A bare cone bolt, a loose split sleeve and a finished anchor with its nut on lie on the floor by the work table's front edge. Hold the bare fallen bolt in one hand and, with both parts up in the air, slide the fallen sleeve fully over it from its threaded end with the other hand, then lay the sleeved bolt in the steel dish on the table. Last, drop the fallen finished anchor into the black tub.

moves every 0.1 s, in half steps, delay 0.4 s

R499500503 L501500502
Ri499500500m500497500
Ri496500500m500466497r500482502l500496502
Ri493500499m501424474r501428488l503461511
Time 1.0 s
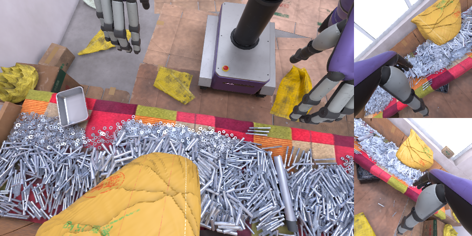C573 R468609369500600500484500401168t526482716i537682718m507683719r478684713l451681680e430573512 L594606307500600500516500599168t526518716i537318718m507317719r478316713l451319680e667622386

Ri492500499m503409433r503399448l510408492
Ri494501499m503439428r504420408l513398442
R501502502m503477453r504466430l508441422
Ri499500500m501495483r501495470l501487444
Rm500499490r500500495l500501481
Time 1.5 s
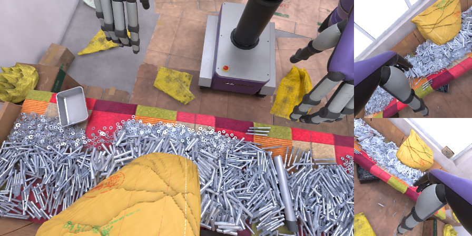C573 R468609369500600501484501401142t526481716i531682718m508617700r478625706l453649690e429573512 L594606307500600500516500599168t526518716i537318718m507317719r478316713l451319680e667622386

Rm500500492r500500496l501500496
Rr500500496l501500497
Rr500500496l501500497
Rr500500497l501501497
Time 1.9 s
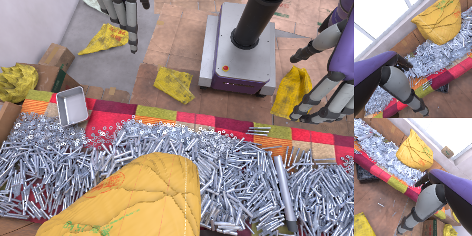C573 R468609369500600500484500401122t526481716i526683717m511576637r483569623l462567610e430573512 L594606307500600500516500599168t526518716i537318718m507317719r478316713l451319680e667622386

Rr500501498
Rr500501498l500501499 Li498500500m500517500r500506501
Rl500501499 Li494500500m500560486r499540498l502522509
Rr500501499 Li492500499m502593447r502598464l508574505
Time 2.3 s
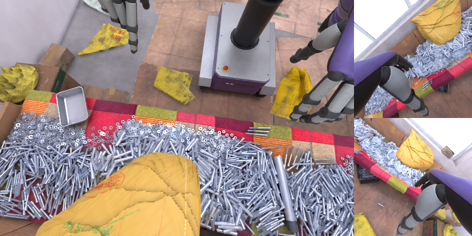C573 R468609369500600500484500401122t526481716i526683717m511576630r483569618l463567607e430573512 L594606307500600500516500599168t526518716i537318718m507317719r478316713l451319680e667622386

Li493500499m504577422r504598421l512606464
Lm503536440r503556418l509577420
Lr502512454l503527432
Lm500502489l500498468
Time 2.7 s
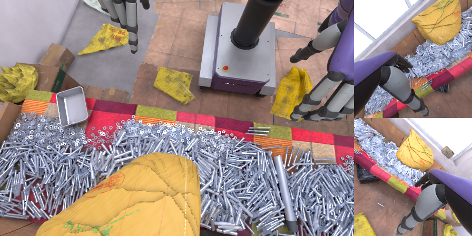C573 R468609369500600500484500401122t526481716i526683717m511576630r483570616l463568605e430573512 L594606307500600500516500599150t526518716i532318718m507367710r477350712l453337688e667622386

Lm500500492r501500496l501500493
Lr501500496l501501495
Lr500500496l501500497
Lr500500496l501499497
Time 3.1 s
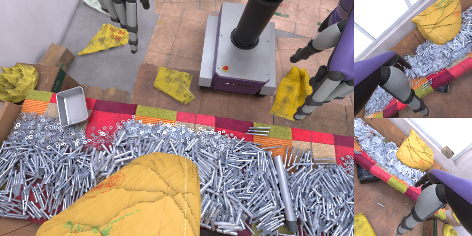C573 R468609369500600500484500401122t526481716i526683717m511576630r483570616l463568604e430573512 L594606307500600500515500599121t526519716i527318717m510424637r482431624l462433612e667622386

Ll500499498
Lr500499497
hold
hold
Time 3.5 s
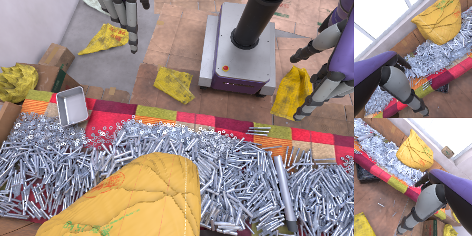C573 R468609369500600500484500401122t526481716i526683717m511576630r483570616l463568604e430573512 L594606307500600500516500599122t526519716i527318717m510424630r483431619l463432606e667622386

hold
hold
hold
hold
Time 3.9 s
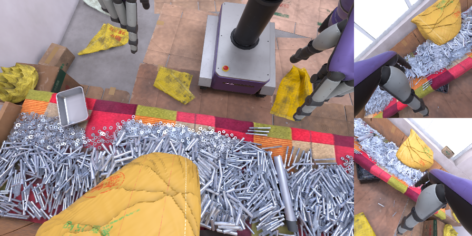C573 R468609369500600500484500401122t526481716i526683717m511576630r483570616l463568604e430573512 L594606307500600500516500599122t526519716i527318717m510424630r483430616l463432604e667622386

hold
hold
hold
hold
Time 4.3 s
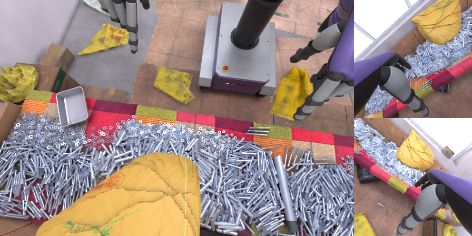C573 R468609369500600500484500401122t526481716i526683717m511576630r483570616l463568604e430573512 L594606307500600500516500599122t526519716i527318717m510424630r483430616l463432604e667622386

hold
R499502503t500501500i500496501 L498502504t500499500i499503501
R492510502t500509501i500484502 L492508514498506501500t500491501i499517502e519502489
R485522502t500513502i500482502 L484518531498516504500t500487501i500518502e546506479
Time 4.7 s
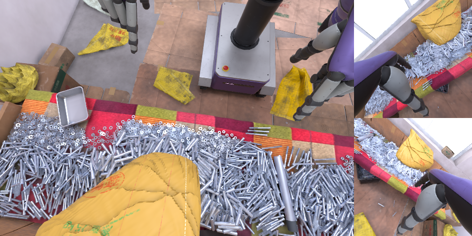C573 R468609369500600500484500401122t526481716i526683717m511576630r483570616l463568604e430573512 L594606307500600500516500599122t526519716i527318717m510424630r483430616l463432604e667622386

R471540502t500515501i500486501 L468530555497530507500t500485501i500513500e576512475
R459554502t500512500i500488500 L451542577498542508500t500487500i500511500e595510468
R452564501t500510500i500489500 L441546588499546510500t500487500i500512500e603500458
R454564502t500511500i500490500 L438544587502546511500t500487500i500512500e598488449
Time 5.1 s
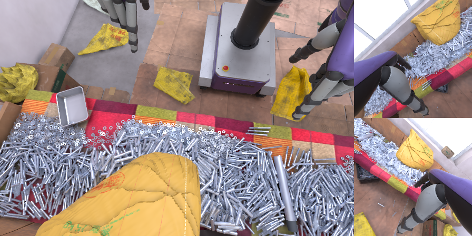C573 R467610369500600500484500401109t527488717i526670719m511576630r483570616l463568604e431574513 L593607309500600500519501598108t527512717i526331720m510424630r483430616l463432604e672623384

R455564504t500511500i500489500 L434540583503548512500t500487500i500512500e590476440
R455564504t500510500i500489500 L429536583506550513500t500489500i500512500e577468439
R455566504t500510500i500489500 L425530581507548515500t500489500i500512500e548480464
R458566505t500510500i500488500 L422524576507546515500t500490500i500512499e519496493
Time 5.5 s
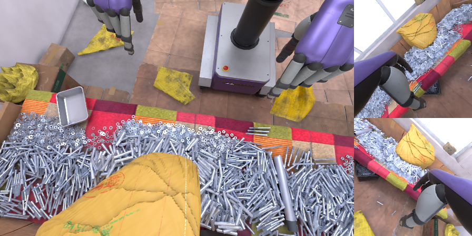C573 R458622369501600501485501401084t527504718i527653720m511576630r483570616l463568604e435577519 L582616324496600496547506588082t527494718i526348719m510424630r483430616l463432604e692623376

R461562505t500510500i500488495 L422518569505544516500t500490500i500512491
R465556505t499510500i500488487 L425512558502540515500t500490500i501511486
R475540506t500510500i502488480 L445506541503528512500t500490494i502511482
R484524505t500510493i502490485 L465502524502516511500t500490488i502511488
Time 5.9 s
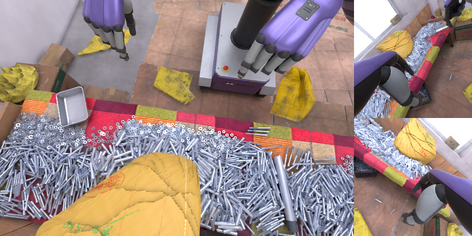C573 R449636369501600502485502401063t527518718i527639720m511576630r483570616l463568604e438579523 L565623341491600498574509567058t527478718i526364719m510424630r483430616l463432604e700618367

R495510503t501510487i502490493 L486500511504508510500t501492484i502510494
R499504503t501509483i501490499 L496502505t500497492i501509499
Rt502510485i501494500 Lt501494493i500505500
Rt502510491i501494500 Lt501489494i500505500
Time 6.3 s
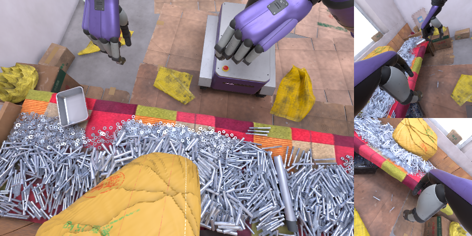C573 R442646369501600501485501401040t526532718i528620701m511576630r483570616l463568604e441581525 L551625352486599501588512546035t527464714i528381701m510424630r483430616l463432604e696616366

Rt501509496i500495499 Lt502489494
Rt500506499 Lt501492497
Rt500505500i500498500
L502502503t500497500i500501499
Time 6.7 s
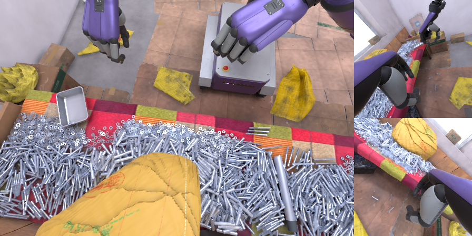C573 R442647370500600500484500401021t529546698i530610698m511576629r483570616l463568604e441581525 L550625352483599503589514544022t528455700i530389698m511424629r483430616l463432604e697617367

Rt500503500i500499500 Lt500496499i501504498m500499499r500500498l501500499
Rt500504499i500497498m500501498r500500498l500500498 Lt500499500i501502500m499499501r499500500l501500500
Rt500499500i500499500m499501501r500500499l501500500 Li501502500m499500501
Rt500502499i501496499m499500499r500500498l501500499 Lt501497499i501506498m500500497r500499496l500500497
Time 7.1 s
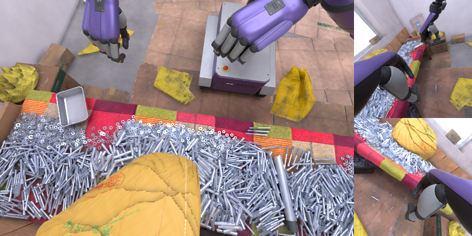C573 R442647370500600500484500401011t529554696i530607698m511576629r483570616l463568604e441581525 L550625352483598503589514544011t529445695i530392698m511424629r483430616l463432604e698618367

R501504502t500500501i501499500m499500502r500500501l500500501 L498504501t500499500i500502499m500500501r500499500l501500500
R501510502t500504499i501496498m500500498r500501498l500500498e490508483 L499510503i500499501r500500501l501500501e499508498
R501520502t500501500i500501500m500501502r500500501l500500501e491520482 L501520502e496522500
R502530503e494530483 L501530502l500500501e495534503
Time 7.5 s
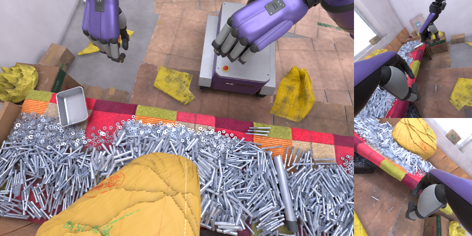C573 R442647370500600500484500401009t529556695i531606698m511576629r483570615l463568604e441581525 L550625353483598503589514544008t529443695i531394698m510424629r482430615l463431604e698618367

R501536502t500500501e494538483 L499536503e494540501
R499542503500500500500e494542483 L499542503e494546501
R499550503e496546482 L501550502e496552505
R501554502m499500500e497546483 L501554502e499552506
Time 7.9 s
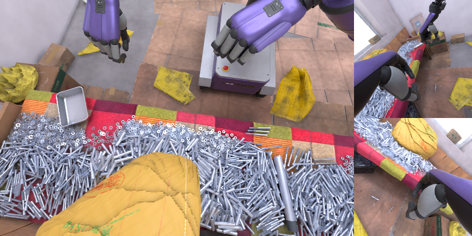C573 R442650370500600501484501401005t529559695i532605697m510576629r483570615l463568604e442586525 L550628353483598503589514544007t529442695i532394698m510424630r482430615l463431604e697622368

R501550502e495544484 L501552502e498550504
R501544502e492540484 L501546502e494548499
R501542502e492540484 L501542502i499500500e493548497
R501542502500500500500e492540484 L500542500e492548498
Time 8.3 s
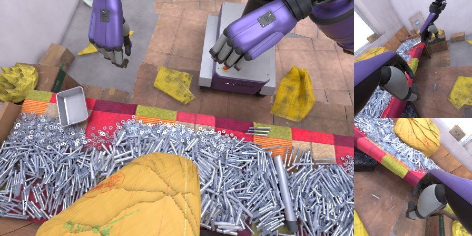C573 R442660370500600501484501401006t529559696i531606698m510576630r483570616l463568604e444595525 L550638353483598503589514544007t529442695i532394698m510424630r482430615l462432604e697634370

R499546503m499500500e492540484 L498544501e492548498
R499546503i501500500e492540484 L499546503502500499500e493548497
R501544502m499500500e492540484 L501544502e493548497
R501544502i501500500m499500500e492540484 L501544502e494548499
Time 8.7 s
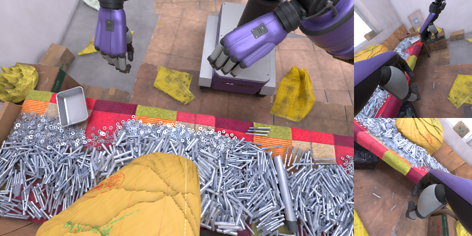C573 R442670370500600501484501401006t529559696i532606698m510576630r483570616l463568604e445604525 L550647353483598503589514544007t529442695i531394698m510424630r482430615l462432604e696645371

R501542502m499500500e492538484 L501542502e493548500
R501540502500500500500e491538485 L499540503e492548498
R500542500i501500500e491538485 L498542501i500500499e492548498
R501544502e491538485 L500542500m499500500e493548497
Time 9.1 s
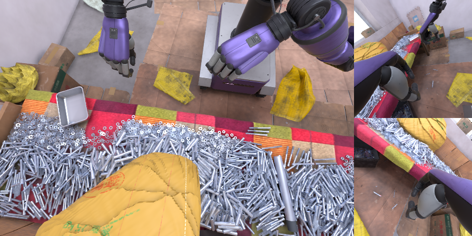C573 R442679370500600501484501401006t529559696i533606698m509576630r483570616l463568604e445613525 L550657353483598504589514544008t529443695i531393698m510424630r482430615l462432604e694656371

R499546503e492538486 L501544502i501500500e494548499
R501540502e492536486 L501542502e492548498
R500540500i499500500e492538486 L499544503e493548500
R500542500e493538485 L501544502m499500500e493548500
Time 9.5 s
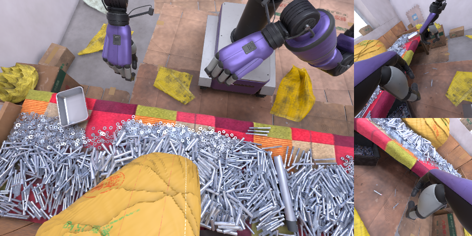C573 R442688370500600501484501401006t529559696i534606698m508576630r483570616l463568604e446622525 L550666353483598504589514544008t529443695i531393698m510424630r482430615l462432604e693667372

R500544500e493538485 L501542502e493548500
R501542502e492536486 L500540500e492548498
R501542502e493536488 L498542501i501500500e490548499
R500542500e494536487 L498542501e491548501
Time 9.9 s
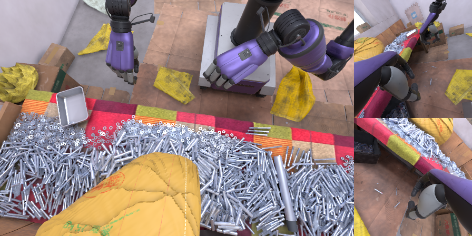C573 R442697370500600501484501401006t529559696i534606698m508576630r483570616l463568604e447630525 L550675353483598504589514544008t529443695i532393698m509424630r482430615l462432604e691678372

R500540500e494536487 L499540503i499500500e491548501
R500540500e494536487 L501540502i499500500e492548502
R500540500e495536489 L501540502e490548504
R500536500e494534490 L500536500i501500500e489548502
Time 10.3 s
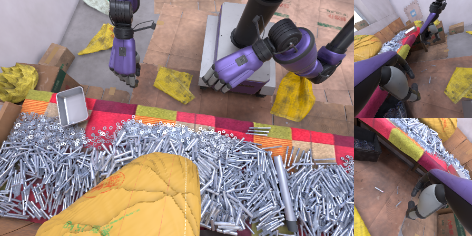C573 R442706370500600501484501401006t529559696i533606698m508576630r483570616l463568604e448638525 L550684353483598504589514544008t529443695i533393698m508424630r482430615l462432604e690688373

R500528500e494532490 L499530498498500501500e483546499
R500520500e493528488 L499520498i499500500e483538499
R500514500500500500500 L500512500e487522501
R499504498498500501500 Le491504501
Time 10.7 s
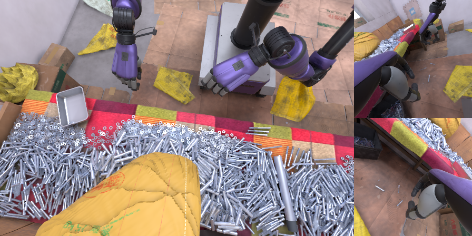C573 R442714370500600501484501401006t529559696i533606698m508576630r483570616l463568604e449646524 L550692353483598504589514544008t529443695i533393698m508424630r482430615l462432604e688699374

L501502502499500498500i501500500
L501504502
hold
hold
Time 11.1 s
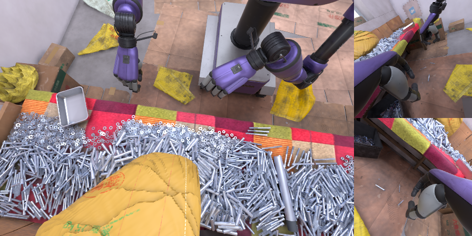C573 R442717370500600501484500401006t529559696i533606698m508576630r483570616l463568604e449650524 L550695353482598503589515544008t529443695i532393698m508424630r482430615l462432604e685705375

hold
Li499500500m501500500e512490474
Le523480449
Le526476439
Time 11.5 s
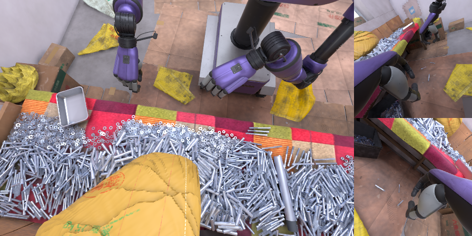C573 R442718369499600500484500401006t529559696i533606698m508576630r483570616l463568604e449650524 L550695353483598503589514544008t529443695i533393698m508424630r482430615l462432604e685704375

Le524474440
L500502500e526472439
Li499500500e524468440
Lm501499500e526468442
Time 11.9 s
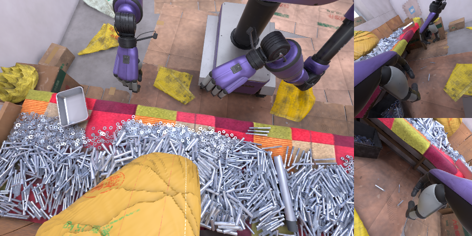C573 R442718370499600500484500401006t529559696i533606698m508576630r483570616l463568604e449650524 L550696353483599502589514544008t529443695i533393698m509424630r482430615l462432604e688701367

Li499500500e524466443
Li499501500e522464444
Le522462444
Le521460447
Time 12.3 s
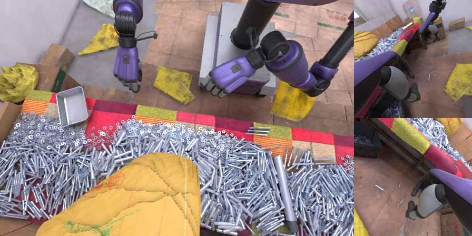C573 R442718370499600500484500401006t529559696i533606698m508576630r483570616l463568604e449650525 L550696353483599502589514544008t529443695i532393698m510424630r482430615l462432604e693695355

Le520458448
Li499500499e518458449
Le516456450
Ri501500500 Le517454452
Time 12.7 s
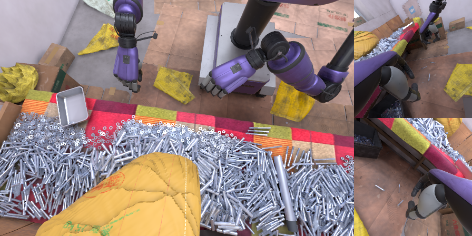C573 R442718370499600500484500401006t529559696i533606698m508576630r483570616l463568604e449650525 L550696353483599502589515544008t529443695i531393698m510424630r482430615l462432604e696687343

Le516452453
Li500501500e514450454
R502506499500502500500i499500500 L501502502501502502500e519460462
R504522495500508500500 L502504503501504509500i501500500e537486487
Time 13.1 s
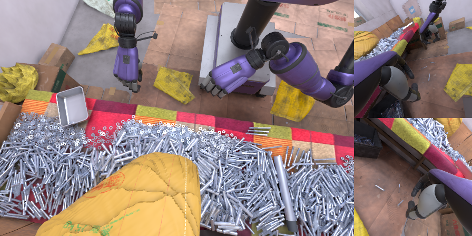C573 R442718370499600500484500401006t529559696i533606698m508576630r483570616l463568604e449650525 L550696353483599502588515544008t529443695i530393698m511424630r482430615l462432604e699677333

R507546489500516500500 L500510507501508521500m499500500
R512576481499526498500 L496518509500512535500
R516596472498532501500 L496524509499516545500
R517602466498536501500 L498528508500516549500
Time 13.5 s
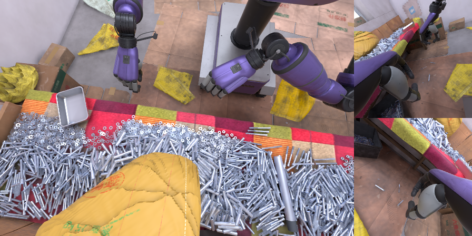C573 R442718369500600500483500402006t529559696i534606698m508576630r483570616l463568604e450652524 L549696353482598502589516543008t529443695i531393698m511424630r482430615l462432604e702670326

R516594462497534502500 L497526507500516549500e615542565
R516590457495534503500 L495528503501514548500e595534564
R513588452497532502500 L494530501500514547500
R511586449497532502500 L494530499500514547500
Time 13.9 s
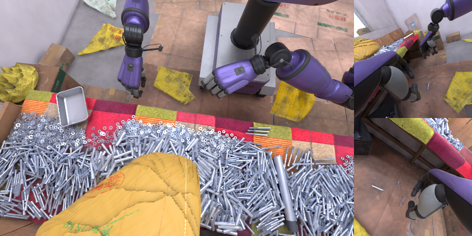C573 R444736365501600502463502407006t529559696i534606698m508576630r483570616l463568604e459670516 L547699355459591504586537534008t529443695i532393698m510424630r482430615l462432604e723679336

R507580442497532502500 L493530497502512546500
R507578439498532504500 L491532496501512544500
R505572431498532504500 L488532496501514544500
R503570428498532504500 L488532496500514542500
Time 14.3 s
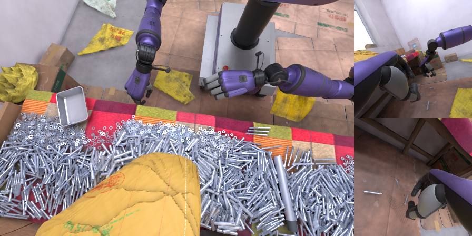C573 R447755355501600502440502420006t529559696i534606698m508576630r483570616l463568604e476691502 L543702356433574509574564523008t529443695i532393698m510424630r482430615l462432604e738684346

R501566425498532504500 L487534494501512539500
R499560421498532504500 L482534494501514539500
R496556418498532504500 L480534494500514538500
R496550418496530505500e524518387 L478530495500514535500
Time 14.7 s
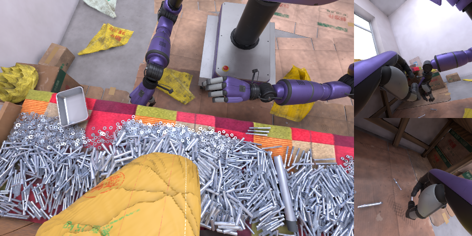C573 R448772342502600501422503438006t529559696i534606698m508576630r483570616l463568604e493706481 L540706355414548518550585515008t529442695i532393698m510424630r482430615l462432604e736689352

R497542422497526507500e495504400 L477528497500514531500
R493536431499522506500e497500408 L479526496500512526500
R495526447498512504500 L482518497500510519500
R497518464 L486512499499506510500m499500500
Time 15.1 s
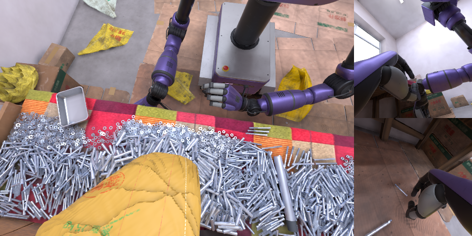C573 R447785325503600501409503459006t529559696i534606698m508576630r483570616l463568604e504713456 L537710354405518527521597509008t529443695i532393698m510424630r482430615l462432604e718695355

R497508483497500502500 L491506501
Li501500500
L498502501498500497500m499500500
hold
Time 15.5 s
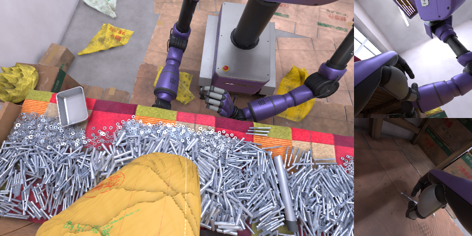C573 R446792312501600502404502471006t529559696i534606698m508576630r483570616l463568604e504712441 L534713354406497535500600509008t529443695i532393698m510424630r482430615l462432604e697697358

L500502500499500498500
R498500501
hold
R497502499
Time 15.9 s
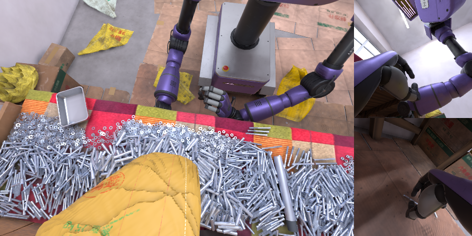C573 R446793310501600501404501471006t529559696i534606698m508576630r483570616l463568604e504712441 L533714354407497536500600508008t529443695i533393698m509424630r482430615l462432604e697697357

R494506499 Lm499500500
R493508497
R492506495498500501500
R492506495
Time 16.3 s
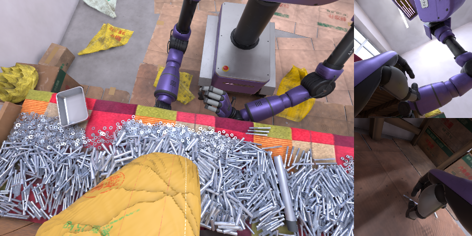C573 R445792310501600500404501471006t529559696i534606698m508576630r483570616l463568604e504712441 L533714354407498536501600508008t529443695i533393698m508424630r482430615l462432604e697697357

R491506496
R493508497
R494508499
R496508498 Li501500500m499500500
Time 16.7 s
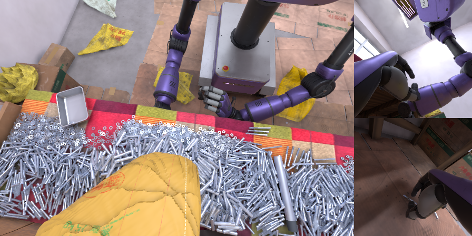C573 R444794310500600500404500471006t529559696i534606698m508576630r483570616l463568604e503712440 L533714354407498535501600508008t529443695i533393698m508424630r482430615l462432604e697697357

R497510499498502501500
R499510498
R500512500
R500510500
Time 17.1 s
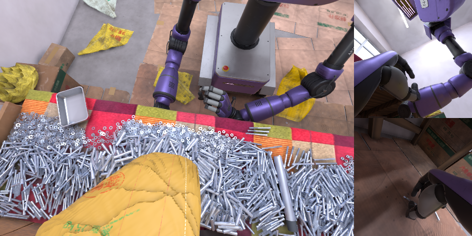C573 R443796309500600500404500471006t529559696i534606698m508576630r483570616l463568604e503712439 L533714354407498535501600508008t529443695i533393698m508424630r482430615l462432604e697697357

R501510502
R501512502
R500512500
R500512500
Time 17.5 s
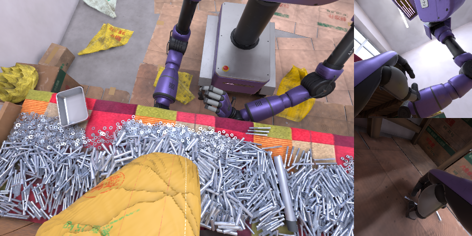C573 R442798309500600499404500472006t529559696i534606698m508576630r483570616l463568604e503712439 L533714354407498535501600508008t529443695i534393698m507424630r482430615l462432604e697697357

R500500500i499500501
Ri499501502
Ri498501501
hold
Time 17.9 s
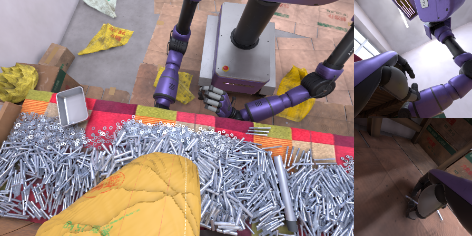C573 R442800309500600499404500472005t529559696i534605697m508576630r483570616l463568604e504712439 L533714354407498535501600508008t529443695i534393698m507424630r482430615l462432604e697697357

hold
hold
Rm499500501
R499506503502500499500e489496493
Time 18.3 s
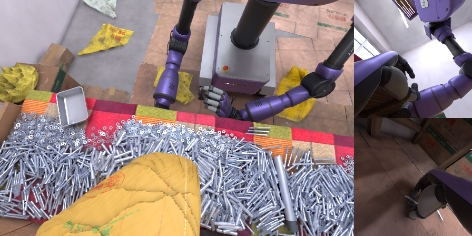C573 R442800309500600499404500472005t529559696i533605698m508576629r483570616l463568604e504712439 L533714354407498535501600508008t529443695i534393698m507424630r482430615l462432604e697697357

R499508503e480494494
Ri499501501m498500500e484496493
hold
R502506503502500499500i499502502m498501500
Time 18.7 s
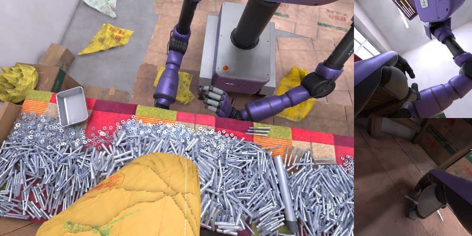C573 R442800309500600499404500472005t529559696i532605698m508576630r483570616l463568604e503712439 L533714354407498535501600508008t529443695i534393698m507424630r482430615l462432604e697697357

Ri497502502m498501500
Rt500504500i501498502
Rt500505500i503496501
Rt500505500i504496501m498501501
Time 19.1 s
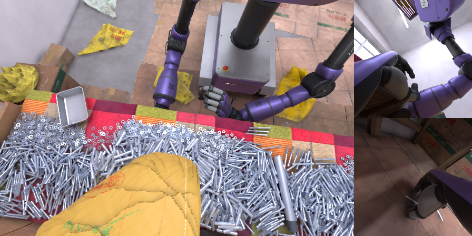C573 R442800309500600500404500472005t529559696i533604697m507575630r483570616l463568604e501712439 L533714354407498536501600508008t529443695i534393698m507424630r482430615l462432604e697697357

Rt500503500i503495500
R506506501t500503500i502496500
Rt500503500i500496500
Rt500504500i499496501
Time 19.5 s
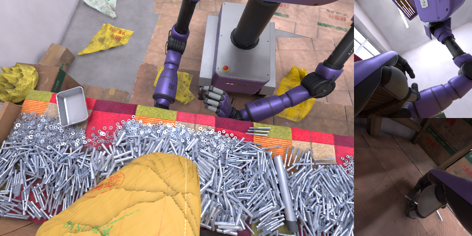C573 R441800309500600500404500472000t529563696i536602698m505576629r483570616l463568604e501712439 L533714354407498535501600508008t529443695i534393698m507424630r482430615l462432604e697697357

Rt500504500i498496501m501500500
Rt500505499i498496500m502500500
Rt500501499i497499499m503500500
R504508502t500502498i498498498m503500497r500501497l501500497
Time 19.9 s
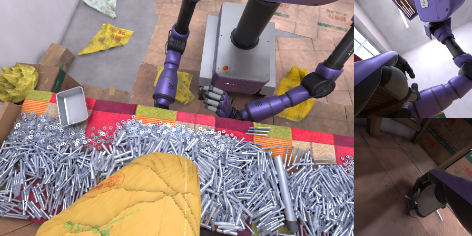C573 R442800309500600500404500472000t529567696i538597698m504576630r483570616l463568604e501712439 L533714354407498535501600508008t529443695i534393698m507424630r482430615l462432604e697697357

Rm502500495r500500495l501501496
Rt500503499i499497499m502500494r500500495l501501496
Rm501500495r499501496l500501496
Rr499501497
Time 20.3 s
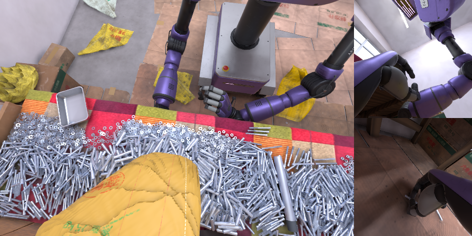C573 R442800309500600500404500472000t529569696i535595698m507576629r483570615l463568604e501712439 L533714354407498535501600508008t529443695i534393698m507424630r482430615l462432604e697697357

Rm501500498r500501497
Rm500500499
Ri499498500m501500499r500501499l501500499
R502502503 L500498500
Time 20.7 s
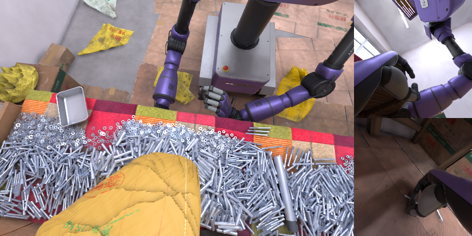C573 R442800309500600500404500472000t529569695i533594697m510576622r483571609l463570598e501712439 L533714354407498535501600508008t529443695i534393698m507424630r482430615l462432604e697697357

R502496503 L500496500
R502482503 L501492502
R506468506t500504498i500496498m500500499r500500499 L501488502
R514456519m500501498r499501498l500501498 L501484502
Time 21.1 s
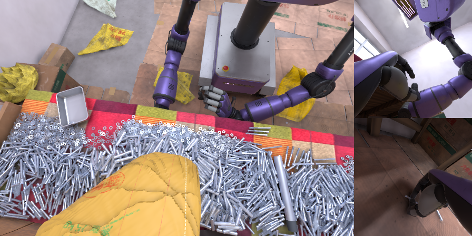C573 R442800309500600500404500472000t528569695i533594697m511576621r483572607l463570597e501712439 L533714354407498535501600508008t529443695i534393698m507424630r482430615l462432604e697697357

R526458538499498498500t500505498i501495498m500501497r499501497 L500486500
R534468556492490498500i501494497m500501497r500501497l500501498 L501488502
R541480567485484495500t500506498m500500497r500501497l501500498 L501490502
R540486574480480494500t500507498i501493497m500500497r500502497l501501497e513494633 L501490502
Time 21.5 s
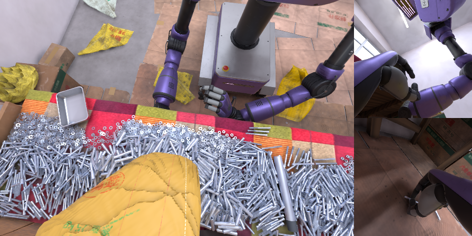C573 R443795310500600500404500472000t528570695i532594698m511576620r483572607l463570597e501712442 L533711354407498535501600508008t529443695i534393698m507424630r482430615l462432604e699696356

R537486571477476493500 L502492499
R537488569474474492500t501508497i502492496m500501497r499501497l500501498e508472636 L501492502
R535486565474476492500t500509496i502491495m500501497r499501497l500501498e523468629 L501492502
R537486569472476493500e511458629 L501492502
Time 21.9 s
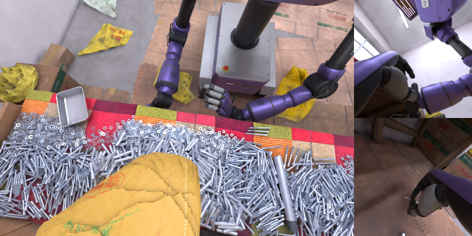C573 R451788322502600492407499464000t528570695i532594698m511577616r483573603l462571594e504712466 L533709354407498536501600508008t529443695i534393698m507424630r482430615l462432604e700696355

R535486572471474492500m500500498r500501498l501500498e482444631 L500494500
R535486572470474493500e461430627 L500492500
R539484572469472491500 L501490502
R541484578468470489500 L501490502
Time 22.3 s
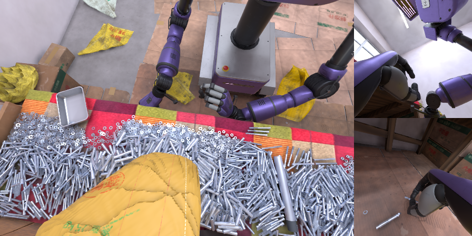C573 R459784335509597475415494447000t528570696i532594698m511578612r482574600l461573591e506704496 L534707354407498536501600508008t529443695i534393698m507424630r482430615l462432604e701696355

R542484580468470489500 L501490502m499500500
R544480579465468489500 L500490500
R547474577465468489500 L500490500
R549470573467466488500 L501490502
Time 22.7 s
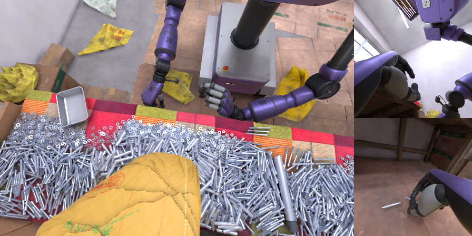C573 R468780349519589459428485433000t528570696i532594698m511578611r482575598l462573589e496687522 L534705354407498536501600508008t529443695i534393698m507424630r482430615l462432604e703696354

R552464569464462487500 L501488502
R555456567463460485500t499508496m500501499e400440486 L500488500
R558448563463458485500e411456473 L500488500
R561440554463456485500e415470461 L501486502
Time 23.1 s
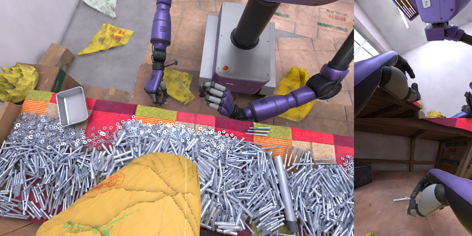C573 R478773365534575444444469423000t528570696i532594698m511578611r482575598l462573589e481668535 L533702354407498536501600508008t529443695i534393698m506424630r482430615l462432604e704695354

R561434547461452486500e418486447 L501488502i501500500
R563428539461450486500 L501488502m499500501
R563420530461450486500 L500486500
R562416521459450487500 L500484500
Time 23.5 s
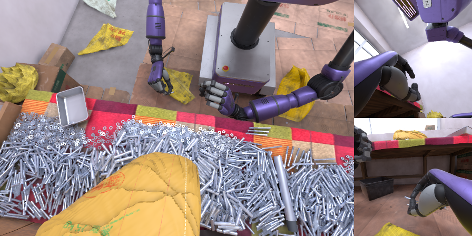C573 R491761378554556437463449423000t527570696i532594698m511579610r482575598l462573589e468660533 L533699354407499536501600507008t529443695i534393698m506424630r482430615l462432604e705694353

R560414517459450487500 L502486499
R561412515458450486500 L501486502
R561412512458450488500 L501486502
R561412512458450488500e459534406 L500488500
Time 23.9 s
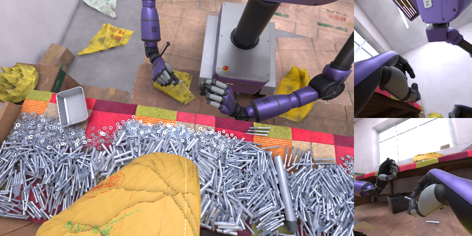C573 R506743387576534444482429432000t527570696i532594698m511579610r482575598l462573589e457661523 L533696354407499535501600507008t529443695i535393698m505424630r482430615l462432604e706694353

R561410512458450488500 L502488499
R562408509459452490500 L501490502
R564406508459452490500 L501492502
R559410492464458491500
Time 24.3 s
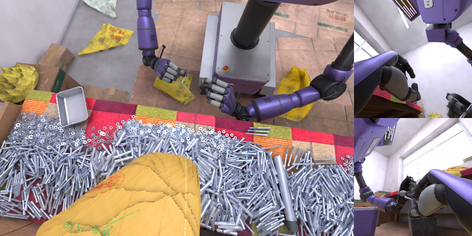C573 R519725391591516461494413451000t527570696i532594698m511579610r482575598l462573589e452665512 L533694354407499536501600507008t529443695i535393698m505424630r482430615l462432604e707694352

R546420460475470494500
R526438428486484497500 L501500502
R502468407494494499500
R488490411
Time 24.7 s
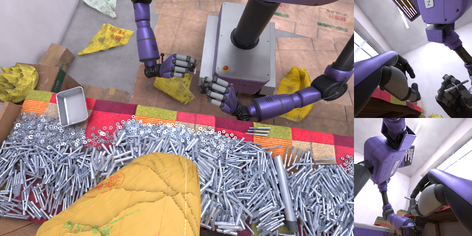C573 R535702395600500495499402483000t527570695i532594698m511579610r482575598l462573589e447674491 L534691354407499535501600507008t529443695i535393698m505424630r482430615l462432604e708694352

R488500435
R496500463e513516476
hold
hold
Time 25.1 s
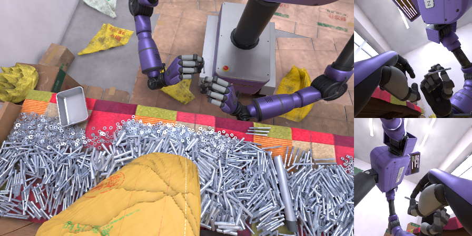C573 R539691380600498507499400492000t527570695i532594698m511579610r482575598l462573589e448682473 L534691354406498535501600508008t529443695i535393698m505424630r482430615l462432604e708694352

hold
R500502500
L500500500
hold
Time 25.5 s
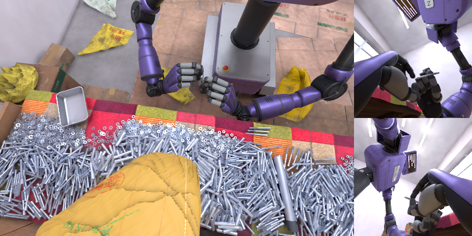C573 R538691373600498507498400492000t527570695i532594698m511579610r482575598l462573589e450684470 L534691354407498535501600508008t529443695i535393698m505424630r482430615l462432604e708694352

L500500500
Li499500500
hold
hold
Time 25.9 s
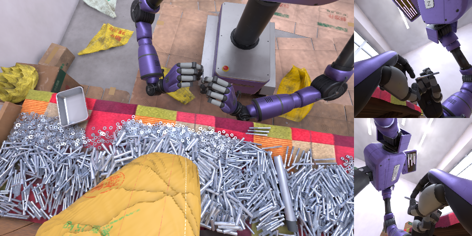C573 R538691373600498505499400491000t527570695i532594698m511579610r482575598l462573589e449683471 L534691354407498535501600508008t529443695i535393698m505424630r482430615l462432604e708694352

L502498503497496499500
L505496509496492500500
L510494517491488501500i500501500
L512492523488484503500
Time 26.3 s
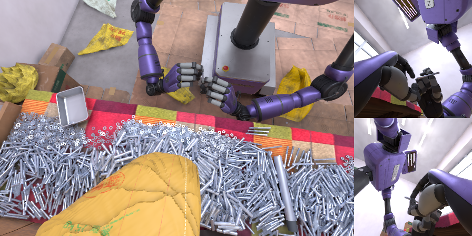C573 R538691373600498505499400491000t527570695i532594698m511579610r482575598l462573589e449683471 L534691354407498536501600508008t529442695i535393698m505424630r482430615l462432604e708694352

L508494525490484504500
L506498522495490503500
L504502518498496504500
L502502511
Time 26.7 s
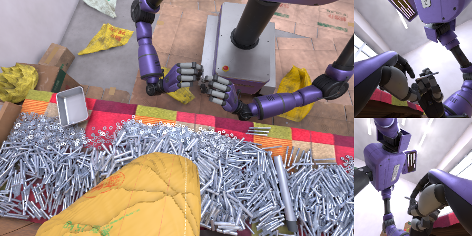C573 R538691373600498505498400491000t527570695i532594698m511579610r482575598l462573589e449683471 L535690355404500529501600502008t529442695i535393698m505424630r482430615l462432604e714696355

Lm499500500
hold
Li501500500
Lt500496500i501504500m501500500
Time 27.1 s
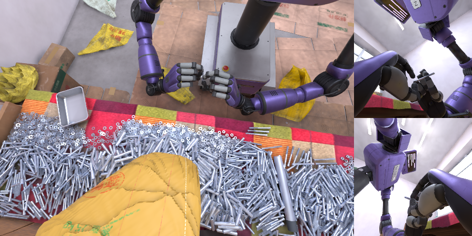C573 R538691373600498505498400491000t527570695i532594698m511579610r482575598l462573589e449683471 L536689359402500522500600498008t529442695i535393698m505424630r482430615l462432604e717698360

Lt500495500i501505500
Li500505500
Lt500497500i500505500
Li500505500
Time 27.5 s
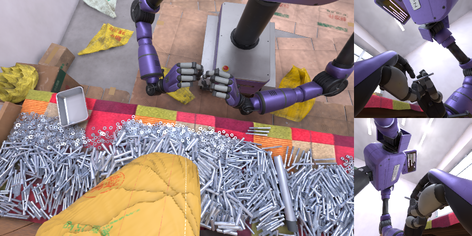C573 R538691373600498505499400491000t527570695i532594698m511579610r482575598l462573589e449683471 L536689359403499523499600498007t529442695i536394698m505424630r482430615l462432604e716698360

Lt500497500i500505500
Lt500497500i500505500
Lt500496500i500505500
Lt500499500i499501499m501500500
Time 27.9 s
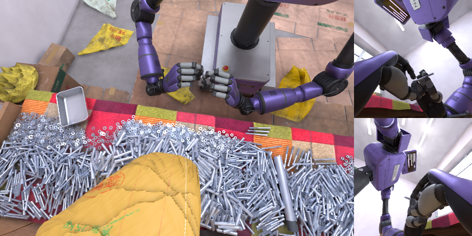C573 R538691373600498505499400491000t527570695i532594698m511579610r482575598l462573589e449683471 L535689359403499523499600498000t529437695i536399698m506424630r482430615l462432604e716698360

Lt500498498i498502497m502500496r500499497l501500497
Lm503500494r500500495l501499495
Lt500496499i499503499m502501494r500500495
Lm501500495r500499495l501499496
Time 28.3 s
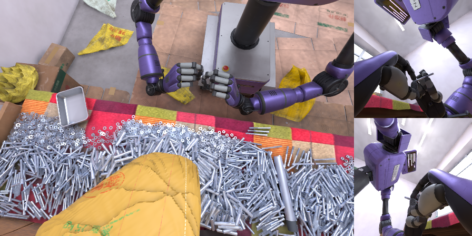C573 R538691373600498505499400491000t527570695i532594698m511579610r482575598l462573589e449683471 L536689359403500523499600498000t529435696i536406699m506424630r482430615l462432604e716698360

Lm501499496r500499496l500499496
Lt500496499i499504499m501499495r500499496l500499496
Rt500506498i501493496l500501500 Lm501500495r500499495l501499496
Rt500502499i500497499l500501500 Lm501500495r500499495l501499496
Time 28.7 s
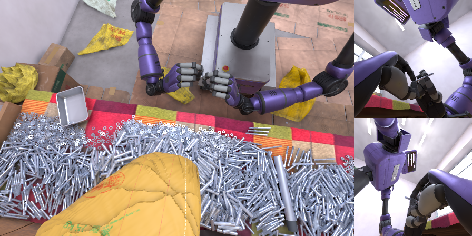C573 R538691373600498505499400491000t526570695i532594698m511579610r482575598l462573589e449683471 L536689359403500523499600498000t529434695i534407697m509425623r483430610l463431599e716698360

Rt500499500i500501500l500499500 Lt501495498m501500495r500499495l500499496
Rt500498500i500502500l501499500 Li500503498m501499495r499499496l500499497
Rt501497500i500504500 Lr499498497l500499497
Rt501495500i500505500 Li500504498m500498498r499498498
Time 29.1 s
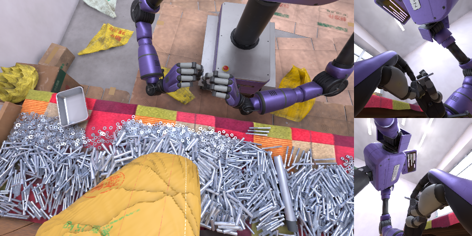C573 R538691373600498505499400491000t526570695i532594698m511579610r482575598l461573589e449683471 L536689359403499523499600498000t529434696i533407698m510424617r483429604l463429594e716698360

Rt502489500i499511500m500498509r500496505l501497506
Rt502490500i498509500m500496513r500496512l501498505 Lm500499499r500498499
Rm500497513l502497510
Rt501498500i499502500m499500510r500499505l501499506
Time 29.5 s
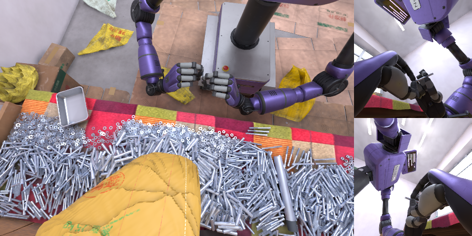C573 R538691373600498505499400491000t526567696i532597698m511579610r482575598l461573589e449683471 L536689359403500523499600498000t528434696i532407698m511423611r482427599l462427590e716698360

Rm500500504r500500504l500500505 Lt500496498
Rm500501504r500500504l501500503
Rr500500504l501500503
Rr500500503l501500502
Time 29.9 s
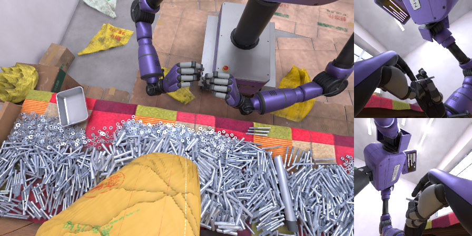C573 R538691373600498505499400491008t528557696i530607698m511575624r483571610l462569598e449683471 L535689359403500523499600498000t528433695i532407698m511421610r483425598l461427589e716698360

Rl501499502
hold
hold
R480502503
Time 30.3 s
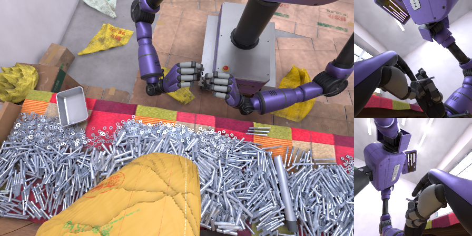C573 R538691373600498505499400491009t529556696i530608698m511576629r483570615l463569603e449683471 L535689359403500523499600498000t528433695i532407698m511421610r483425598l461427589e716698360

R459504509
R429506529
R410512548499500503500
R401530544499504517500
R402548527497508530500 L501502502
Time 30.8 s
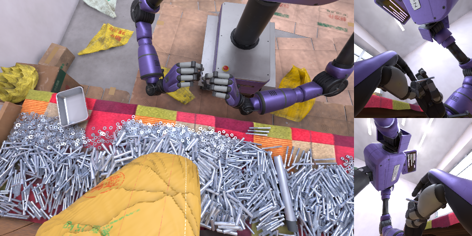C573 R535691373600498505498400491009t529557696i530608698m511576629r483570616l463568604e448682472 L535689359403500523499600498000t528433695i532407698m511421610r483425598l461427589e716698360

R408562507499508536500
R412572491501506539500
R417576480502506541500e469466479 L503508501494498501500
R419574475501508544500e471468480 L508514502483496506500
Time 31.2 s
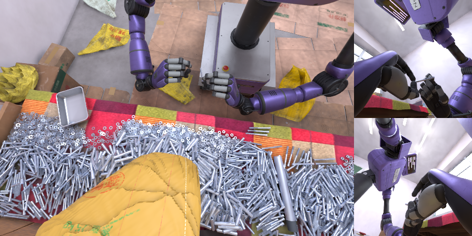C573 R516696381600507501507401492009t529557696i530608698m511576629r483570616l463568604e438669478 L535689359403499523499600498000t528433695i532407698m511421610r483425598l461427589e716698360

R421576471501510544500e471464483 L514528501468492513500i501505498
R420574469504512545500e469462484 L521538499457490517500t500495498i501506497e485494488
R423576470504512545500 L523546500452490518500t500494498i501507497
R423576470504514545500 L521544499450492519500t500493497i501507496
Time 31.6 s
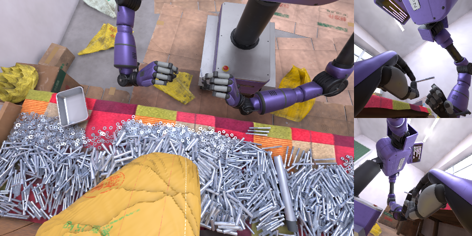C573 R497714378594534494533406490009t529557696i530608698m511576629r483570616l463568604e431661477 L536690359402499522498600495000t528433695i532407698m511421610r483425598l461427589e716698360

R425578469507514545500 L519546500449492517500t500492496i501509495
R425576469507514545500 L520544497450492514500t501491496i502509495
R426576468507514545500 L520546497450492514500
R425578466508514544500 L520546497448492515500
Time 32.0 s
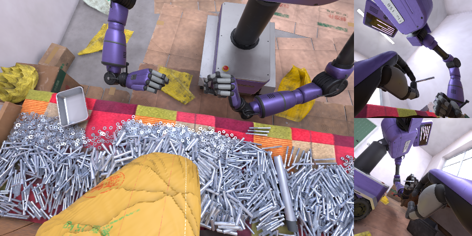C573 R479731371579560488558420484009t529557696i530608698m511576629r483570616l463568604e426654473 L541698359401493514488592462000t528433695i532407698m511421610r483425598l461427589e714698359

R427580465508516544500 L522546498451492516500
R429580464508516544500 L521546496450492514500
R431580460508514544500 L521546496450492514500
R432580457511514545500 L520546495450490514500e506488482
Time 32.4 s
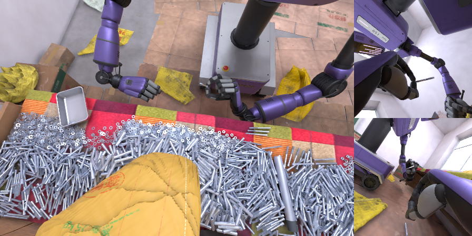C573 R461750364556582487577442474009t529557696i530608698m511576629r483570616l463568604e422650469 L545707358402484510482569430000t527433695i532407698m511421610r483425598l461427589e713697357

R433582456511514545500 L521546496451490516500
R435582455509514541500 L521544496450490514500
R440578455505512535500 L521546496450492514500
R447570460502510527500 L522544494450492514500
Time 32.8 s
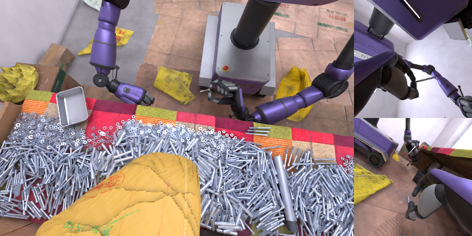C573 R444769355530595492587469463009t529557696i530608698m511576629r483570616l463568604e421649462 L550716357404475510481535408000t527433695i533407698m511421610r483425598l461427589e714696356

R461552470499506517500 L520540495455492514500
R476532484 L517534497461492512500
R490514495 L512526497472494508500
R499504498 L508518498482496502500t500491497
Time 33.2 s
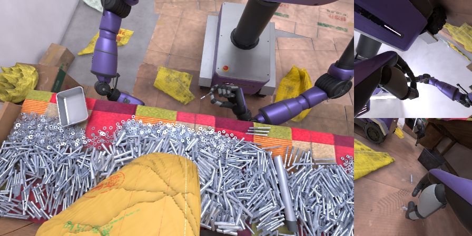C573 R431785347508600500589493455009t529557696i530608698m511576629r483570616l463568604e423654453 L554724357406467512487501401000t527433695i533407698m511421610r483425598l461427589e717695355

L504508500492498498500
hold
L500500500
Lt501495498i501507496r499499499
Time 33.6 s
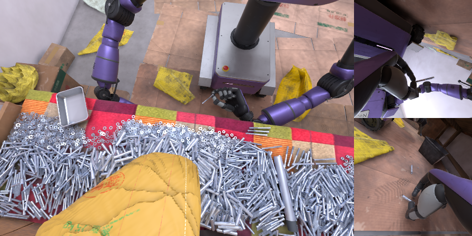C573 R424793343502600501588499452009t529557696i530608698m511576629r483570616l463568604e426658447 L558732356410461518495469405000t527433695i533407698m511421610r483425598l461427589e722695356

L500500500500500500500t502498499i500504498m500500499l500499500
R502506499501502502500
R503512498 Lt502497499l501500500
R505524497498502501500
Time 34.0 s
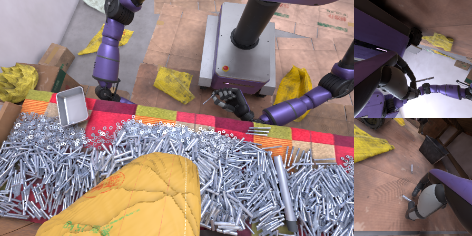C573 R424793343501600500588499452009t529557696i530608698m511576629r483570616l463568604e425658448 L559732356409462518495467406000t526432695i533407698m511421610r483425598l461427589e723695356

R503530498498502501500
R504528500
R503520501
R501510502
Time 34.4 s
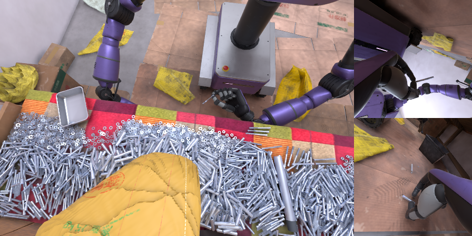C573 R425795343500600500587500452009t529557696i530608698m511576629r483570616l463568604e426659447 L559732356409462518496467406000t527433695i532407698m511421609r482425598l461426589e723695356

R501508502
hold
hold
hold
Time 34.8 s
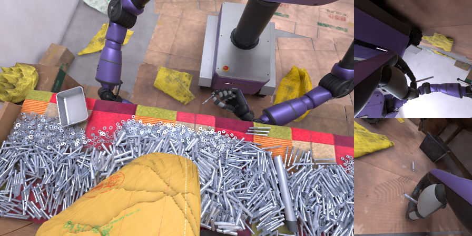C573 R425800342500600500587500451009t529557696i530608698m511576629r483570616l463568604e428662445 L559732356409462518496467406000t527433695i532407698m511421609r482425598l461427589e723695356

Rt500504500i500497501
Rt500505500i500496501
hold
R498506504t500503500i500495500
hold
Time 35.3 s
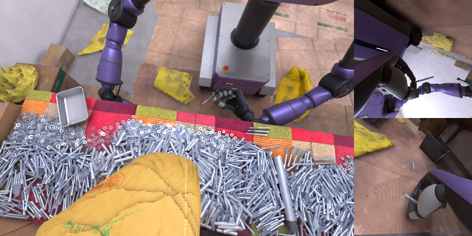C573 R425800342500600500587500451008t529558696i530607697m511576629r483570616l463568604e428662445 L559732356409462518496467406000t527433695i532407698m511421609r482425598l461427589e723695356

Rt500502500i500495500
Rt500502500i500496501
Rt500503500i500496501
Rt500503500i501495500m499500501
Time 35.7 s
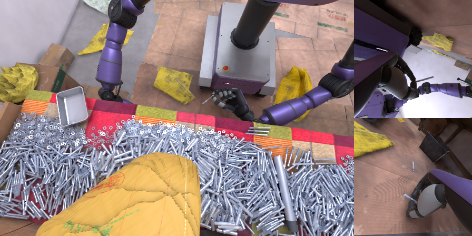C573 R425800342500600500587500451001t529562696i531603698m511576629r483570616l463568604e428662445 L559732356409462518496467406000t527433695i532407698m511421609r482425598l461427589e723695356

Rt500504500i501495500
R499506506t500504500i501495500
Rt500499500i500499500
Rt500501498i500497498m500501498r500500498l500501498
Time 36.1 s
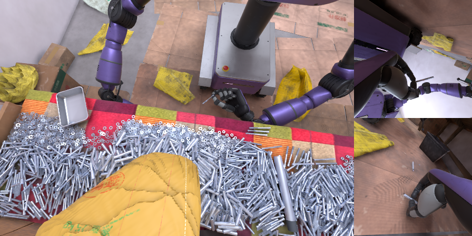C573 R425799342500600500587500451000t529565696i531600698m511576629r483570616l463568604e428662445 L559732356409462518496467406000t527433695i532407698m511421609r482425598l461427589e723695356

Rt501502498m500500495r500500495l501501496
Rt501503499i500497499m500499494r500500495l501501495
Rm500500494r500500495l501501496
Rm500500494r500501495l500501496
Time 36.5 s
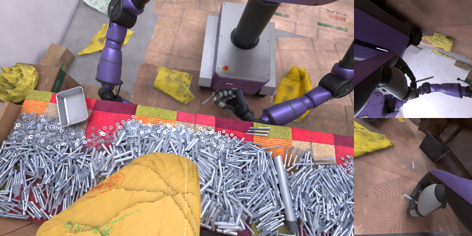C573 R425800342500600500587500451000t529566696i532598698m511576629r483570615l463568604e428662445 L559732356409462518496467406000t527433695i532407698m511421609r482425598l461427589e723695356

Rm500500495r500501495l500501496
Rm500501496r500501496l500501497
Rr499502497 L499502503
R501500502 L499502506497500499500
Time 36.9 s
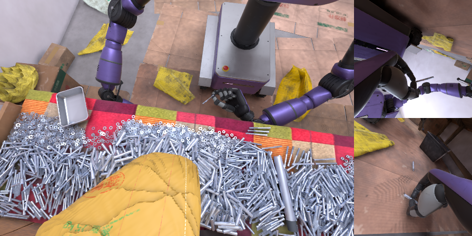C573 R425800342500600500587500451000t529567695i532597697m511576621r483571608l463570598e428662445 L559732356409462518496467406000t527433695i532407698m511421609r482425598l461427589e723695356

R501494502 L499500510496498500500
R503482501 L499500517493498500500m500500501
R507468500 L499502524490498499500t501495498i501505497
R518454496500502496500 L498500527489498497500t501494498i501506497
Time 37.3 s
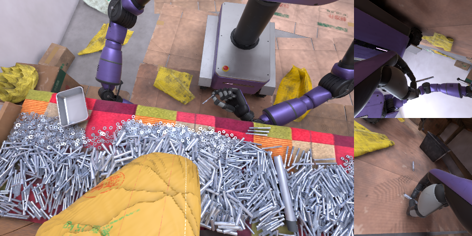C573 R425800342500600500587500451000t529567695i532597698m511577617r482572604l462571595e428662445 L558732357409462518495466406000t527433695i532407698m511421609r482425598l461427589e723695356

R537450491500504488500t500504499i500496499m500500498r500501498l501501498 L495500526489496497500t501493497i502507496e518496498
R559454490499506475500t500505498m500501496r500502497l500501497 L490500522489496497500t501492497i502508495
R579462484499510463500i501496498m500501496r500502496l500501496 L486502520489498497500t501491497i502509495
R593464480499512456500i501495498m500501496r500502497l500501497 L481502511489498497500
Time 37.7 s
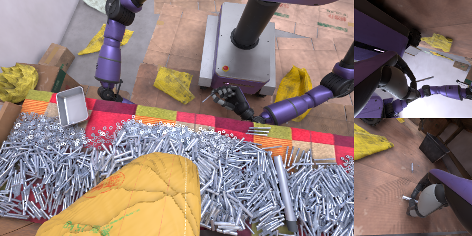C573 R427793342500600500587500450000t530567695i532596697m511577617r482572604l462571595e425657449 L558732361409464519497460409000t527433695i532407698m512421610r482425598l461427589e726695357

R602464479499512452500r499501497 L476500503489498497500
R602462480497512450500r499501498 L475500494489498497500
R604464478497512450500 L477500489489498497500
R607464479500514451500 L479502485488498496500
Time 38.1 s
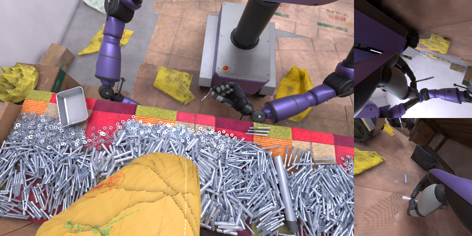C573 R444783338522598498581480444000t529567696i532596698m511578612r483574600l461573590e426659451 L554732365408466519499452412000t527432695i533407698m512421610r482425598l461427589e729695357

R610466480500514451500e555566494 L481500484488498496500
R607464479497512450500e562570495 L481500484489498497500t500493497
R608468481497512450500e567570494 L481500484489496497500t500492497
R610468480497514450500e572570496 L482500483489496497500
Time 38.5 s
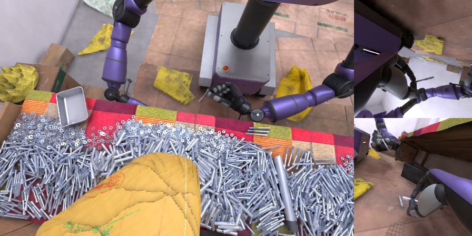C573 R468774334554584493563454438000t529567696i532596698m511578610r482575598l461573590e434669452 L549733363407469520500445417000t527432695i533407698m512421610r482425598l461427589e726693354

R611466479497514450500e579570499 L487498482489498497500t501493497
R613466485497512450500e584570503 L492502486492498498500t501494498i501507496
R612466492498512454500e583564513 L496502493496498498500t501493497i501508495
R602462510498508471500 L497502499t501492497i501509495
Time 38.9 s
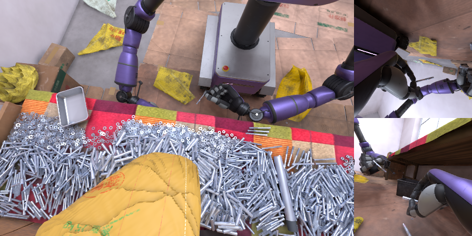C573 R493764329578561485537435434000t529567696i532596698m511578610r482575598l461573590e446683454 L545732359406472520501438421000t526432695i533407698m512421610r482425598l461427589e724692351

R587456527499504487500 Lt501495498i501506497
R558464533 Lt502496498i501505497
R533478527498502497500 Lt502498499i500504498m500500499
R511492514
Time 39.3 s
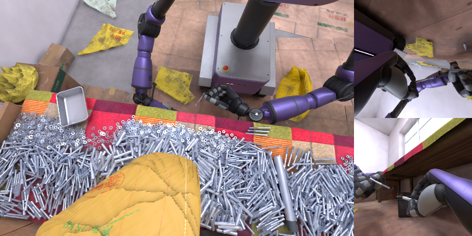C573 R517754327591535478512428432000t529567696i532596698m511578610r482575598l461573590e460694459 L543733357406474521501435424000t526432695i532407698m512421610r482425598l461427589e723691349

hold
L500500500t501497499
hold
R501500502
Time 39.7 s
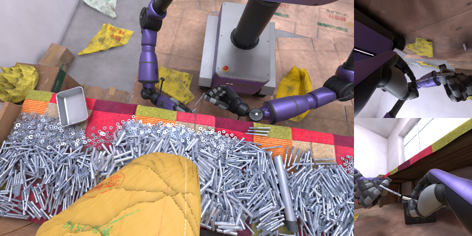C573 R525749332591535477510427432000t529567696i532596698m511578610r482575598l461573590e460692469 L543733357406474520501435424000t527433695i532407698m512421609r482425598l461427589e723691349

R501500502
R501502502500498500500
R498502501501498497500
R497504502503496493500
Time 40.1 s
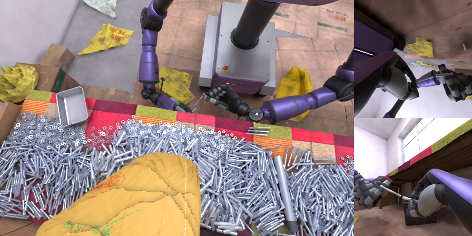C573 R525749333591533477509427432000t529567696i532596698m511578610r482575598l461573590e461693468 L543733357406474520501435424000t527433695i532407698m512421609r482425598l461427589e723690349

R495506503505494490500
R495506503505492490500
R493506504505492490500
R493506504507490489500
R495508503507490489500
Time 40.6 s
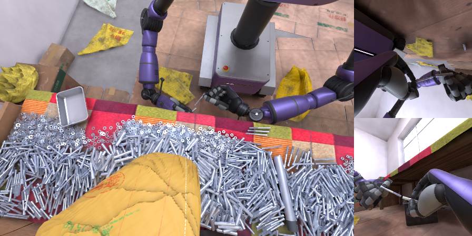C573 R525749333593530479508428432000t529567696i532596698m511578610r482575598l461573590e462694465 L543733357406474520501435424000t527433695i532407698m512421609r482425598l461427589e723690349

R495506503505492490500
R499504506503494493500
R500500504502496496500
R502498503
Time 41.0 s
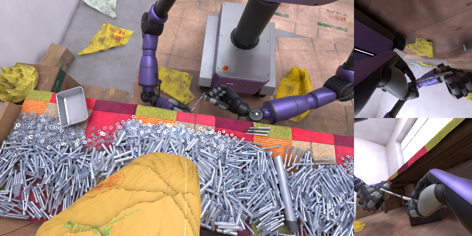C573 R524750334596522486506430429000t529567696i532596698m511578610r482575598l461573590e463695459 L543733357405474520501435424000t527433695i532407698m512421609r482425598l461427589e723690349

R502498503501498502500
hold
hold
hold
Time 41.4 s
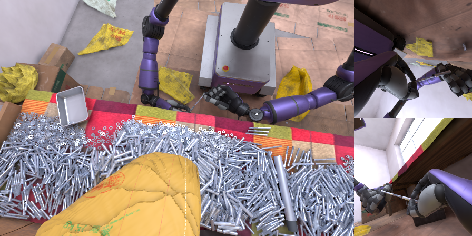C573 R523750336598517490504431427000t529567696i532596698m511578610r482575598l461573590e464696456 L543733357406474520501435424000t527433695i532407698m512421609r482425598l461427589e723690349

hold
R501500502
R504500502
hold
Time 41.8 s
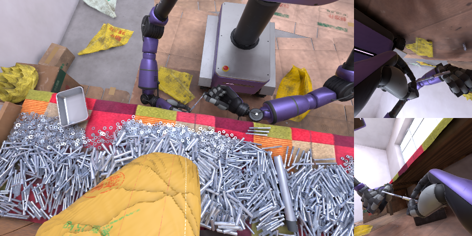C573 R523750336598518491505432427000t529567696i532596698m511578610r482575598l461573590e463696456 L543733357406474520501435424000t527433695i532407698m512421609r482425598l461427589e723690349

hold
hold
R497500499
hold
R497500499
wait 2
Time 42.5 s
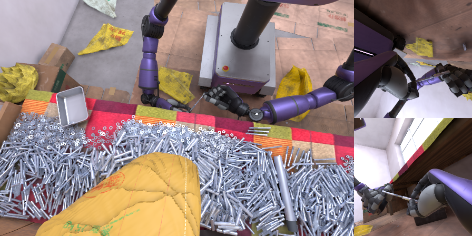C573 R524750336598518491505432427000t529567696i532596698m511578610r482575598l461573590e463696457 L543733357406474520501435424000t527433695i532407698m512421609r482425598l461427589e723690349

hold
R501498502
R502498503
hold
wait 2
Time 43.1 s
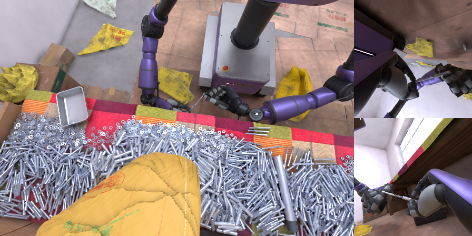C573 R523749336598518491505432427000t529567696i532596698m511578610r482575598l461573590e463695457 L543733357406474520501435424000t527433695i532407698m512421609r482425598l461427589e723690349

R502500499
hold
hold
hold
hold
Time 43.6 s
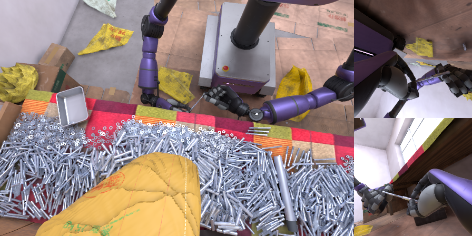C573 R524749336598518491505432427000t529567696i532596698m511578610r482575598l461573590e463695457 L543733357406474520501435424000t527433695i532407698m512421609r482425598l461427589e723690349

R498502501
hold
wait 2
R503500501
R505498504
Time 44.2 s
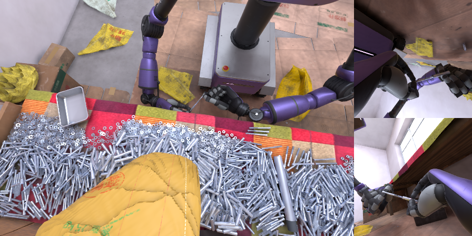C573 R524749336598518491505432427000t529567696i532596698m511578610r482575598l461573590e463695457 L543733357406474520501435424000t527433695i532407698m512421609r482425598l461427589e723690349

R505498504
R503498505
hold
hold
R500500500
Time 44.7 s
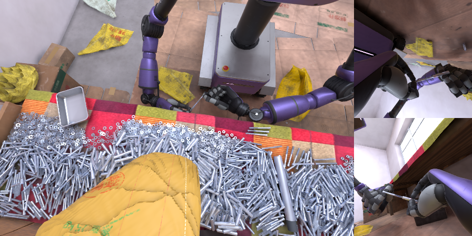C573 R524749337598518491506432427000t529567696i532596698m511578610r482575598l461573590e463695458 L543733357406474520501435424000t527433695i532407698m512421609r482425598l461427589e723690349

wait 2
R502498503500502500500
R504494507
R508492509501502502500
R513490513
R518486517
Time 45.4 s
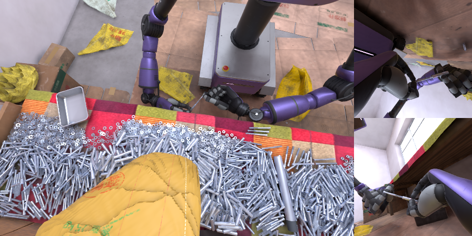C573 R525749337598518490505432427000t529567696i532596698m511578610r482575598l461573590e463695459 L543733357406474520501435424000t527433695i532407698m512421609r482425598l461427589e723690349

R522484524
R523482526
R523482526
R520484521e508502525
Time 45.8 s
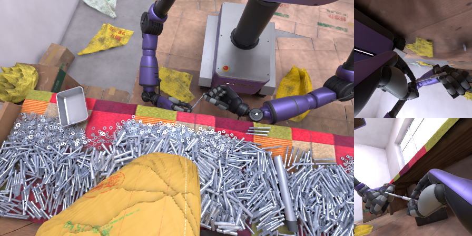C573 R526747339598519490506432427000t529567696i532596698m511578610r482575598l461573590e461694463 L543733357406474520501435424000t527433695i532407698m512421609r482425598l461427589e723690349

R518488517e511504519
R513490513e508502509
R508492509e504500502
R506496506e502502499
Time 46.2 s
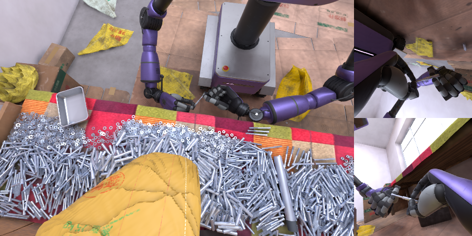C573 R532743344597520490506432426000t529567696i532596698m511578610r482575598l461573590e461692472 L543733357406474520501435424000t527433695i532407698m512421609r482425598l461427589e723691349

R503498505
R502500503
R501500502499500498500
hold
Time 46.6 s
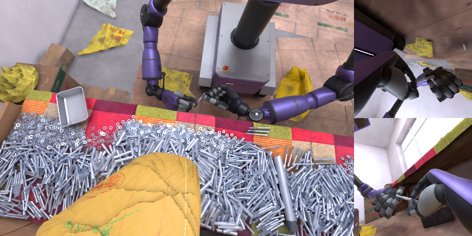C573 R534740347598519489505432427000t529567696i532596698m511578610r482575598l461573590e461692475 L543733357406474520501435424000t527433695i532407698m512421609r482425598l461427589e723690349

hold
R502498503
R503498505
R502498503498500501500
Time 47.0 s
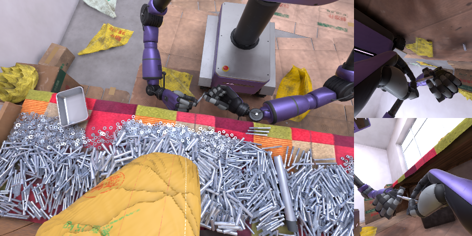C573 R535740347598518489505432427000t529567696i532596698m511578610r482575598l461573590e462692475 L543733357406474520501435424000t527433695i532407698m512421609r482425598l461427589e723690349

R501500502
hold
hold
Li501503498
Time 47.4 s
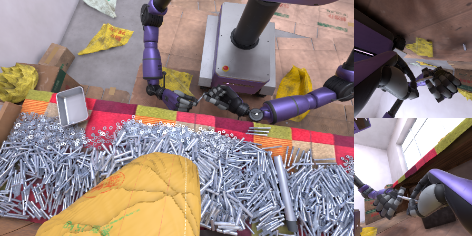C573 R535740348598518489505432427000t529567696i532596698m511578610r482575598l461573590e461692475 L543733357406474520501435424000t527433695i532407698m512421609r482425598l461427589e723690349

Lt500499500i500501500l501500500
Lt500501500i500499500l500500501
Lt500502500i500498500l500500501
Rt502505498i501495497m500501499l501500499 Lt500504500i499496500l501500500
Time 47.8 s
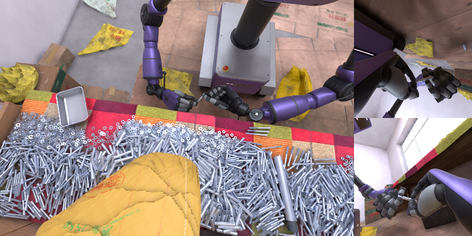C573 R535740348598518489505431427000t529567696i532596698m511578610r482575598l461573590e461692475 L543733357406474520501435424000t527433695i532407698m512421609r482425598l461427589e723690349

Lt500505500i499495500l501500500
Lt501508500i498489500m500502508r501504505l502503506
Lt502505500i499491500m500501507r501505507l501502505
Lm499502515r500501508l501503509
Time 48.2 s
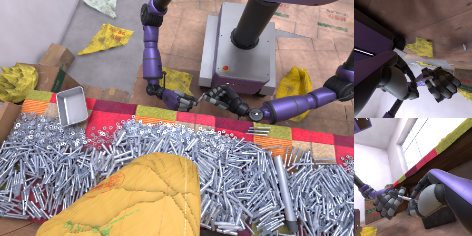C573 R535740348598518489505432427000t529567696i532596698m511579610r482575598l461573589e461692475 L543733357406474520501435424000t527435695i532405698m512421609r482425598l461427589e723690349

Lr500501506l501501506
Lm500500509l500500505
Lm500500504r500500504l501500503
Lm500499504r500500504l501500503
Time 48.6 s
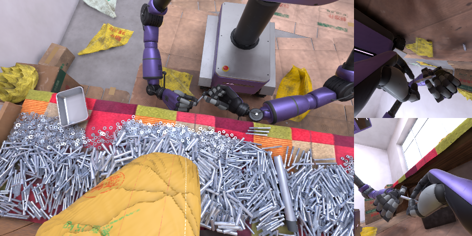C573 R535740348598518489505432427000t530567696i532596698m511579610r482575598l461573589e461692475 L543733357406474520501435424007t529442695i530394698m511424619r483429605l462430596e723690349

Lr500500504
Lr500500504l501501502
Lr500500503
Ll501501501
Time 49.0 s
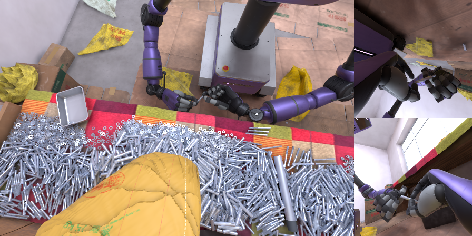C573 R535740348598518489505432427000t530567696i532596698m511579610r482575598l461573589e461692475 L543733357406474520501435424007t529442695i530393698m511424628r483429611l462430602e723690349

R499502498
R489510490
R474512481
R449490482502496503500
R431456491507492507500
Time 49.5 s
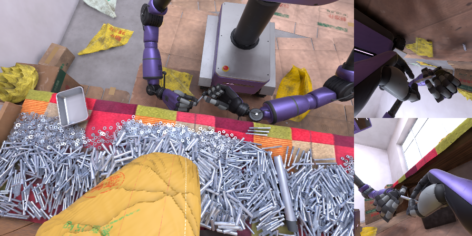C573 R535740348598518489505432427000t530567696i532596698m511579610r482575598l461573589e461692475 L543733357406474520501435424007t529442695i530393698m511424629r483429615l463431604e723690349

R432422511510486513500
R444400532510484517500
R453390543510484517500e400390528
R454390544509484515500e409388520
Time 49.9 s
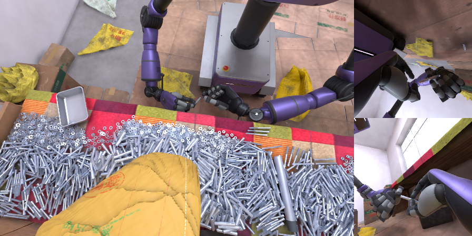C573 R527739345598519491506432427000t530567696i532596698m511579610r482575598l461573589e456688471 L543733357406474520501435424007t529442695i530393698m511424629r483429615l463432604e723691349

R456394543508482514500e417388511
R458396542507482512500e439406512
R458396542507482512500e455416511 Lm499500501
R458396542507482512500e465426512
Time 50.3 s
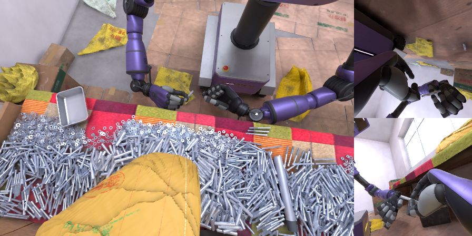C573 R515718352595531504523441423000t530567696i532596698m511579610r482575598l461573589e433664477 L543733357406474520501435424007t529442695i530393698m511424629r483429615l463432604e723690350

R457398541507482512500e467424504
R460402541506480510500e480450503
R456398539506480510500e488468500 Li501500500
R449400539507478512500e484464489 Lm499500500
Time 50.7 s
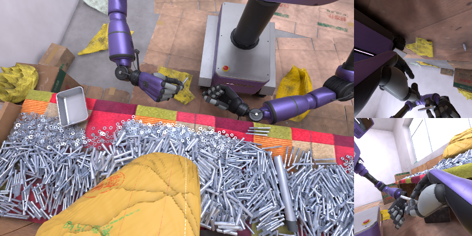C573 R506697361589544516539450422000t530567696i532596698m511579610r482575598l461573589e420640483 L543733357406474520501435424007t529442695i530393698m511424630r483429615l463432604e723691350

R442398531508478514500e475450471
R435398524507476515500e468444452
R427406512505474516500e459430433
R417416499505476516500
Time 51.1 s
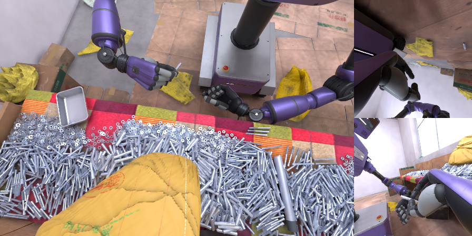C573 R495676369580554525551460424000t530567696i532596698m511579610r482575598l461573589e418628490 L543733357406474520501435424007t529442695i531393698m510424630r483429615l463432604e723691349

R407428486506478517500
R399442477505478520500
R396456465504480521500
R395470454502482522500
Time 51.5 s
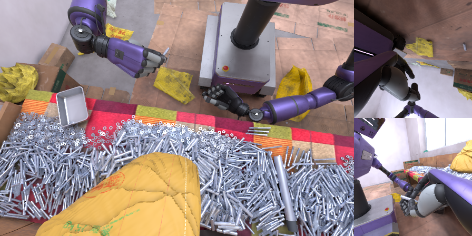C573 R479656374568564535564471429000t530567696i532596698m511579610r482575598l461573589e415621486 L543733357406474520501435424007t529442695i532393698m510424630r483429615l463432604e723690349

R396486449501484525500
R400498444501486528500 Lm499500500
R404508439499488529500e499366379
R406514435497488530500e508386371 Li501500500
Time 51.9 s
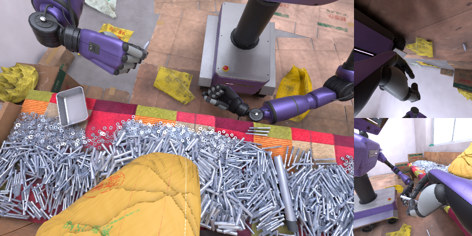C573 R456645368554572543575481436000t530567696i532596698m511579610r482575598l461573589e408601469 L543733357406474520501435424007t529442695i532393698m510424630r483429615l463432604e723690349

R407520433497490530500e517406375 Lm499500500
R407524433495490531500e523426376
R407526433492490533500
R407526433492492533500
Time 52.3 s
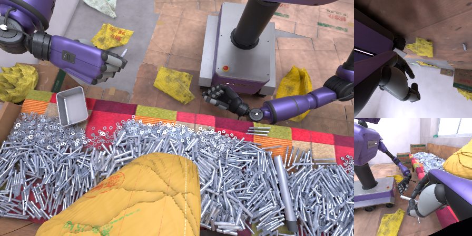C573 R434645355539580546582493443000t530567696i532596698m511579610r482575598l461573589e407576446 L543733357405474520501435424007t529442695i532393698m509424630r483429615l463432604e723690349

R407524433491494531500
R404526432492494529500
R414526440493494523500 Li501500500
R434522454
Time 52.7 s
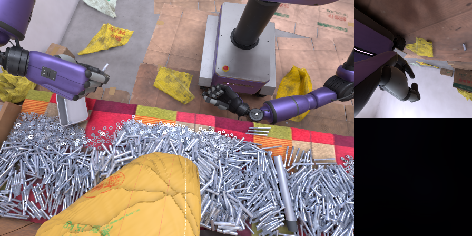C573 R413651340521586546585507448000t530567696i532596698m511579610r482575598l461573589e411565423 L543733357405475520501435424007t529442695i533393698m508424630r483429615l463432604e723690349

R447518467e543524394
R452514471499498510500e549534388 Li499500500
R462510476
R474510485
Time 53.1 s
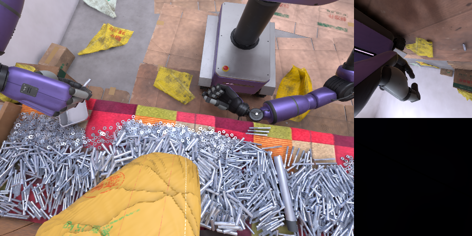C573 R394655326509590543585515450000t530567696i532596698m511579610r482575598l461573589e419566401 L543733357405475520501435424007t529442695i534393698m508424630r483429615l463432604e723690349

R488506496
Rt500506498
hold
hold
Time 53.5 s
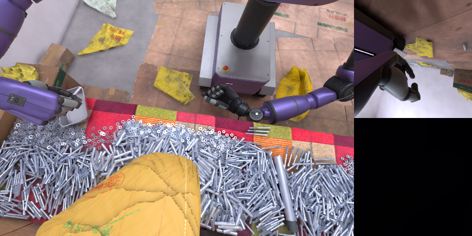C573 R385658319508590542585516450000t530567696i532596698m511579610r482575598l461573589e426574385 L543733357405475520501435424007t529442695i533393698m508424630r483429615l463432604e723690349

hold
hold
R501500506
R501500506
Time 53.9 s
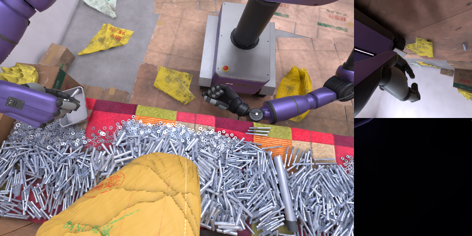C573 R383658319505590543585518451000t529567696i532596698m511579610r482575598l461573589e426574383 L543733357406474520501435424007t529442695i533393698m508424630r483429615l463432604e723691349

hold
hold
hold
hold
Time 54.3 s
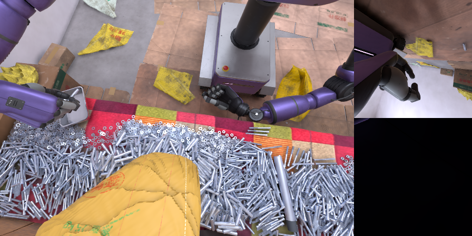C573 R383659319505590543585519451000t529567696i532596698m511579610r482575598l461573589e426575383 L543733357406474520501435424007t529442695i533393698m508424630r483429615l463432604e723691349

hold
Re508536479
hold
Re506534482
hold
Re508532479
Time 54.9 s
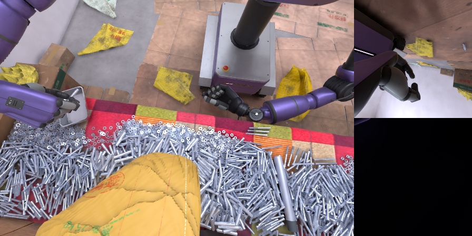C573 R383659319505590543585519451000t529567696i532596698m511579610r482575598l461573589e426575383 L543733357406474520501435424007t529442695i533393698m508424630r483429615l463432604e723691349

hold
Re508530479
hold
Re510530475
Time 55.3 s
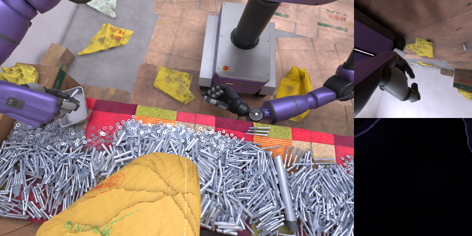C573 R383659319505590543585519451000t529567696i532596698m511579610r482575598l461573589e425578385 L543733357406474520501435424007t529442695i533393698m508424630r483429615l463432604e723690350

hold
Re514526473
hold
Re514526470
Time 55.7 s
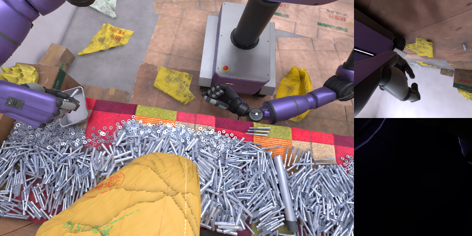C573 R383659319505590543585519451000t529567696i532596698m511579610r482575598l461573589e424581386 L543733357406474520501435424007t529442695i533393698m508424630r483429615l463432604e723690350

hold
Re514526470
R505500504
Re517522466
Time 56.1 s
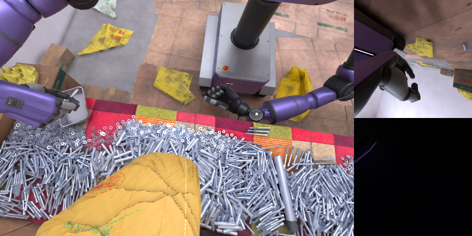C573 R383658319505590543585519451000t529567696i532596698m511579610r482575598l461573589e423584387 L543733357406474520501435424007t529442695i533393698m508424630r483429615l463432604e723690350

hold
hold
R505504504e520516460
R502510503e526518454
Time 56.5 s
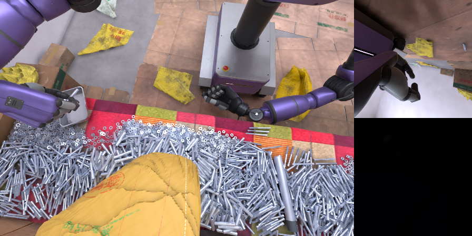C573 R383658319505590543585519450000t529567696i532596698m511579610r482575598l461573589e423587387 L543733357406474520501435424007t529442695i533393698m508424630r483429615l463432604e723690349

R499532506502498499500
R500542507
R506544506
R507538507
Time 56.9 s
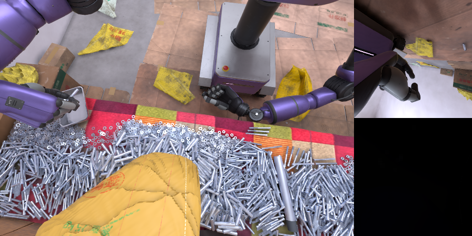C573 R383659318505590542585518450000t529567696i532596698m511579610r482575598l461573589e423589386 L543732357406474520501435424007t529442695i533393698m508424630r483429615l463432604e723690349

R508530505e545522440
R505526504499498503500e516518483
R508526505e485510526
R507516512e483504527 Le494498501
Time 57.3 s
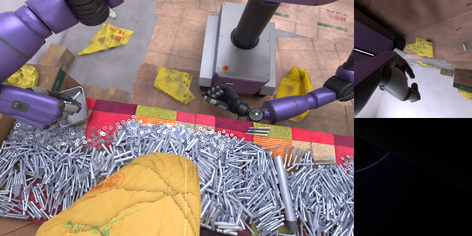C573 R381667319506590543585517451000t529567696i532596698m511579610r482575598l461573589e429593378 L543733357406474520501435424007t529442695i533393698m508424630r483429615l463432604e723690349

R509506506e502504503
Re510506489 Le493496504
Ri501496498e511510484 Le493498504
Re516510481 Le494496506
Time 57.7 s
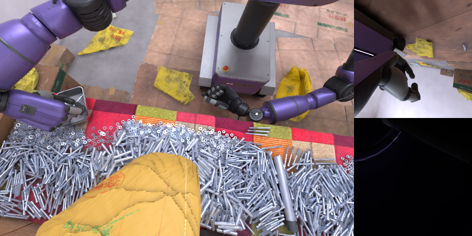C573 R381673319504590544586519452000t529567696i532596698m511579610r482575598l461573589e427594380 L543733357406474520501435424007t529442695i533393698m508424630r483429615l463432604e724691349

Re517510478 Le491494505
R507502507500502500500
hold
hold
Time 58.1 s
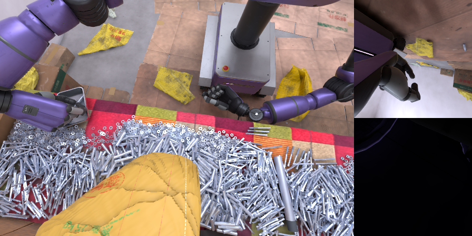C573 R381674318504590543586519452000t529567696i532596698m511579610r482575598l461573589e426594381 L543733357406474520501435424007t529442695i533393698m508424630r483429615l463432604e724691349

hold
hold
hold
hold
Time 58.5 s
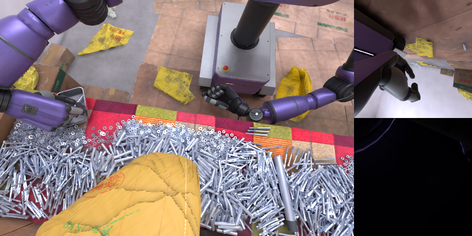C573 R381673318505590543585519451000t529567696i532596698m511579610r482575598l461573589e426594382 L543733357406474520501435424007t529442695i533393698m508424630r483429615l463432604e724691349

hold
hold
hold
hold
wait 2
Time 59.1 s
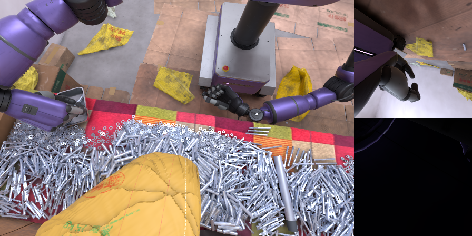C573 R381673318505590543585518451000t529567696i532596698m511579610r482575598l461573589e426594382 L543733357406474520501435424007t529442695i533393698m508424630r483429615l463432604e724691349

hold
hold
hold
hold
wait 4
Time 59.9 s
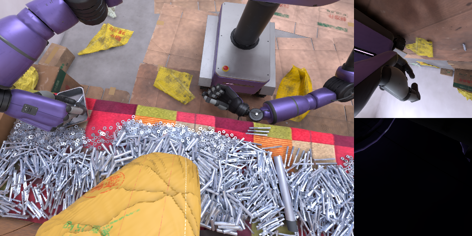C573 R381673318505590543585518451000t529567696i532596698m511579610r482575598l461573589e426594382 L543733357406474520501435424007t529442695i533393698m508424630r483429615l463432604e724691349

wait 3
Li501500500
hold
hold
Li499500500
hold
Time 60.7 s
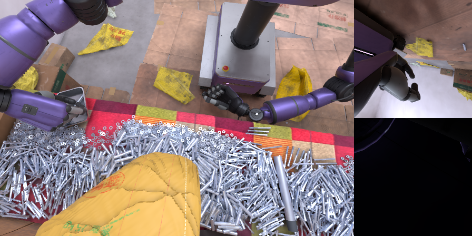C573 R381673318505590543585518451000t529567696i532596698m511579610r482575598l461573589e426594382 L543733357406474520501435424007t529442695i534393698m508424630r483429615l463432604e724691349

hold
hold
hold
hold
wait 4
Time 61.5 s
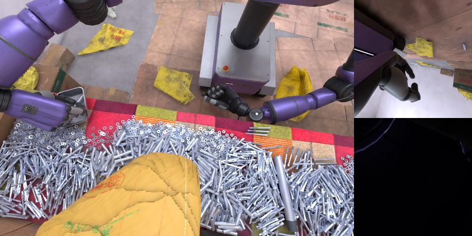C573 R381673318505590543585518451000t529567696i532596698m511579610r482575598l461573589e426594382 L543733357406474520501435424007t529442695i533393698m508424630r483429615l463432604e724691349

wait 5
Lm501500500
hold
Li499500500
hold
hold
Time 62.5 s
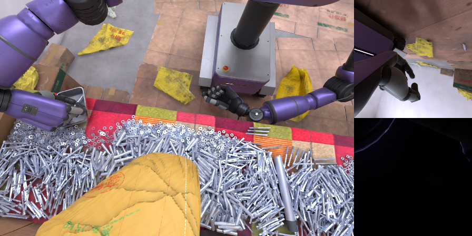C573 R381673318505590543585518451000t529567696i532596698m511579610r482575598l461573589e426594382 L543733357406474520501435424007t529442695i533393698m509424630r483429615l463432604e724691349

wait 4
Rt501506497i500496499
Li499500500m501500500
hold
hold
Li499501499m501500500
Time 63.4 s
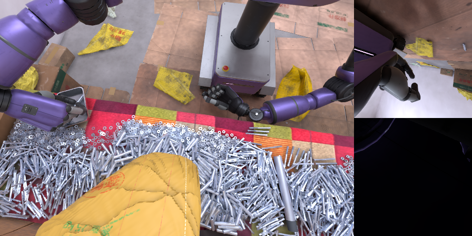C573 R381673318505590543585518451000t529567696i532596698m511579610r482575598l461573589e426594382 L543733357406474520501435424007t529442695i532393698m509424630r483429615l463432604e724691349

hold
hold
Li499500500
hold
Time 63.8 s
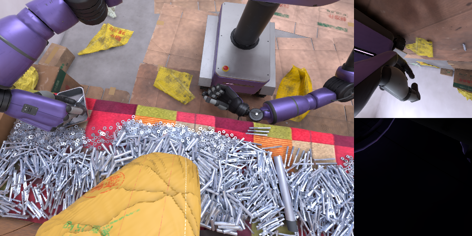C573 R381673318505590543585519451000t529568696i531596698m511579610r482575598l461573589e426594382 L543733357406474520501435424007t529442695i531393698m510424630r483429615l463432604e724691349

hold
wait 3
Li501500500m499499500
hold
hold
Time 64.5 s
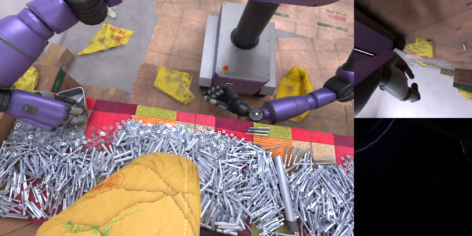C573 R381673318505590543585519451000t529568696i531596698m511579610r482575598l461573589e426594382 L543733357406474520501435424007t529442695i530393698m511424630r483429615l463432604e724691349

hold
hold
hold
hold
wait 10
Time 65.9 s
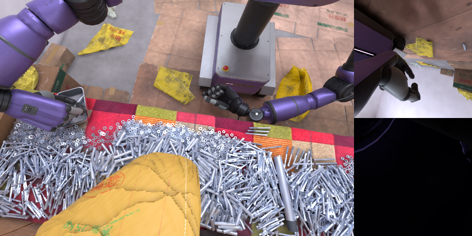C573 R381673318505590543585519451000t529568696i531596698m511579610r482575598l461573589e426594382 L543733357406474520501435424008t529442695i531393698m510424630r483429615l463432604e724691349

hold
hold
hold
hold
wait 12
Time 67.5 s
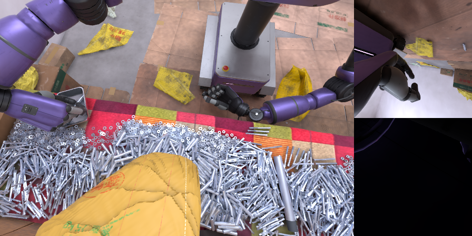C573 R381673318505590542585519451000t529568696i531596698m511579610r482575598l461573589e426594382 L543733357406474520501435424008t529442695i531393698m510424630r483429615l463432604e724691349

hold
hold
hold
hold
Rt501505498i501495498
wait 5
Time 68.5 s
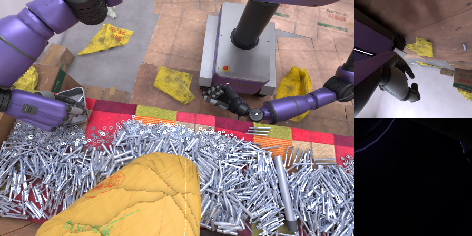C573 R381673318505590542585519451000t529567696i532596698m511579609r482575598l461573589e426594382 L543733357406474520501435424008t529442695i531393698m510424630r483429615l463432604e724691349

hold
hold
hold
Li499500500
hold
hold
Li500501500
hold
hold
hold
hold
Li501500500m499500500
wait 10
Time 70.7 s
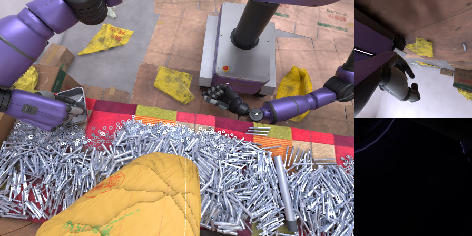C573 R381673318505590542585519451000t529567696i532596698m511579609r482575598l461573589e426594382 L543733357406474520501435424008t529442695i532393698m509424630r483429615l463432604e724691349

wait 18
Ri501495497
Rt500502499i500498499
Rt500499500i500501500l500500501
Rt500498500i500502500l500500501
Rt500497500i500503500l501500500
Rt500496500i499504500l501500500
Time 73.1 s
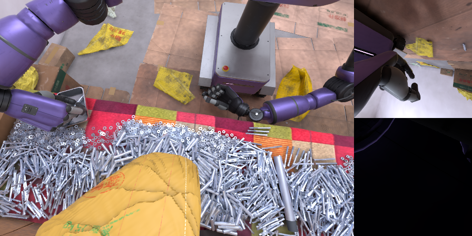C573 R381673318505590542585519451000t529567696i532596698m511579609r482575598l461573589e426594382 L543733357406474520501435424008t529442695i532393698m509424630r483429615l463432604e724691349

R509500506i499505500m500498506r500497504l501498504
Ri499505500m500497512r501495506l501498507
Rm500500509r501497510l502495509
Rm500500504l501497512
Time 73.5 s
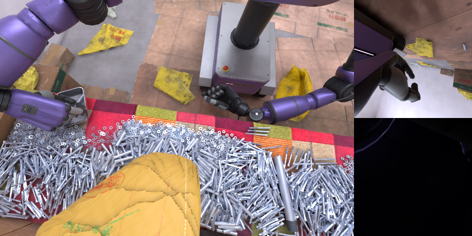C573 R381673319505590542585518451000t529564696i531599698m511579610r482575598l461573589e426594382 L543733357406474520501435424008t529442695i532393698m509424630r483429615l463432604e724691349

Rm500500504r500500504l500500511
Ri500499500m500500504r499500504l502500510
Ri500498500m500500504l502500507
Rm499500504r500500504
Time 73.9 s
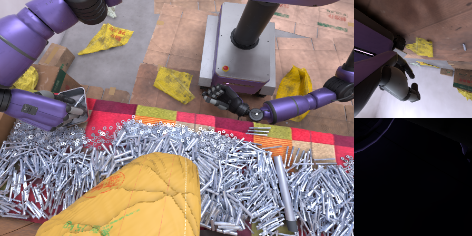C573 R381673319505590542585518451002t529562696i531603698m511577620r483570607l462568598e426594383 L543733357406474520501435424008t529442695i532393698m509424630r483429615l463432604e724691349

Rm499500504r500500503l501500503
Rm500500504l500501501
Rm500500504l500501499
R509496506l500502498 L504502500
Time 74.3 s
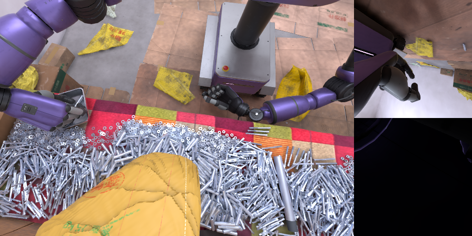C573 R381673318505591542585518451001t529562696i531603698m511576625r483570614l464568610e425593384 L543733357406474520501435424008t529442695i532393698m509424630r483429615l463432604e724691349

R509478506l500501498 L513500499
R511456507i501499500m499501501 L526498496
R516434514l500500498e493456516 L536498494
R514428519l500500497 L542498493
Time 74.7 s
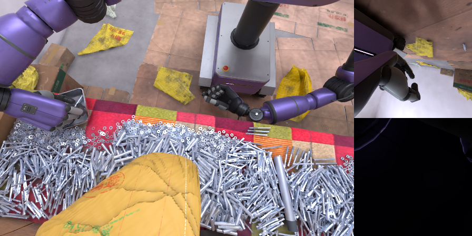C573 R381673318505591542585518451001t529562696i531603698m511576629r483570616l463569609e425593384 L544733357406474520501435424008t529442695i532393698m509424630r483429615l463432604e724691349

R513430525497500499500 L544498492
R519454531m499500500l501499498 L538500493
R527478544e472476566 L535500495
R533490550e474484568 L533498496
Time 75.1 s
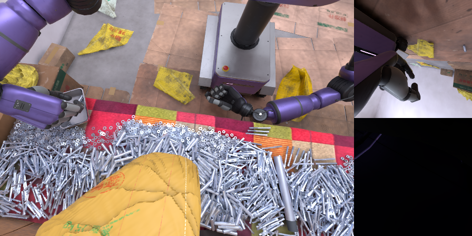C573 R383661320504590543585520452001t529562696i532603699m510576630r483570616l463569607e421584390 L551732356405475520501435424008t529442695i532393698m509424630r483429615l463432604e731690349

R536488551t500499500i500500499e477498566 L534498494
R540488558t500494500i500505500 L538496493
R549492573i500505500m499500500 L549498491
R557494585 L558496491
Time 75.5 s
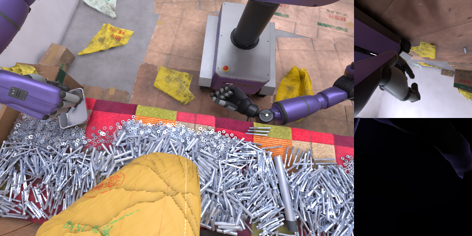C573 R388654328502590543585521452001t529562696i532602699m510576630r483570616l463568605e414577408 L559732355405475520501435424008t529442695i532393698m509424630r483429615l463432604e738689350

R565492594499504494500i500501500m499500500 L564496489
R568494596498508492500i501501500m499500500 L564496489
R569496594496514490500 L563498487
R567498586496518490500 L559498490e538484505
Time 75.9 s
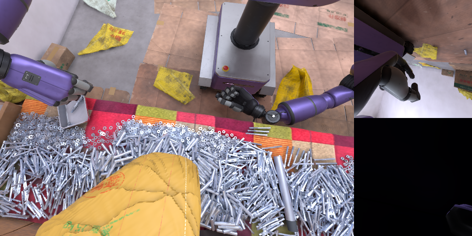C573 R398652342501591542585521452009t529557696i532607698m509576630r483570616l463568605e408579432 L569731353405475520501435424008t529442695i532393698m509424630r483429615l463432604e746686351

R571504581495520491500 L560498491
R580508577495520491500e516558603 L562496490
R589520569495520491500m501500500e522552594 L565496491
R599538550494522494500e525544583 L568496489
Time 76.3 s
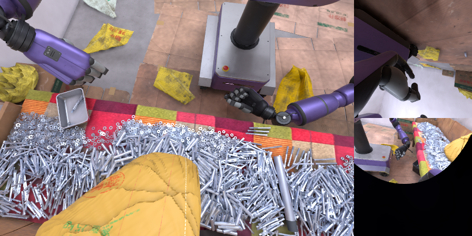C573 R412651361503592538581520445009t529556696i533608698m508576630r483570616l463568605e406591461 L582730350405475520501435424008t529442695i532393698m509424630r483429615l463432604e757682353

R596564530494522494500 L572498487
R582588515492522495500m499500500 L572498487
R561606505491522496500 L570496488
R547616500491524496500i499500500m501500500 L570496488499502503500
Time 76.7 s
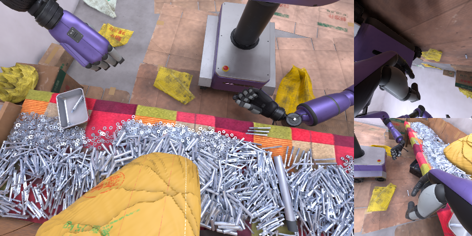C573 R431656374508595531571517432010t529556696i533608698m509576630r483570616l463568605e412605486 L597729348405475520501435424008t529442695i532393698m509424630r483429615l463432604e768678356

R537620496489524497500 L570496488
R530622496486524499500e525522545 L565496488
R527624495483524503500e527520547 L555498490
R525622494483524503500e522514540 L538500493
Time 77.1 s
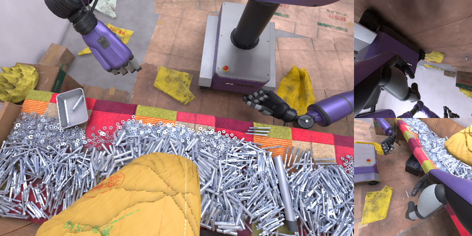C573 R446677375511596527559516421009t529556696i533608698m509576630r483570616l463568605e417612498 L612728345405476520501435424008t529442695i532393698m509424630r483429615l463432604e778672360

R522622494483524506500i499500500m501500500 L520500497
R522622494484524508500 L507502500
R521608496484522508500
R515572498486516504500i499499500
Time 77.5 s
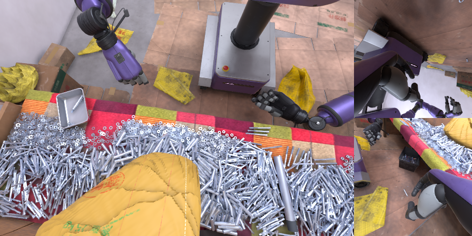C573 R451700373513597522546514412009t529556696i532608698m510576630r483570616l463568605e420615503 L623727343405475520501435424008t529442695i532393698m509424630r483429615l463432604e784668362

R509540499488510503500e507508512
R506528499488506503500e504502507
R506532501492506502500
R506532501495506503500
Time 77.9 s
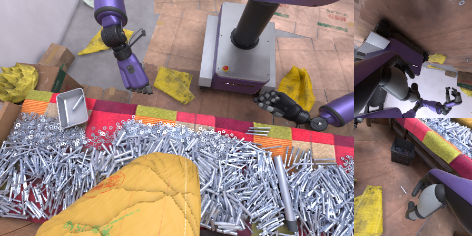C573 R456726371512598515531511405009t529556696i531608698m511576630r483570616l463568605e421617505 L625727343405475521501435424008t529442695i532393698m509424630r483429615l463432604e785668363

R504530500495506503500 L500500500
R504530500495506503500e514540508
R504534500495506503500e533578520
R506536499495506503500e548600525
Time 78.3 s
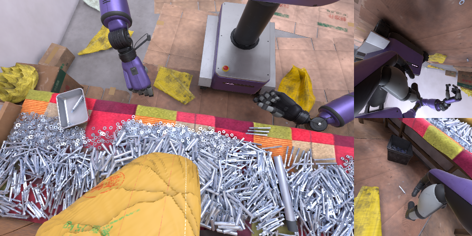C573 R457732370511599511527508404009t529556696i531608698m511576630r483570616l463568605e422617506 L625727343406474521501435424008t529442695i532393698m509424630r483429615l463432604e785668363

R508536498495508503500e554602523
R507536496494508501500e554594519
R508538498494508501500e553584514
R508538498495508503500e551576511 Li499500500
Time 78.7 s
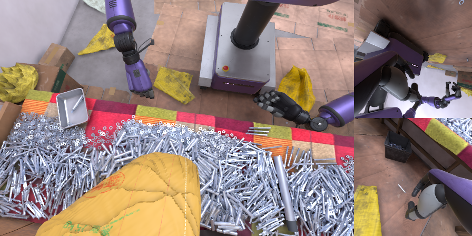C573 R458740370510599510522507403009t529556696i531608698m511576630r483570616l463568605e428631510 L625727343405475521501435424008t529442695i532393698m509424630r483429615l463432604e785668363

R508538498495508503500e552572508
R509550492495510503500e566588504
R513566487494512506500e587608501
R516574483494514506500e599614493
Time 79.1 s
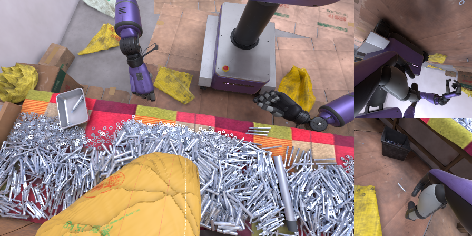C573 R460747368509599507516506402009t529556696i531608698m511576630r483570616l463568605e439648513 L625726343406474521501435424008t529442695i532393698m509424630r483429615l463432604e785668363

R516576476494514506500e608612485
R516576465493516507500e614610472
R519578458494518509500e618606463
R520580448495518510500e624606450 Li500501500
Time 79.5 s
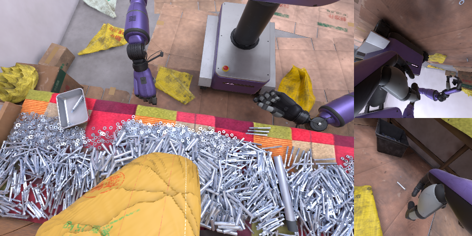C573 R462761365507600505508505400009t529556696i531608698m511576630r483570616l463568605e456669514 L625727343406475521501435424008t529442695i531393698m510424630r483429615l463432604e785668363

R518576437495518510500e631602434
R517568428494516509500e627590420 Lm499500501
R517558424495510508500e597568417 Li501500500
R514546431495504508500e563550424
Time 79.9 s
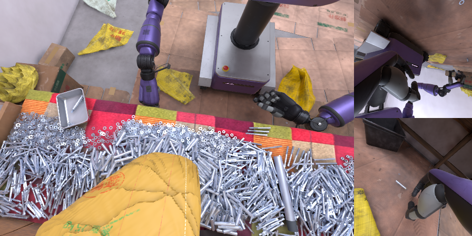C573 R465778356504600502495502400009t529556696i531608698m511576630r483570616l463568605e479691506 L625727343406475521501435424008t529442695i531393698m510424629r483429615l463432604e785668363

R508530448e557538439 Li501500500m499500500
R505518469e552526459 Lm499500500
Re534512479
hold
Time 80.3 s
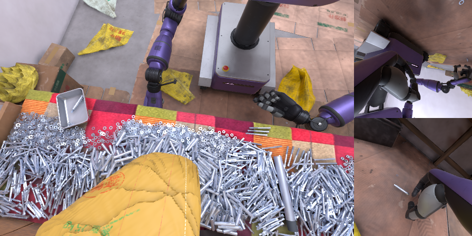C573 R469789342502600501488501401009t529556696i531608698m511576630r483570616l463568605e496704493 L625727343406475521501435424007t529442695i532393698m509424630r483429615l463432604e785668363

hold
hold
hold
R500506496500502500500
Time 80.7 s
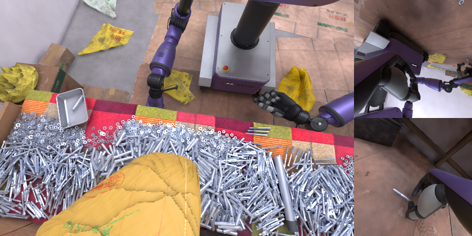C573 R470792336500600500488500401009t529556696i531608698m511576630r483570616l463568605e505709484 L625727343406474521501435424007t529442695i533393698m508424630r483429615l463432604e785668363

R499512491
R500524488500502500500
R501532490500504500500
R502530492e506506482
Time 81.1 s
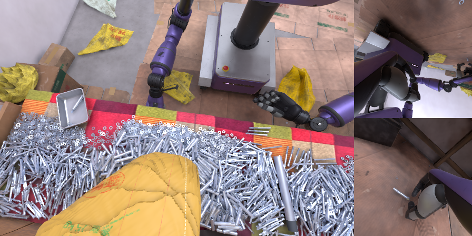C573 R469793336500600500487499401009t529556696i531608698m511576630r483570616l463568605e506709484 L625727343406474521501435424007t529442695i533393698m508424630r483429615l463432604e785668363

R501520497 Lm499500500
R500512500
Ri499500500
R502508503
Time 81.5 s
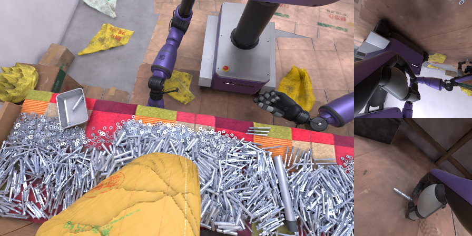C573 R470799334500600501485501401009t529556696i531608698m511576630r483570616l463568605e507711481 L625727343406474521501435424007t529442695i533393698m508424630r483429615l463432604e785668363

hold
Ri499501501
hold
Rt500504500i500497501 Li500500499m499500500
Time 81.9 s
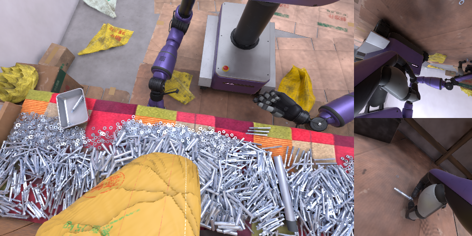C573 R469800333500600500485499401009t529556696i530607697m511576630r483570616l463568605e508711481 L625727343406474521501435424007t529442695i533393698m507424630r483429615l463432604e785668363

R501506502t500505500i501496501m499500500
Rt500505500 Li501500500
Ri501495500 Lm499500500
Rt500502500i501495500
R503506505t500503500i501495500
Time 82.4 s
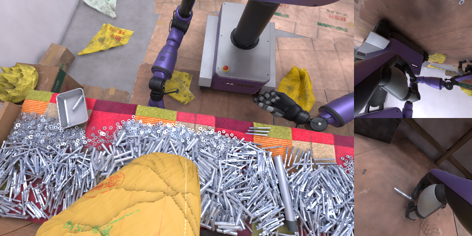C573 R469799333500600499485499401005t529560696i531606698m511576629r483570616l463568605e508711481 L625727343406474521501435424007t529442695i534394698m507424630r483429615l463432604e785668363

Ri501495500
Rt500504499i501495500
Rt500499499i500495500
Rt500501499i499499499r500500499l500500499
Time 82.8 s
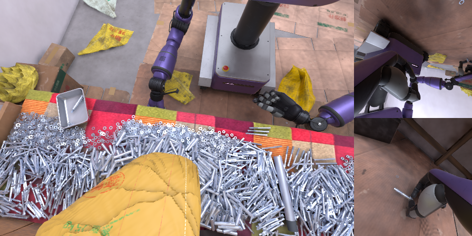C573 R470800333500600499485499401000t529563696i532601698m510576629r483570616l463568605e508711481 L625727343406474521501435424007t529442695i535393698m506424630r483429615l463432604e785668363

Rt501503498i500498498m500500497r500501496l500501497
Rt501505499i500498499m500500495r500500495l501500496
Rm501500495r500501495l501501496
R501506502m501500496r500501496l500501496 Lm499500500
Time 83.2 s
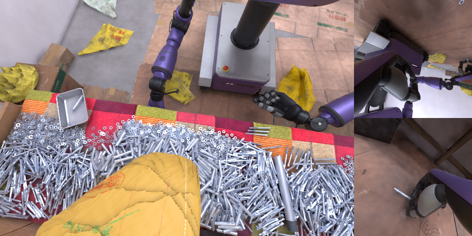C573 R470800333500600499485499401000t529564695i532598698m510576629r483570615l463568604e508711481 L625727343406474521501435424007t529442695i535393698m506424630r483429615l463432604e785668363

Rt500502499m500501497
hold
R499502503
R499498503 Li501500500
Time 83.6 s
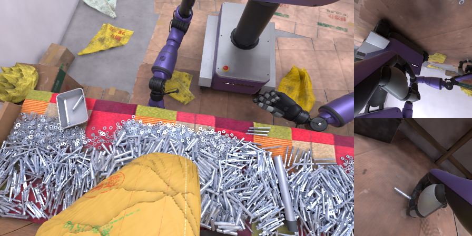C573 R470800333500600500485499401000t529566695i532598697m511576624r483571609l463570599e508711481 L625727343406474521501435424007t529442695i535393698m506424630r483429615l463432604e785668363

R501490502
R503482501t501503500i500497499m500500498r499501499l501500499
R503470501m500500496r499501497l501501497
R506458499t501503499i500496498m500500495r500501495l501501496e492498502
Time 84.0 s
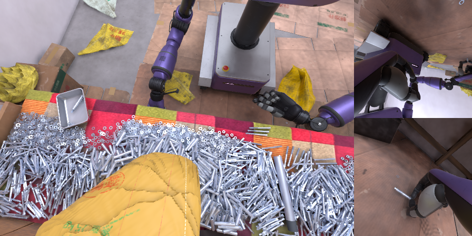C573 R470799334500600500485500401000t529566695i532598698m511577622r483571608l462570598e508711481 L625727343406474521501435424007t529442695i535393698m505424630r483429615l463432604e785668363

R515448498492498498500t500505498m500500495r500501495l501501496e491494515 Li499500500
R525442499482494494500i500496499m500501495r500501496l500501496
R534434502473492491500t500506498r499502497
R540428501467492488500i501494498e512482558
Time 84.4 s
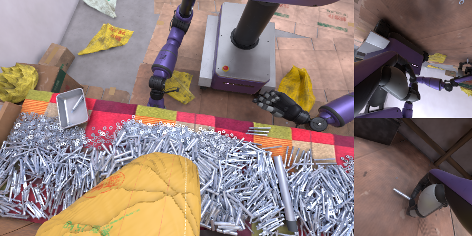C573 R471793334500600499485499401000t530566696i532596697m511577618r483572605l462571595e508710482 L625727343406474521501435424007t529442695i536393698m505424630r483429615l463432604e785668363

R550426497463490485500t500507498i501493497e518482557
R559432492459490483500t501508497e498476558
R560442487461492482500t501509496i502492496m500500499r500501499e468470550
R561454481464492480500i502491496r500501498l501501499e444468539
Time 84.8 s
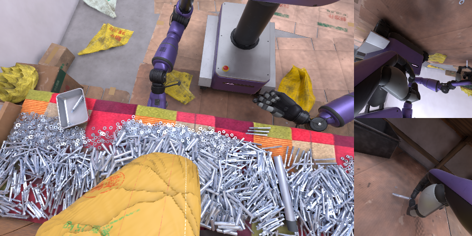C573 R478778332504598481489482402000t529567696i532595698m511578613r482574601l462572591e510707494 L625727343406474521501435424007t529442695i535393698m505424630r483429615l463432604e785668363

R556466480470492481500t501510496m500501498e430472524
R546478483475494482500e427476512
R540486485479494485500e448486499
R538488486480494486500m500500499r500501498l500500499e500506488
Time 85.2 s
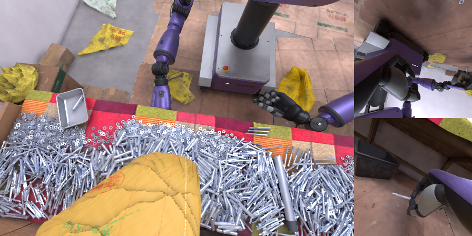C573 R492764328516588456493456410000t529568696i532595698m511578612r482574600l462572591e506701506 L625727343406474521501435424007t529442695i535393698m505424630r483429615l463432604e785668363

R550486479480494486500e554526477
R569482467480494486500e579538464 Li501500500m499500500
R582476454484496489500e547528462
R588476453e497514469
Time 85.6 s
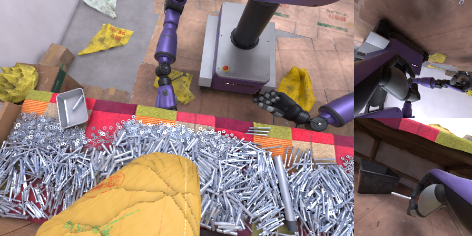C573 R501759324526578443492443418000t529568696i532594698m511579610r482575599l462573590e500698508 L625727343406474521501435424007t529442695i535393698m505424630r483429615l463432604e785668363

R570478464e478506479 Li499500500
R536488485e477502489
R507498500e490500495
Re499502494
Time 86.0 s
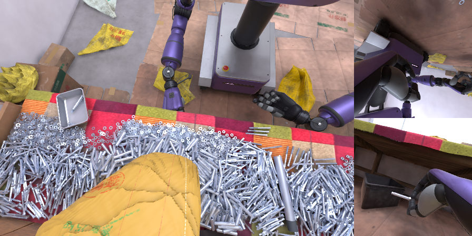C573 R518754315533570436490435424000t529568696i532594698m511579610r483575598l461573589e512704502 L625727343406474521501435424007t529442695i536393698m504424630r483429615l463432604e785668363

Rt502508496i501492496
Rt502509496
Rt501508496i501493496
R502504499t501507497i501494497
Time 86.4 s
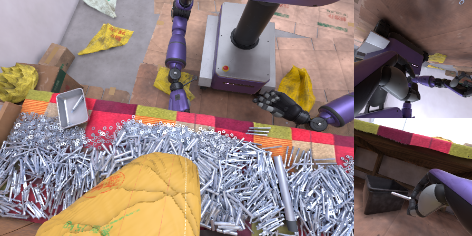C573 R523752313532570436490436424000t529568696i532594698m511579610r483575598l461573589e510704501 L625727343406474521501435424007t529442695i536393698m504424630r483429615l463432604e785668363

Rt501504498i501497498m500500499 Li501500500
hold
R501500502
Rm500500501 Li499500500
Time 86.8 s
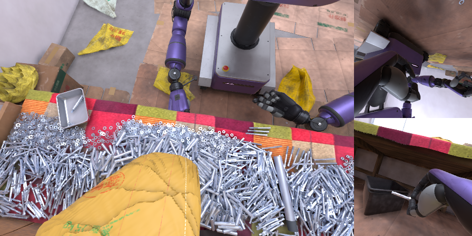C573 R523753313533570436490436424000t529568696i532594698m511579610r483575598l461573589e510704501 L625727343406474521501435424007t529442695i536393698m504424630r483429615l463432604e785668363

Re485500495
Re467496497
Re449490496
Rt501505498i500496498e440488494
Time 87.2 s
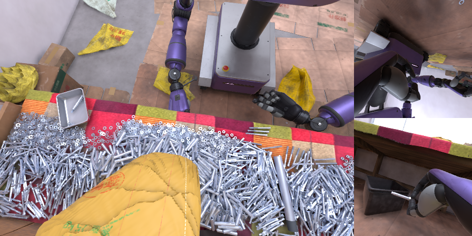C573 R523753313533570436490436424000t529568696i532595697m511579609r483575598l461573589e510704501 L625727343406474521501435424007t529442695i536393698m504424630r483429615l463432604e785668363

Rt501506498i500495498e442488493
Rt501507497i501494497e444488492
Rt501508497i501493497e450488491
Rt501508496i501492496e452488490
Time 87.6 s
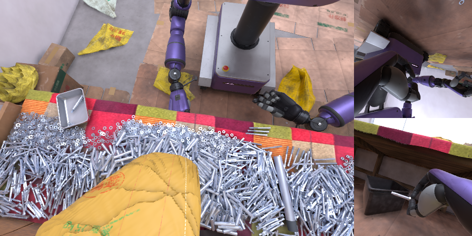C573 R523753312533570436490436424000t529568696i532595697m511579610r483575598l461573589e503702501 L625727343406474521501435424007t529442695i536393698m504424630r483429615l463432604e785668363

Rt502509496i502491496e456490489
Rt501506497i501494497e459490490
R502500499t501508497i501493497e459492487
R530490484t501506498i501495498m500500499e445492471
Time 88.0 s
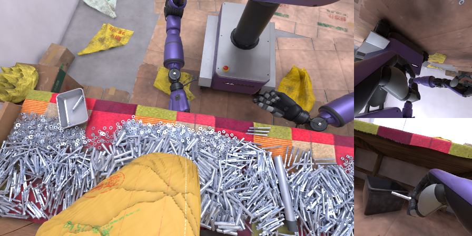C573 R523753313533570436490436424000t529568696i532595697m511579610r483575598l461573589e495700501 L625727343406474521501435424007t529442695i536393698m504424630r483429615l463432604e785668363

R566476466t501504498i501497498e420492446
R587468454497500499500t501505497i501496498e404490420
R601476450501498502500t501506497i501495498m500500501e395490398
R600478448t501507497i501494497e424500392
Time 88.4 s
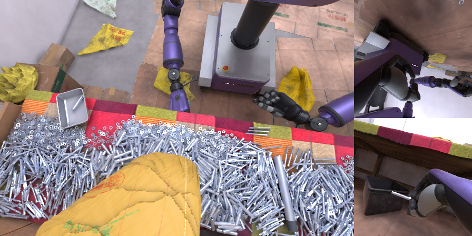C573 R525752311533570437490436424000t529568696i532594698m511579609r483575598l461573589e490699499 L625727343406474521501435424007t529442695i536393698m504424630r483429615l463432604e785668363

R584482453t501508497i501493497e454508399
R586486449t501509496i501492496e479516400
R586488445t501510496e500520401
R584492442e516522403
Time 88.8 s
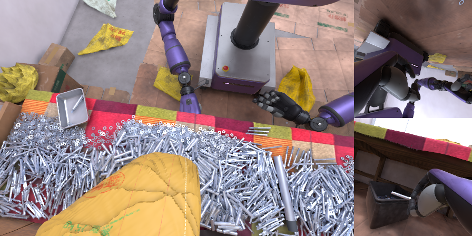C573 R544746301532569435489435425000t529568696i532594698m511579610r483575598l461573589e477700483 L625727343406474521501435424007t529442695i536393698m504424630r483429615l463432604e785668363

R582498438e527522406
R573506432e536522405
R561512423e541520407
R532524415e537514412
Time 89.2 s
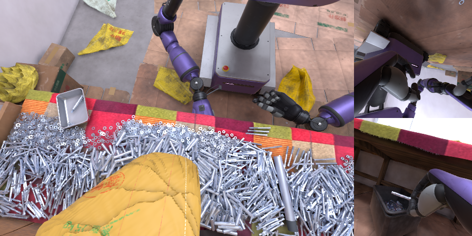C573 R563744288532569435489435425000t529568696i532594698m511579610r483575598l461573589e480705464 L625727343406474521501435424007t529442695i536393698m504424630r483429615l463432604e785668363

R502534412e534510421
R480540418e529506433
R472540428e529504445
R475528445e529504459
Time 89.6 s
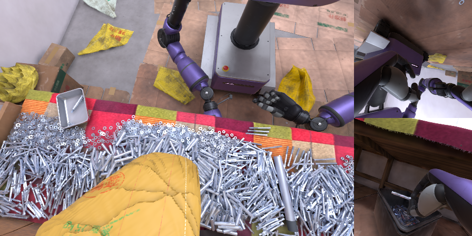C573 R576746274533569436490435425000t529568696i532594698m511579610r483575598l461573589e487709451 L625727343406474521501435424007t529442695i536393698m504424630r483429615l463432604e785668363

R482518467e521502473
R489510486e513502487
hold
hold
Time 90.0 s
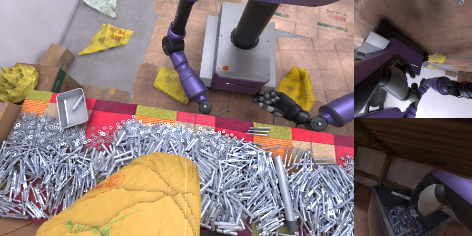C573 R572755256535569437491435424000t529568696i532594698m511579610r483575598l461573589e496711435 L625727343406475521501435424007t529442695i536393698m504424630r483429615l463432604e785668363

Rt501507497i501494497m500500499
R500500500t501504498i501496498
R500500500500502500500
Rt500502499i500498499
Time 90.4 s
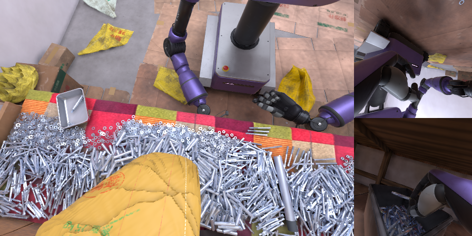C573 R571756254534569436490435425000t529568696i532594698m511579610r483575598l461573589e497711434 L625727343406474521501435424007t529442695i536393698m504424630r483429615l463432604e785668363

Rt500501500i500499500
Rt500499500i500501500
Rt500498500i500503500
Rt500497499i499504499
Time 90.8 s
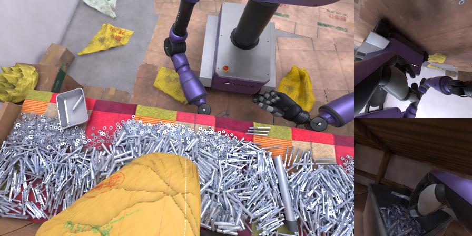C573 R571756254533569436490435425000t529568696i532594698m511579609r483575598l461573589e498711434 L625727343406474521501435424007t529442695i536393698m504424630r483429615l463432604e785668363

Rt501492500i499509500m500498505r500497504l501498503
Rt501493500m500498511r500498507l501498506
Rm500499510r500495508l501497510
Rm500499506r500498510l501498508
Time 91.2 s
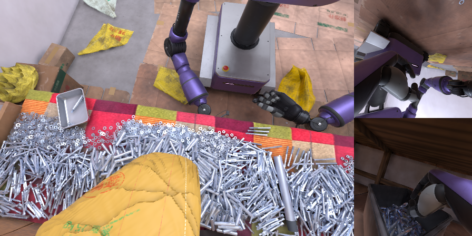C573 R571756254533569436490435425000t528565696i531597697m511579609r483575598l461573589e498711434 L625727343406474521501435424007t529442695i536393698m504424630r483429615l463432604e785668363

Rm500500504r500499508l500500505
R502498503m500500504r500501506l501500503
R505490511i499500500m500500504r500500504l501500503 Lm499500500
R510482527m500500504
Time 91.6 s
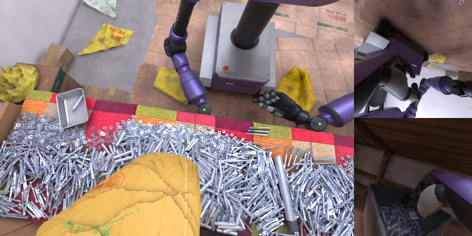C573 R571756254533569436490435425006t529558696i531605698m511576620r483570608l462569599e498711434 L625727343406474521501435424007t529442695i536393698m504424630r483429615l463432604e785668363

R519470550m500500504l501499502 Li501500500
R524464570m499500504e466492537
R523460584500500500500m499501504e461492547
R505464588e458490558 Li499500500
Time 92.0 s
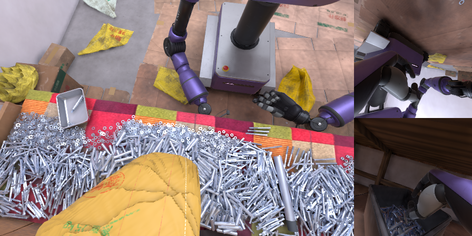C573 R572754257533569436489435425006t529558696i530606698m511575625r483570615l462569603e496711436 L625727343406474521501435424007t529442695i536393698m504424630r483429615l463432604e785668363

R479474588500498500500e448482565
R450484580i500499500e442474571
R432496572i501499500e440470570
R421502570e443466575
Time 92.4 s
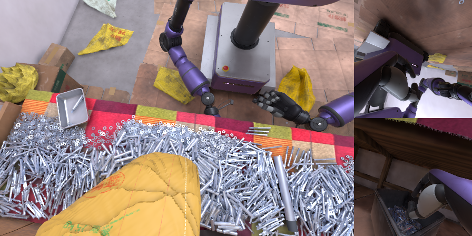C573 R575746274531570436489435424006t529558696i530606698m511576629r483570616l463568604e488709448 L625727343406474521501435424007t529442695i537393698m504424630r483429615l463432604e785668363

R409502574e447462586
R407498582e455458595
R411500588e469458603
R419500582e492464601
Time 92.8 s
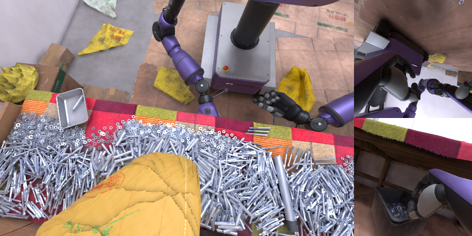C573 R562743290532570436489435424007t529558696i531606698m511576630r483570616l463568604e477703465 L625727343406474521501435424007t529442695i536393698m504424630r483429615l463432604e785668363

R431504571e508472589
R450506552e516482565
R473506526
hold
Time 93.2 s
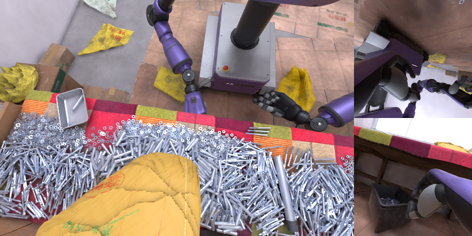C573 R542742308533569436490435424007t529558696i531606698m511576630r483570616l463568604e470694488 L625727343406474521501435424007t529442695i536393698m504424630r483429615l463432604e785668363

hold
hold
hold
hold
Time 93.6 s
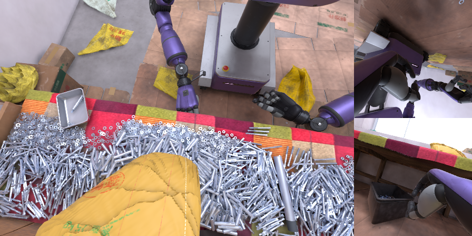C573 R536742315533569436490435425007t529558696i531606698m511576630r483570616l463568604e474692498 L625727343406474521501435424007t529442695i536393698m504424630r483429615l463432604e785668363

hold
R498500501
hold
hold
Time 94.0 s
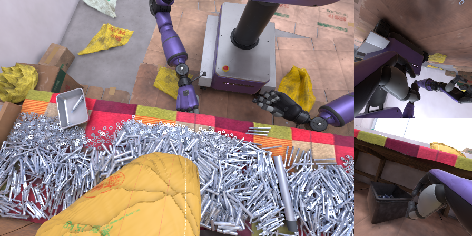C573 R536742315532569436489435425007t529558696i531606698m511576630r483570616l463568604e474692498 L625727343406474521501435424007t529442695i536393698m504424630r483429615l463432604e785668363

R501502502
hold
Li500500499
hold
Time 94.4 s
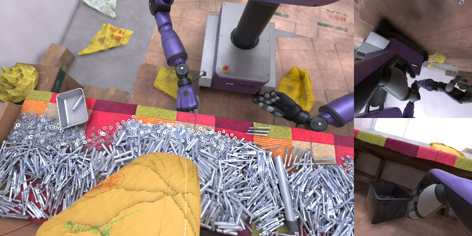C573 R535742315532569436489435425007t529558696i531606698m511576630r483570616l463568604e473692498 L625727343406474521501435424007t529442695i536393698m504424630r483429615l463432604e785668363

hold
hold
hold
hold
hold
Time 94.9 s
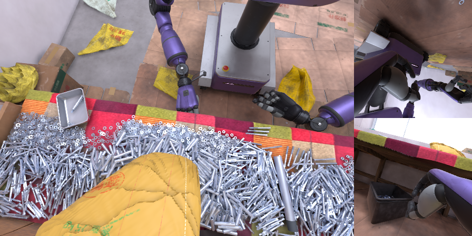C573 R535742315532569436489435425007t529558696i531606698m511576630r483570616l463568604e473692498 L625727343406474521501435424007t529442695i537393698m504424630r483429615l463432604e785668363

hold
hold
hold
hold
hold
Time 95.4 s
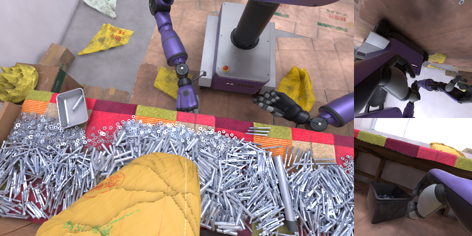C573 R535742315532569436489435425007t529558696i531606698m511576630r483570616l463568604e473692498 L625727343406474521501435424007t529442695i537393698m504424630r483429615l463432604e785668363

hold
hold
hold
hold
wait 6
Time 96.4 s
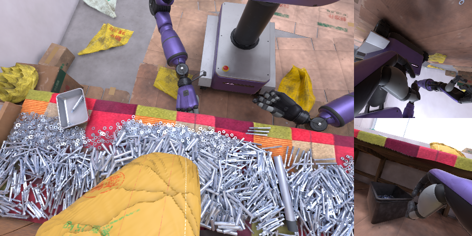C573 R535742315532569436489435425007t529558696i531606698m511576630r483570616l463568604e473692498 L625727343406474521501435424007t529442695i537393698m504424630r483429615l463432604e785668363

hold
hold
hold
hold
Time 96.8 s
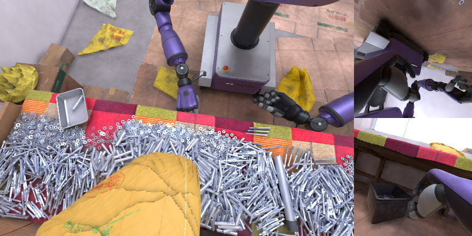C573 R535742315532569436489435425007t529558696i531606698m511576630r483570616l463568604e473692498 L625727343406474521501435424007t529442695i537393698m504424630r483429615l463432604e785668363

hold
hold
hold
hold
hold
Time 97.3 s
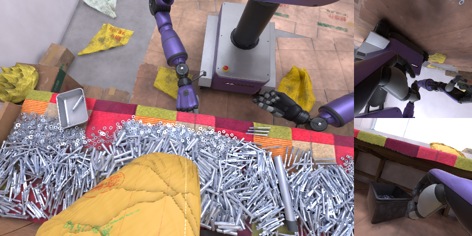C573 R535742315532569436489435425007t529558696i531606698m511576630r483570616l463568604e473692498 L625727343406474521501435424007t529442695i537393698m504424630r483429615l463432604e785668363

hold
hold
hold
hold
hold
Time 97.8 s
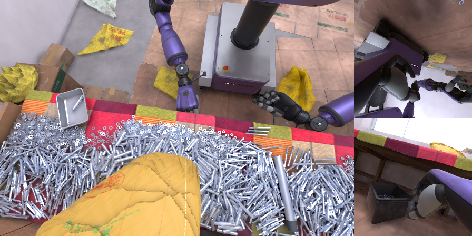C573 R535742315532569436489435425007t529558696i531606698m511576630r483570616l463568604e473692498 L625727343406474521501435424007t529442695i537393698m504424630r483429615l463432604e785668363

hold
Li499500500
hold
hold
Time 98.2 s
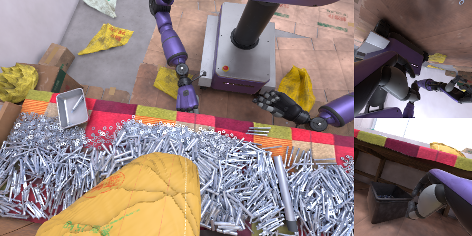C573 R535742315532569436489435425007t529558696i531606698m511576630r483570616l463568604e473692498 L625727343406474521501435424007t529442695i537393698m504424630r483429615l463432604e785668363

hold
hold
hold
hold
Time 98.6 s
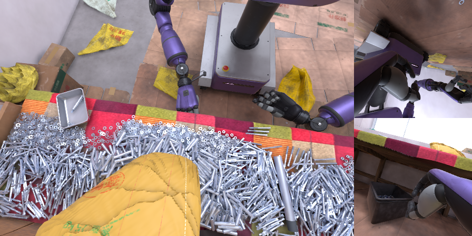C573 R535742315532569436489435425007t529558696i531606698m511576630r483570616l463568604e473692498 L625727343406474521501435424007t529442695i536393698m504424630r483429615l463432604e785668363

Li500501500
done
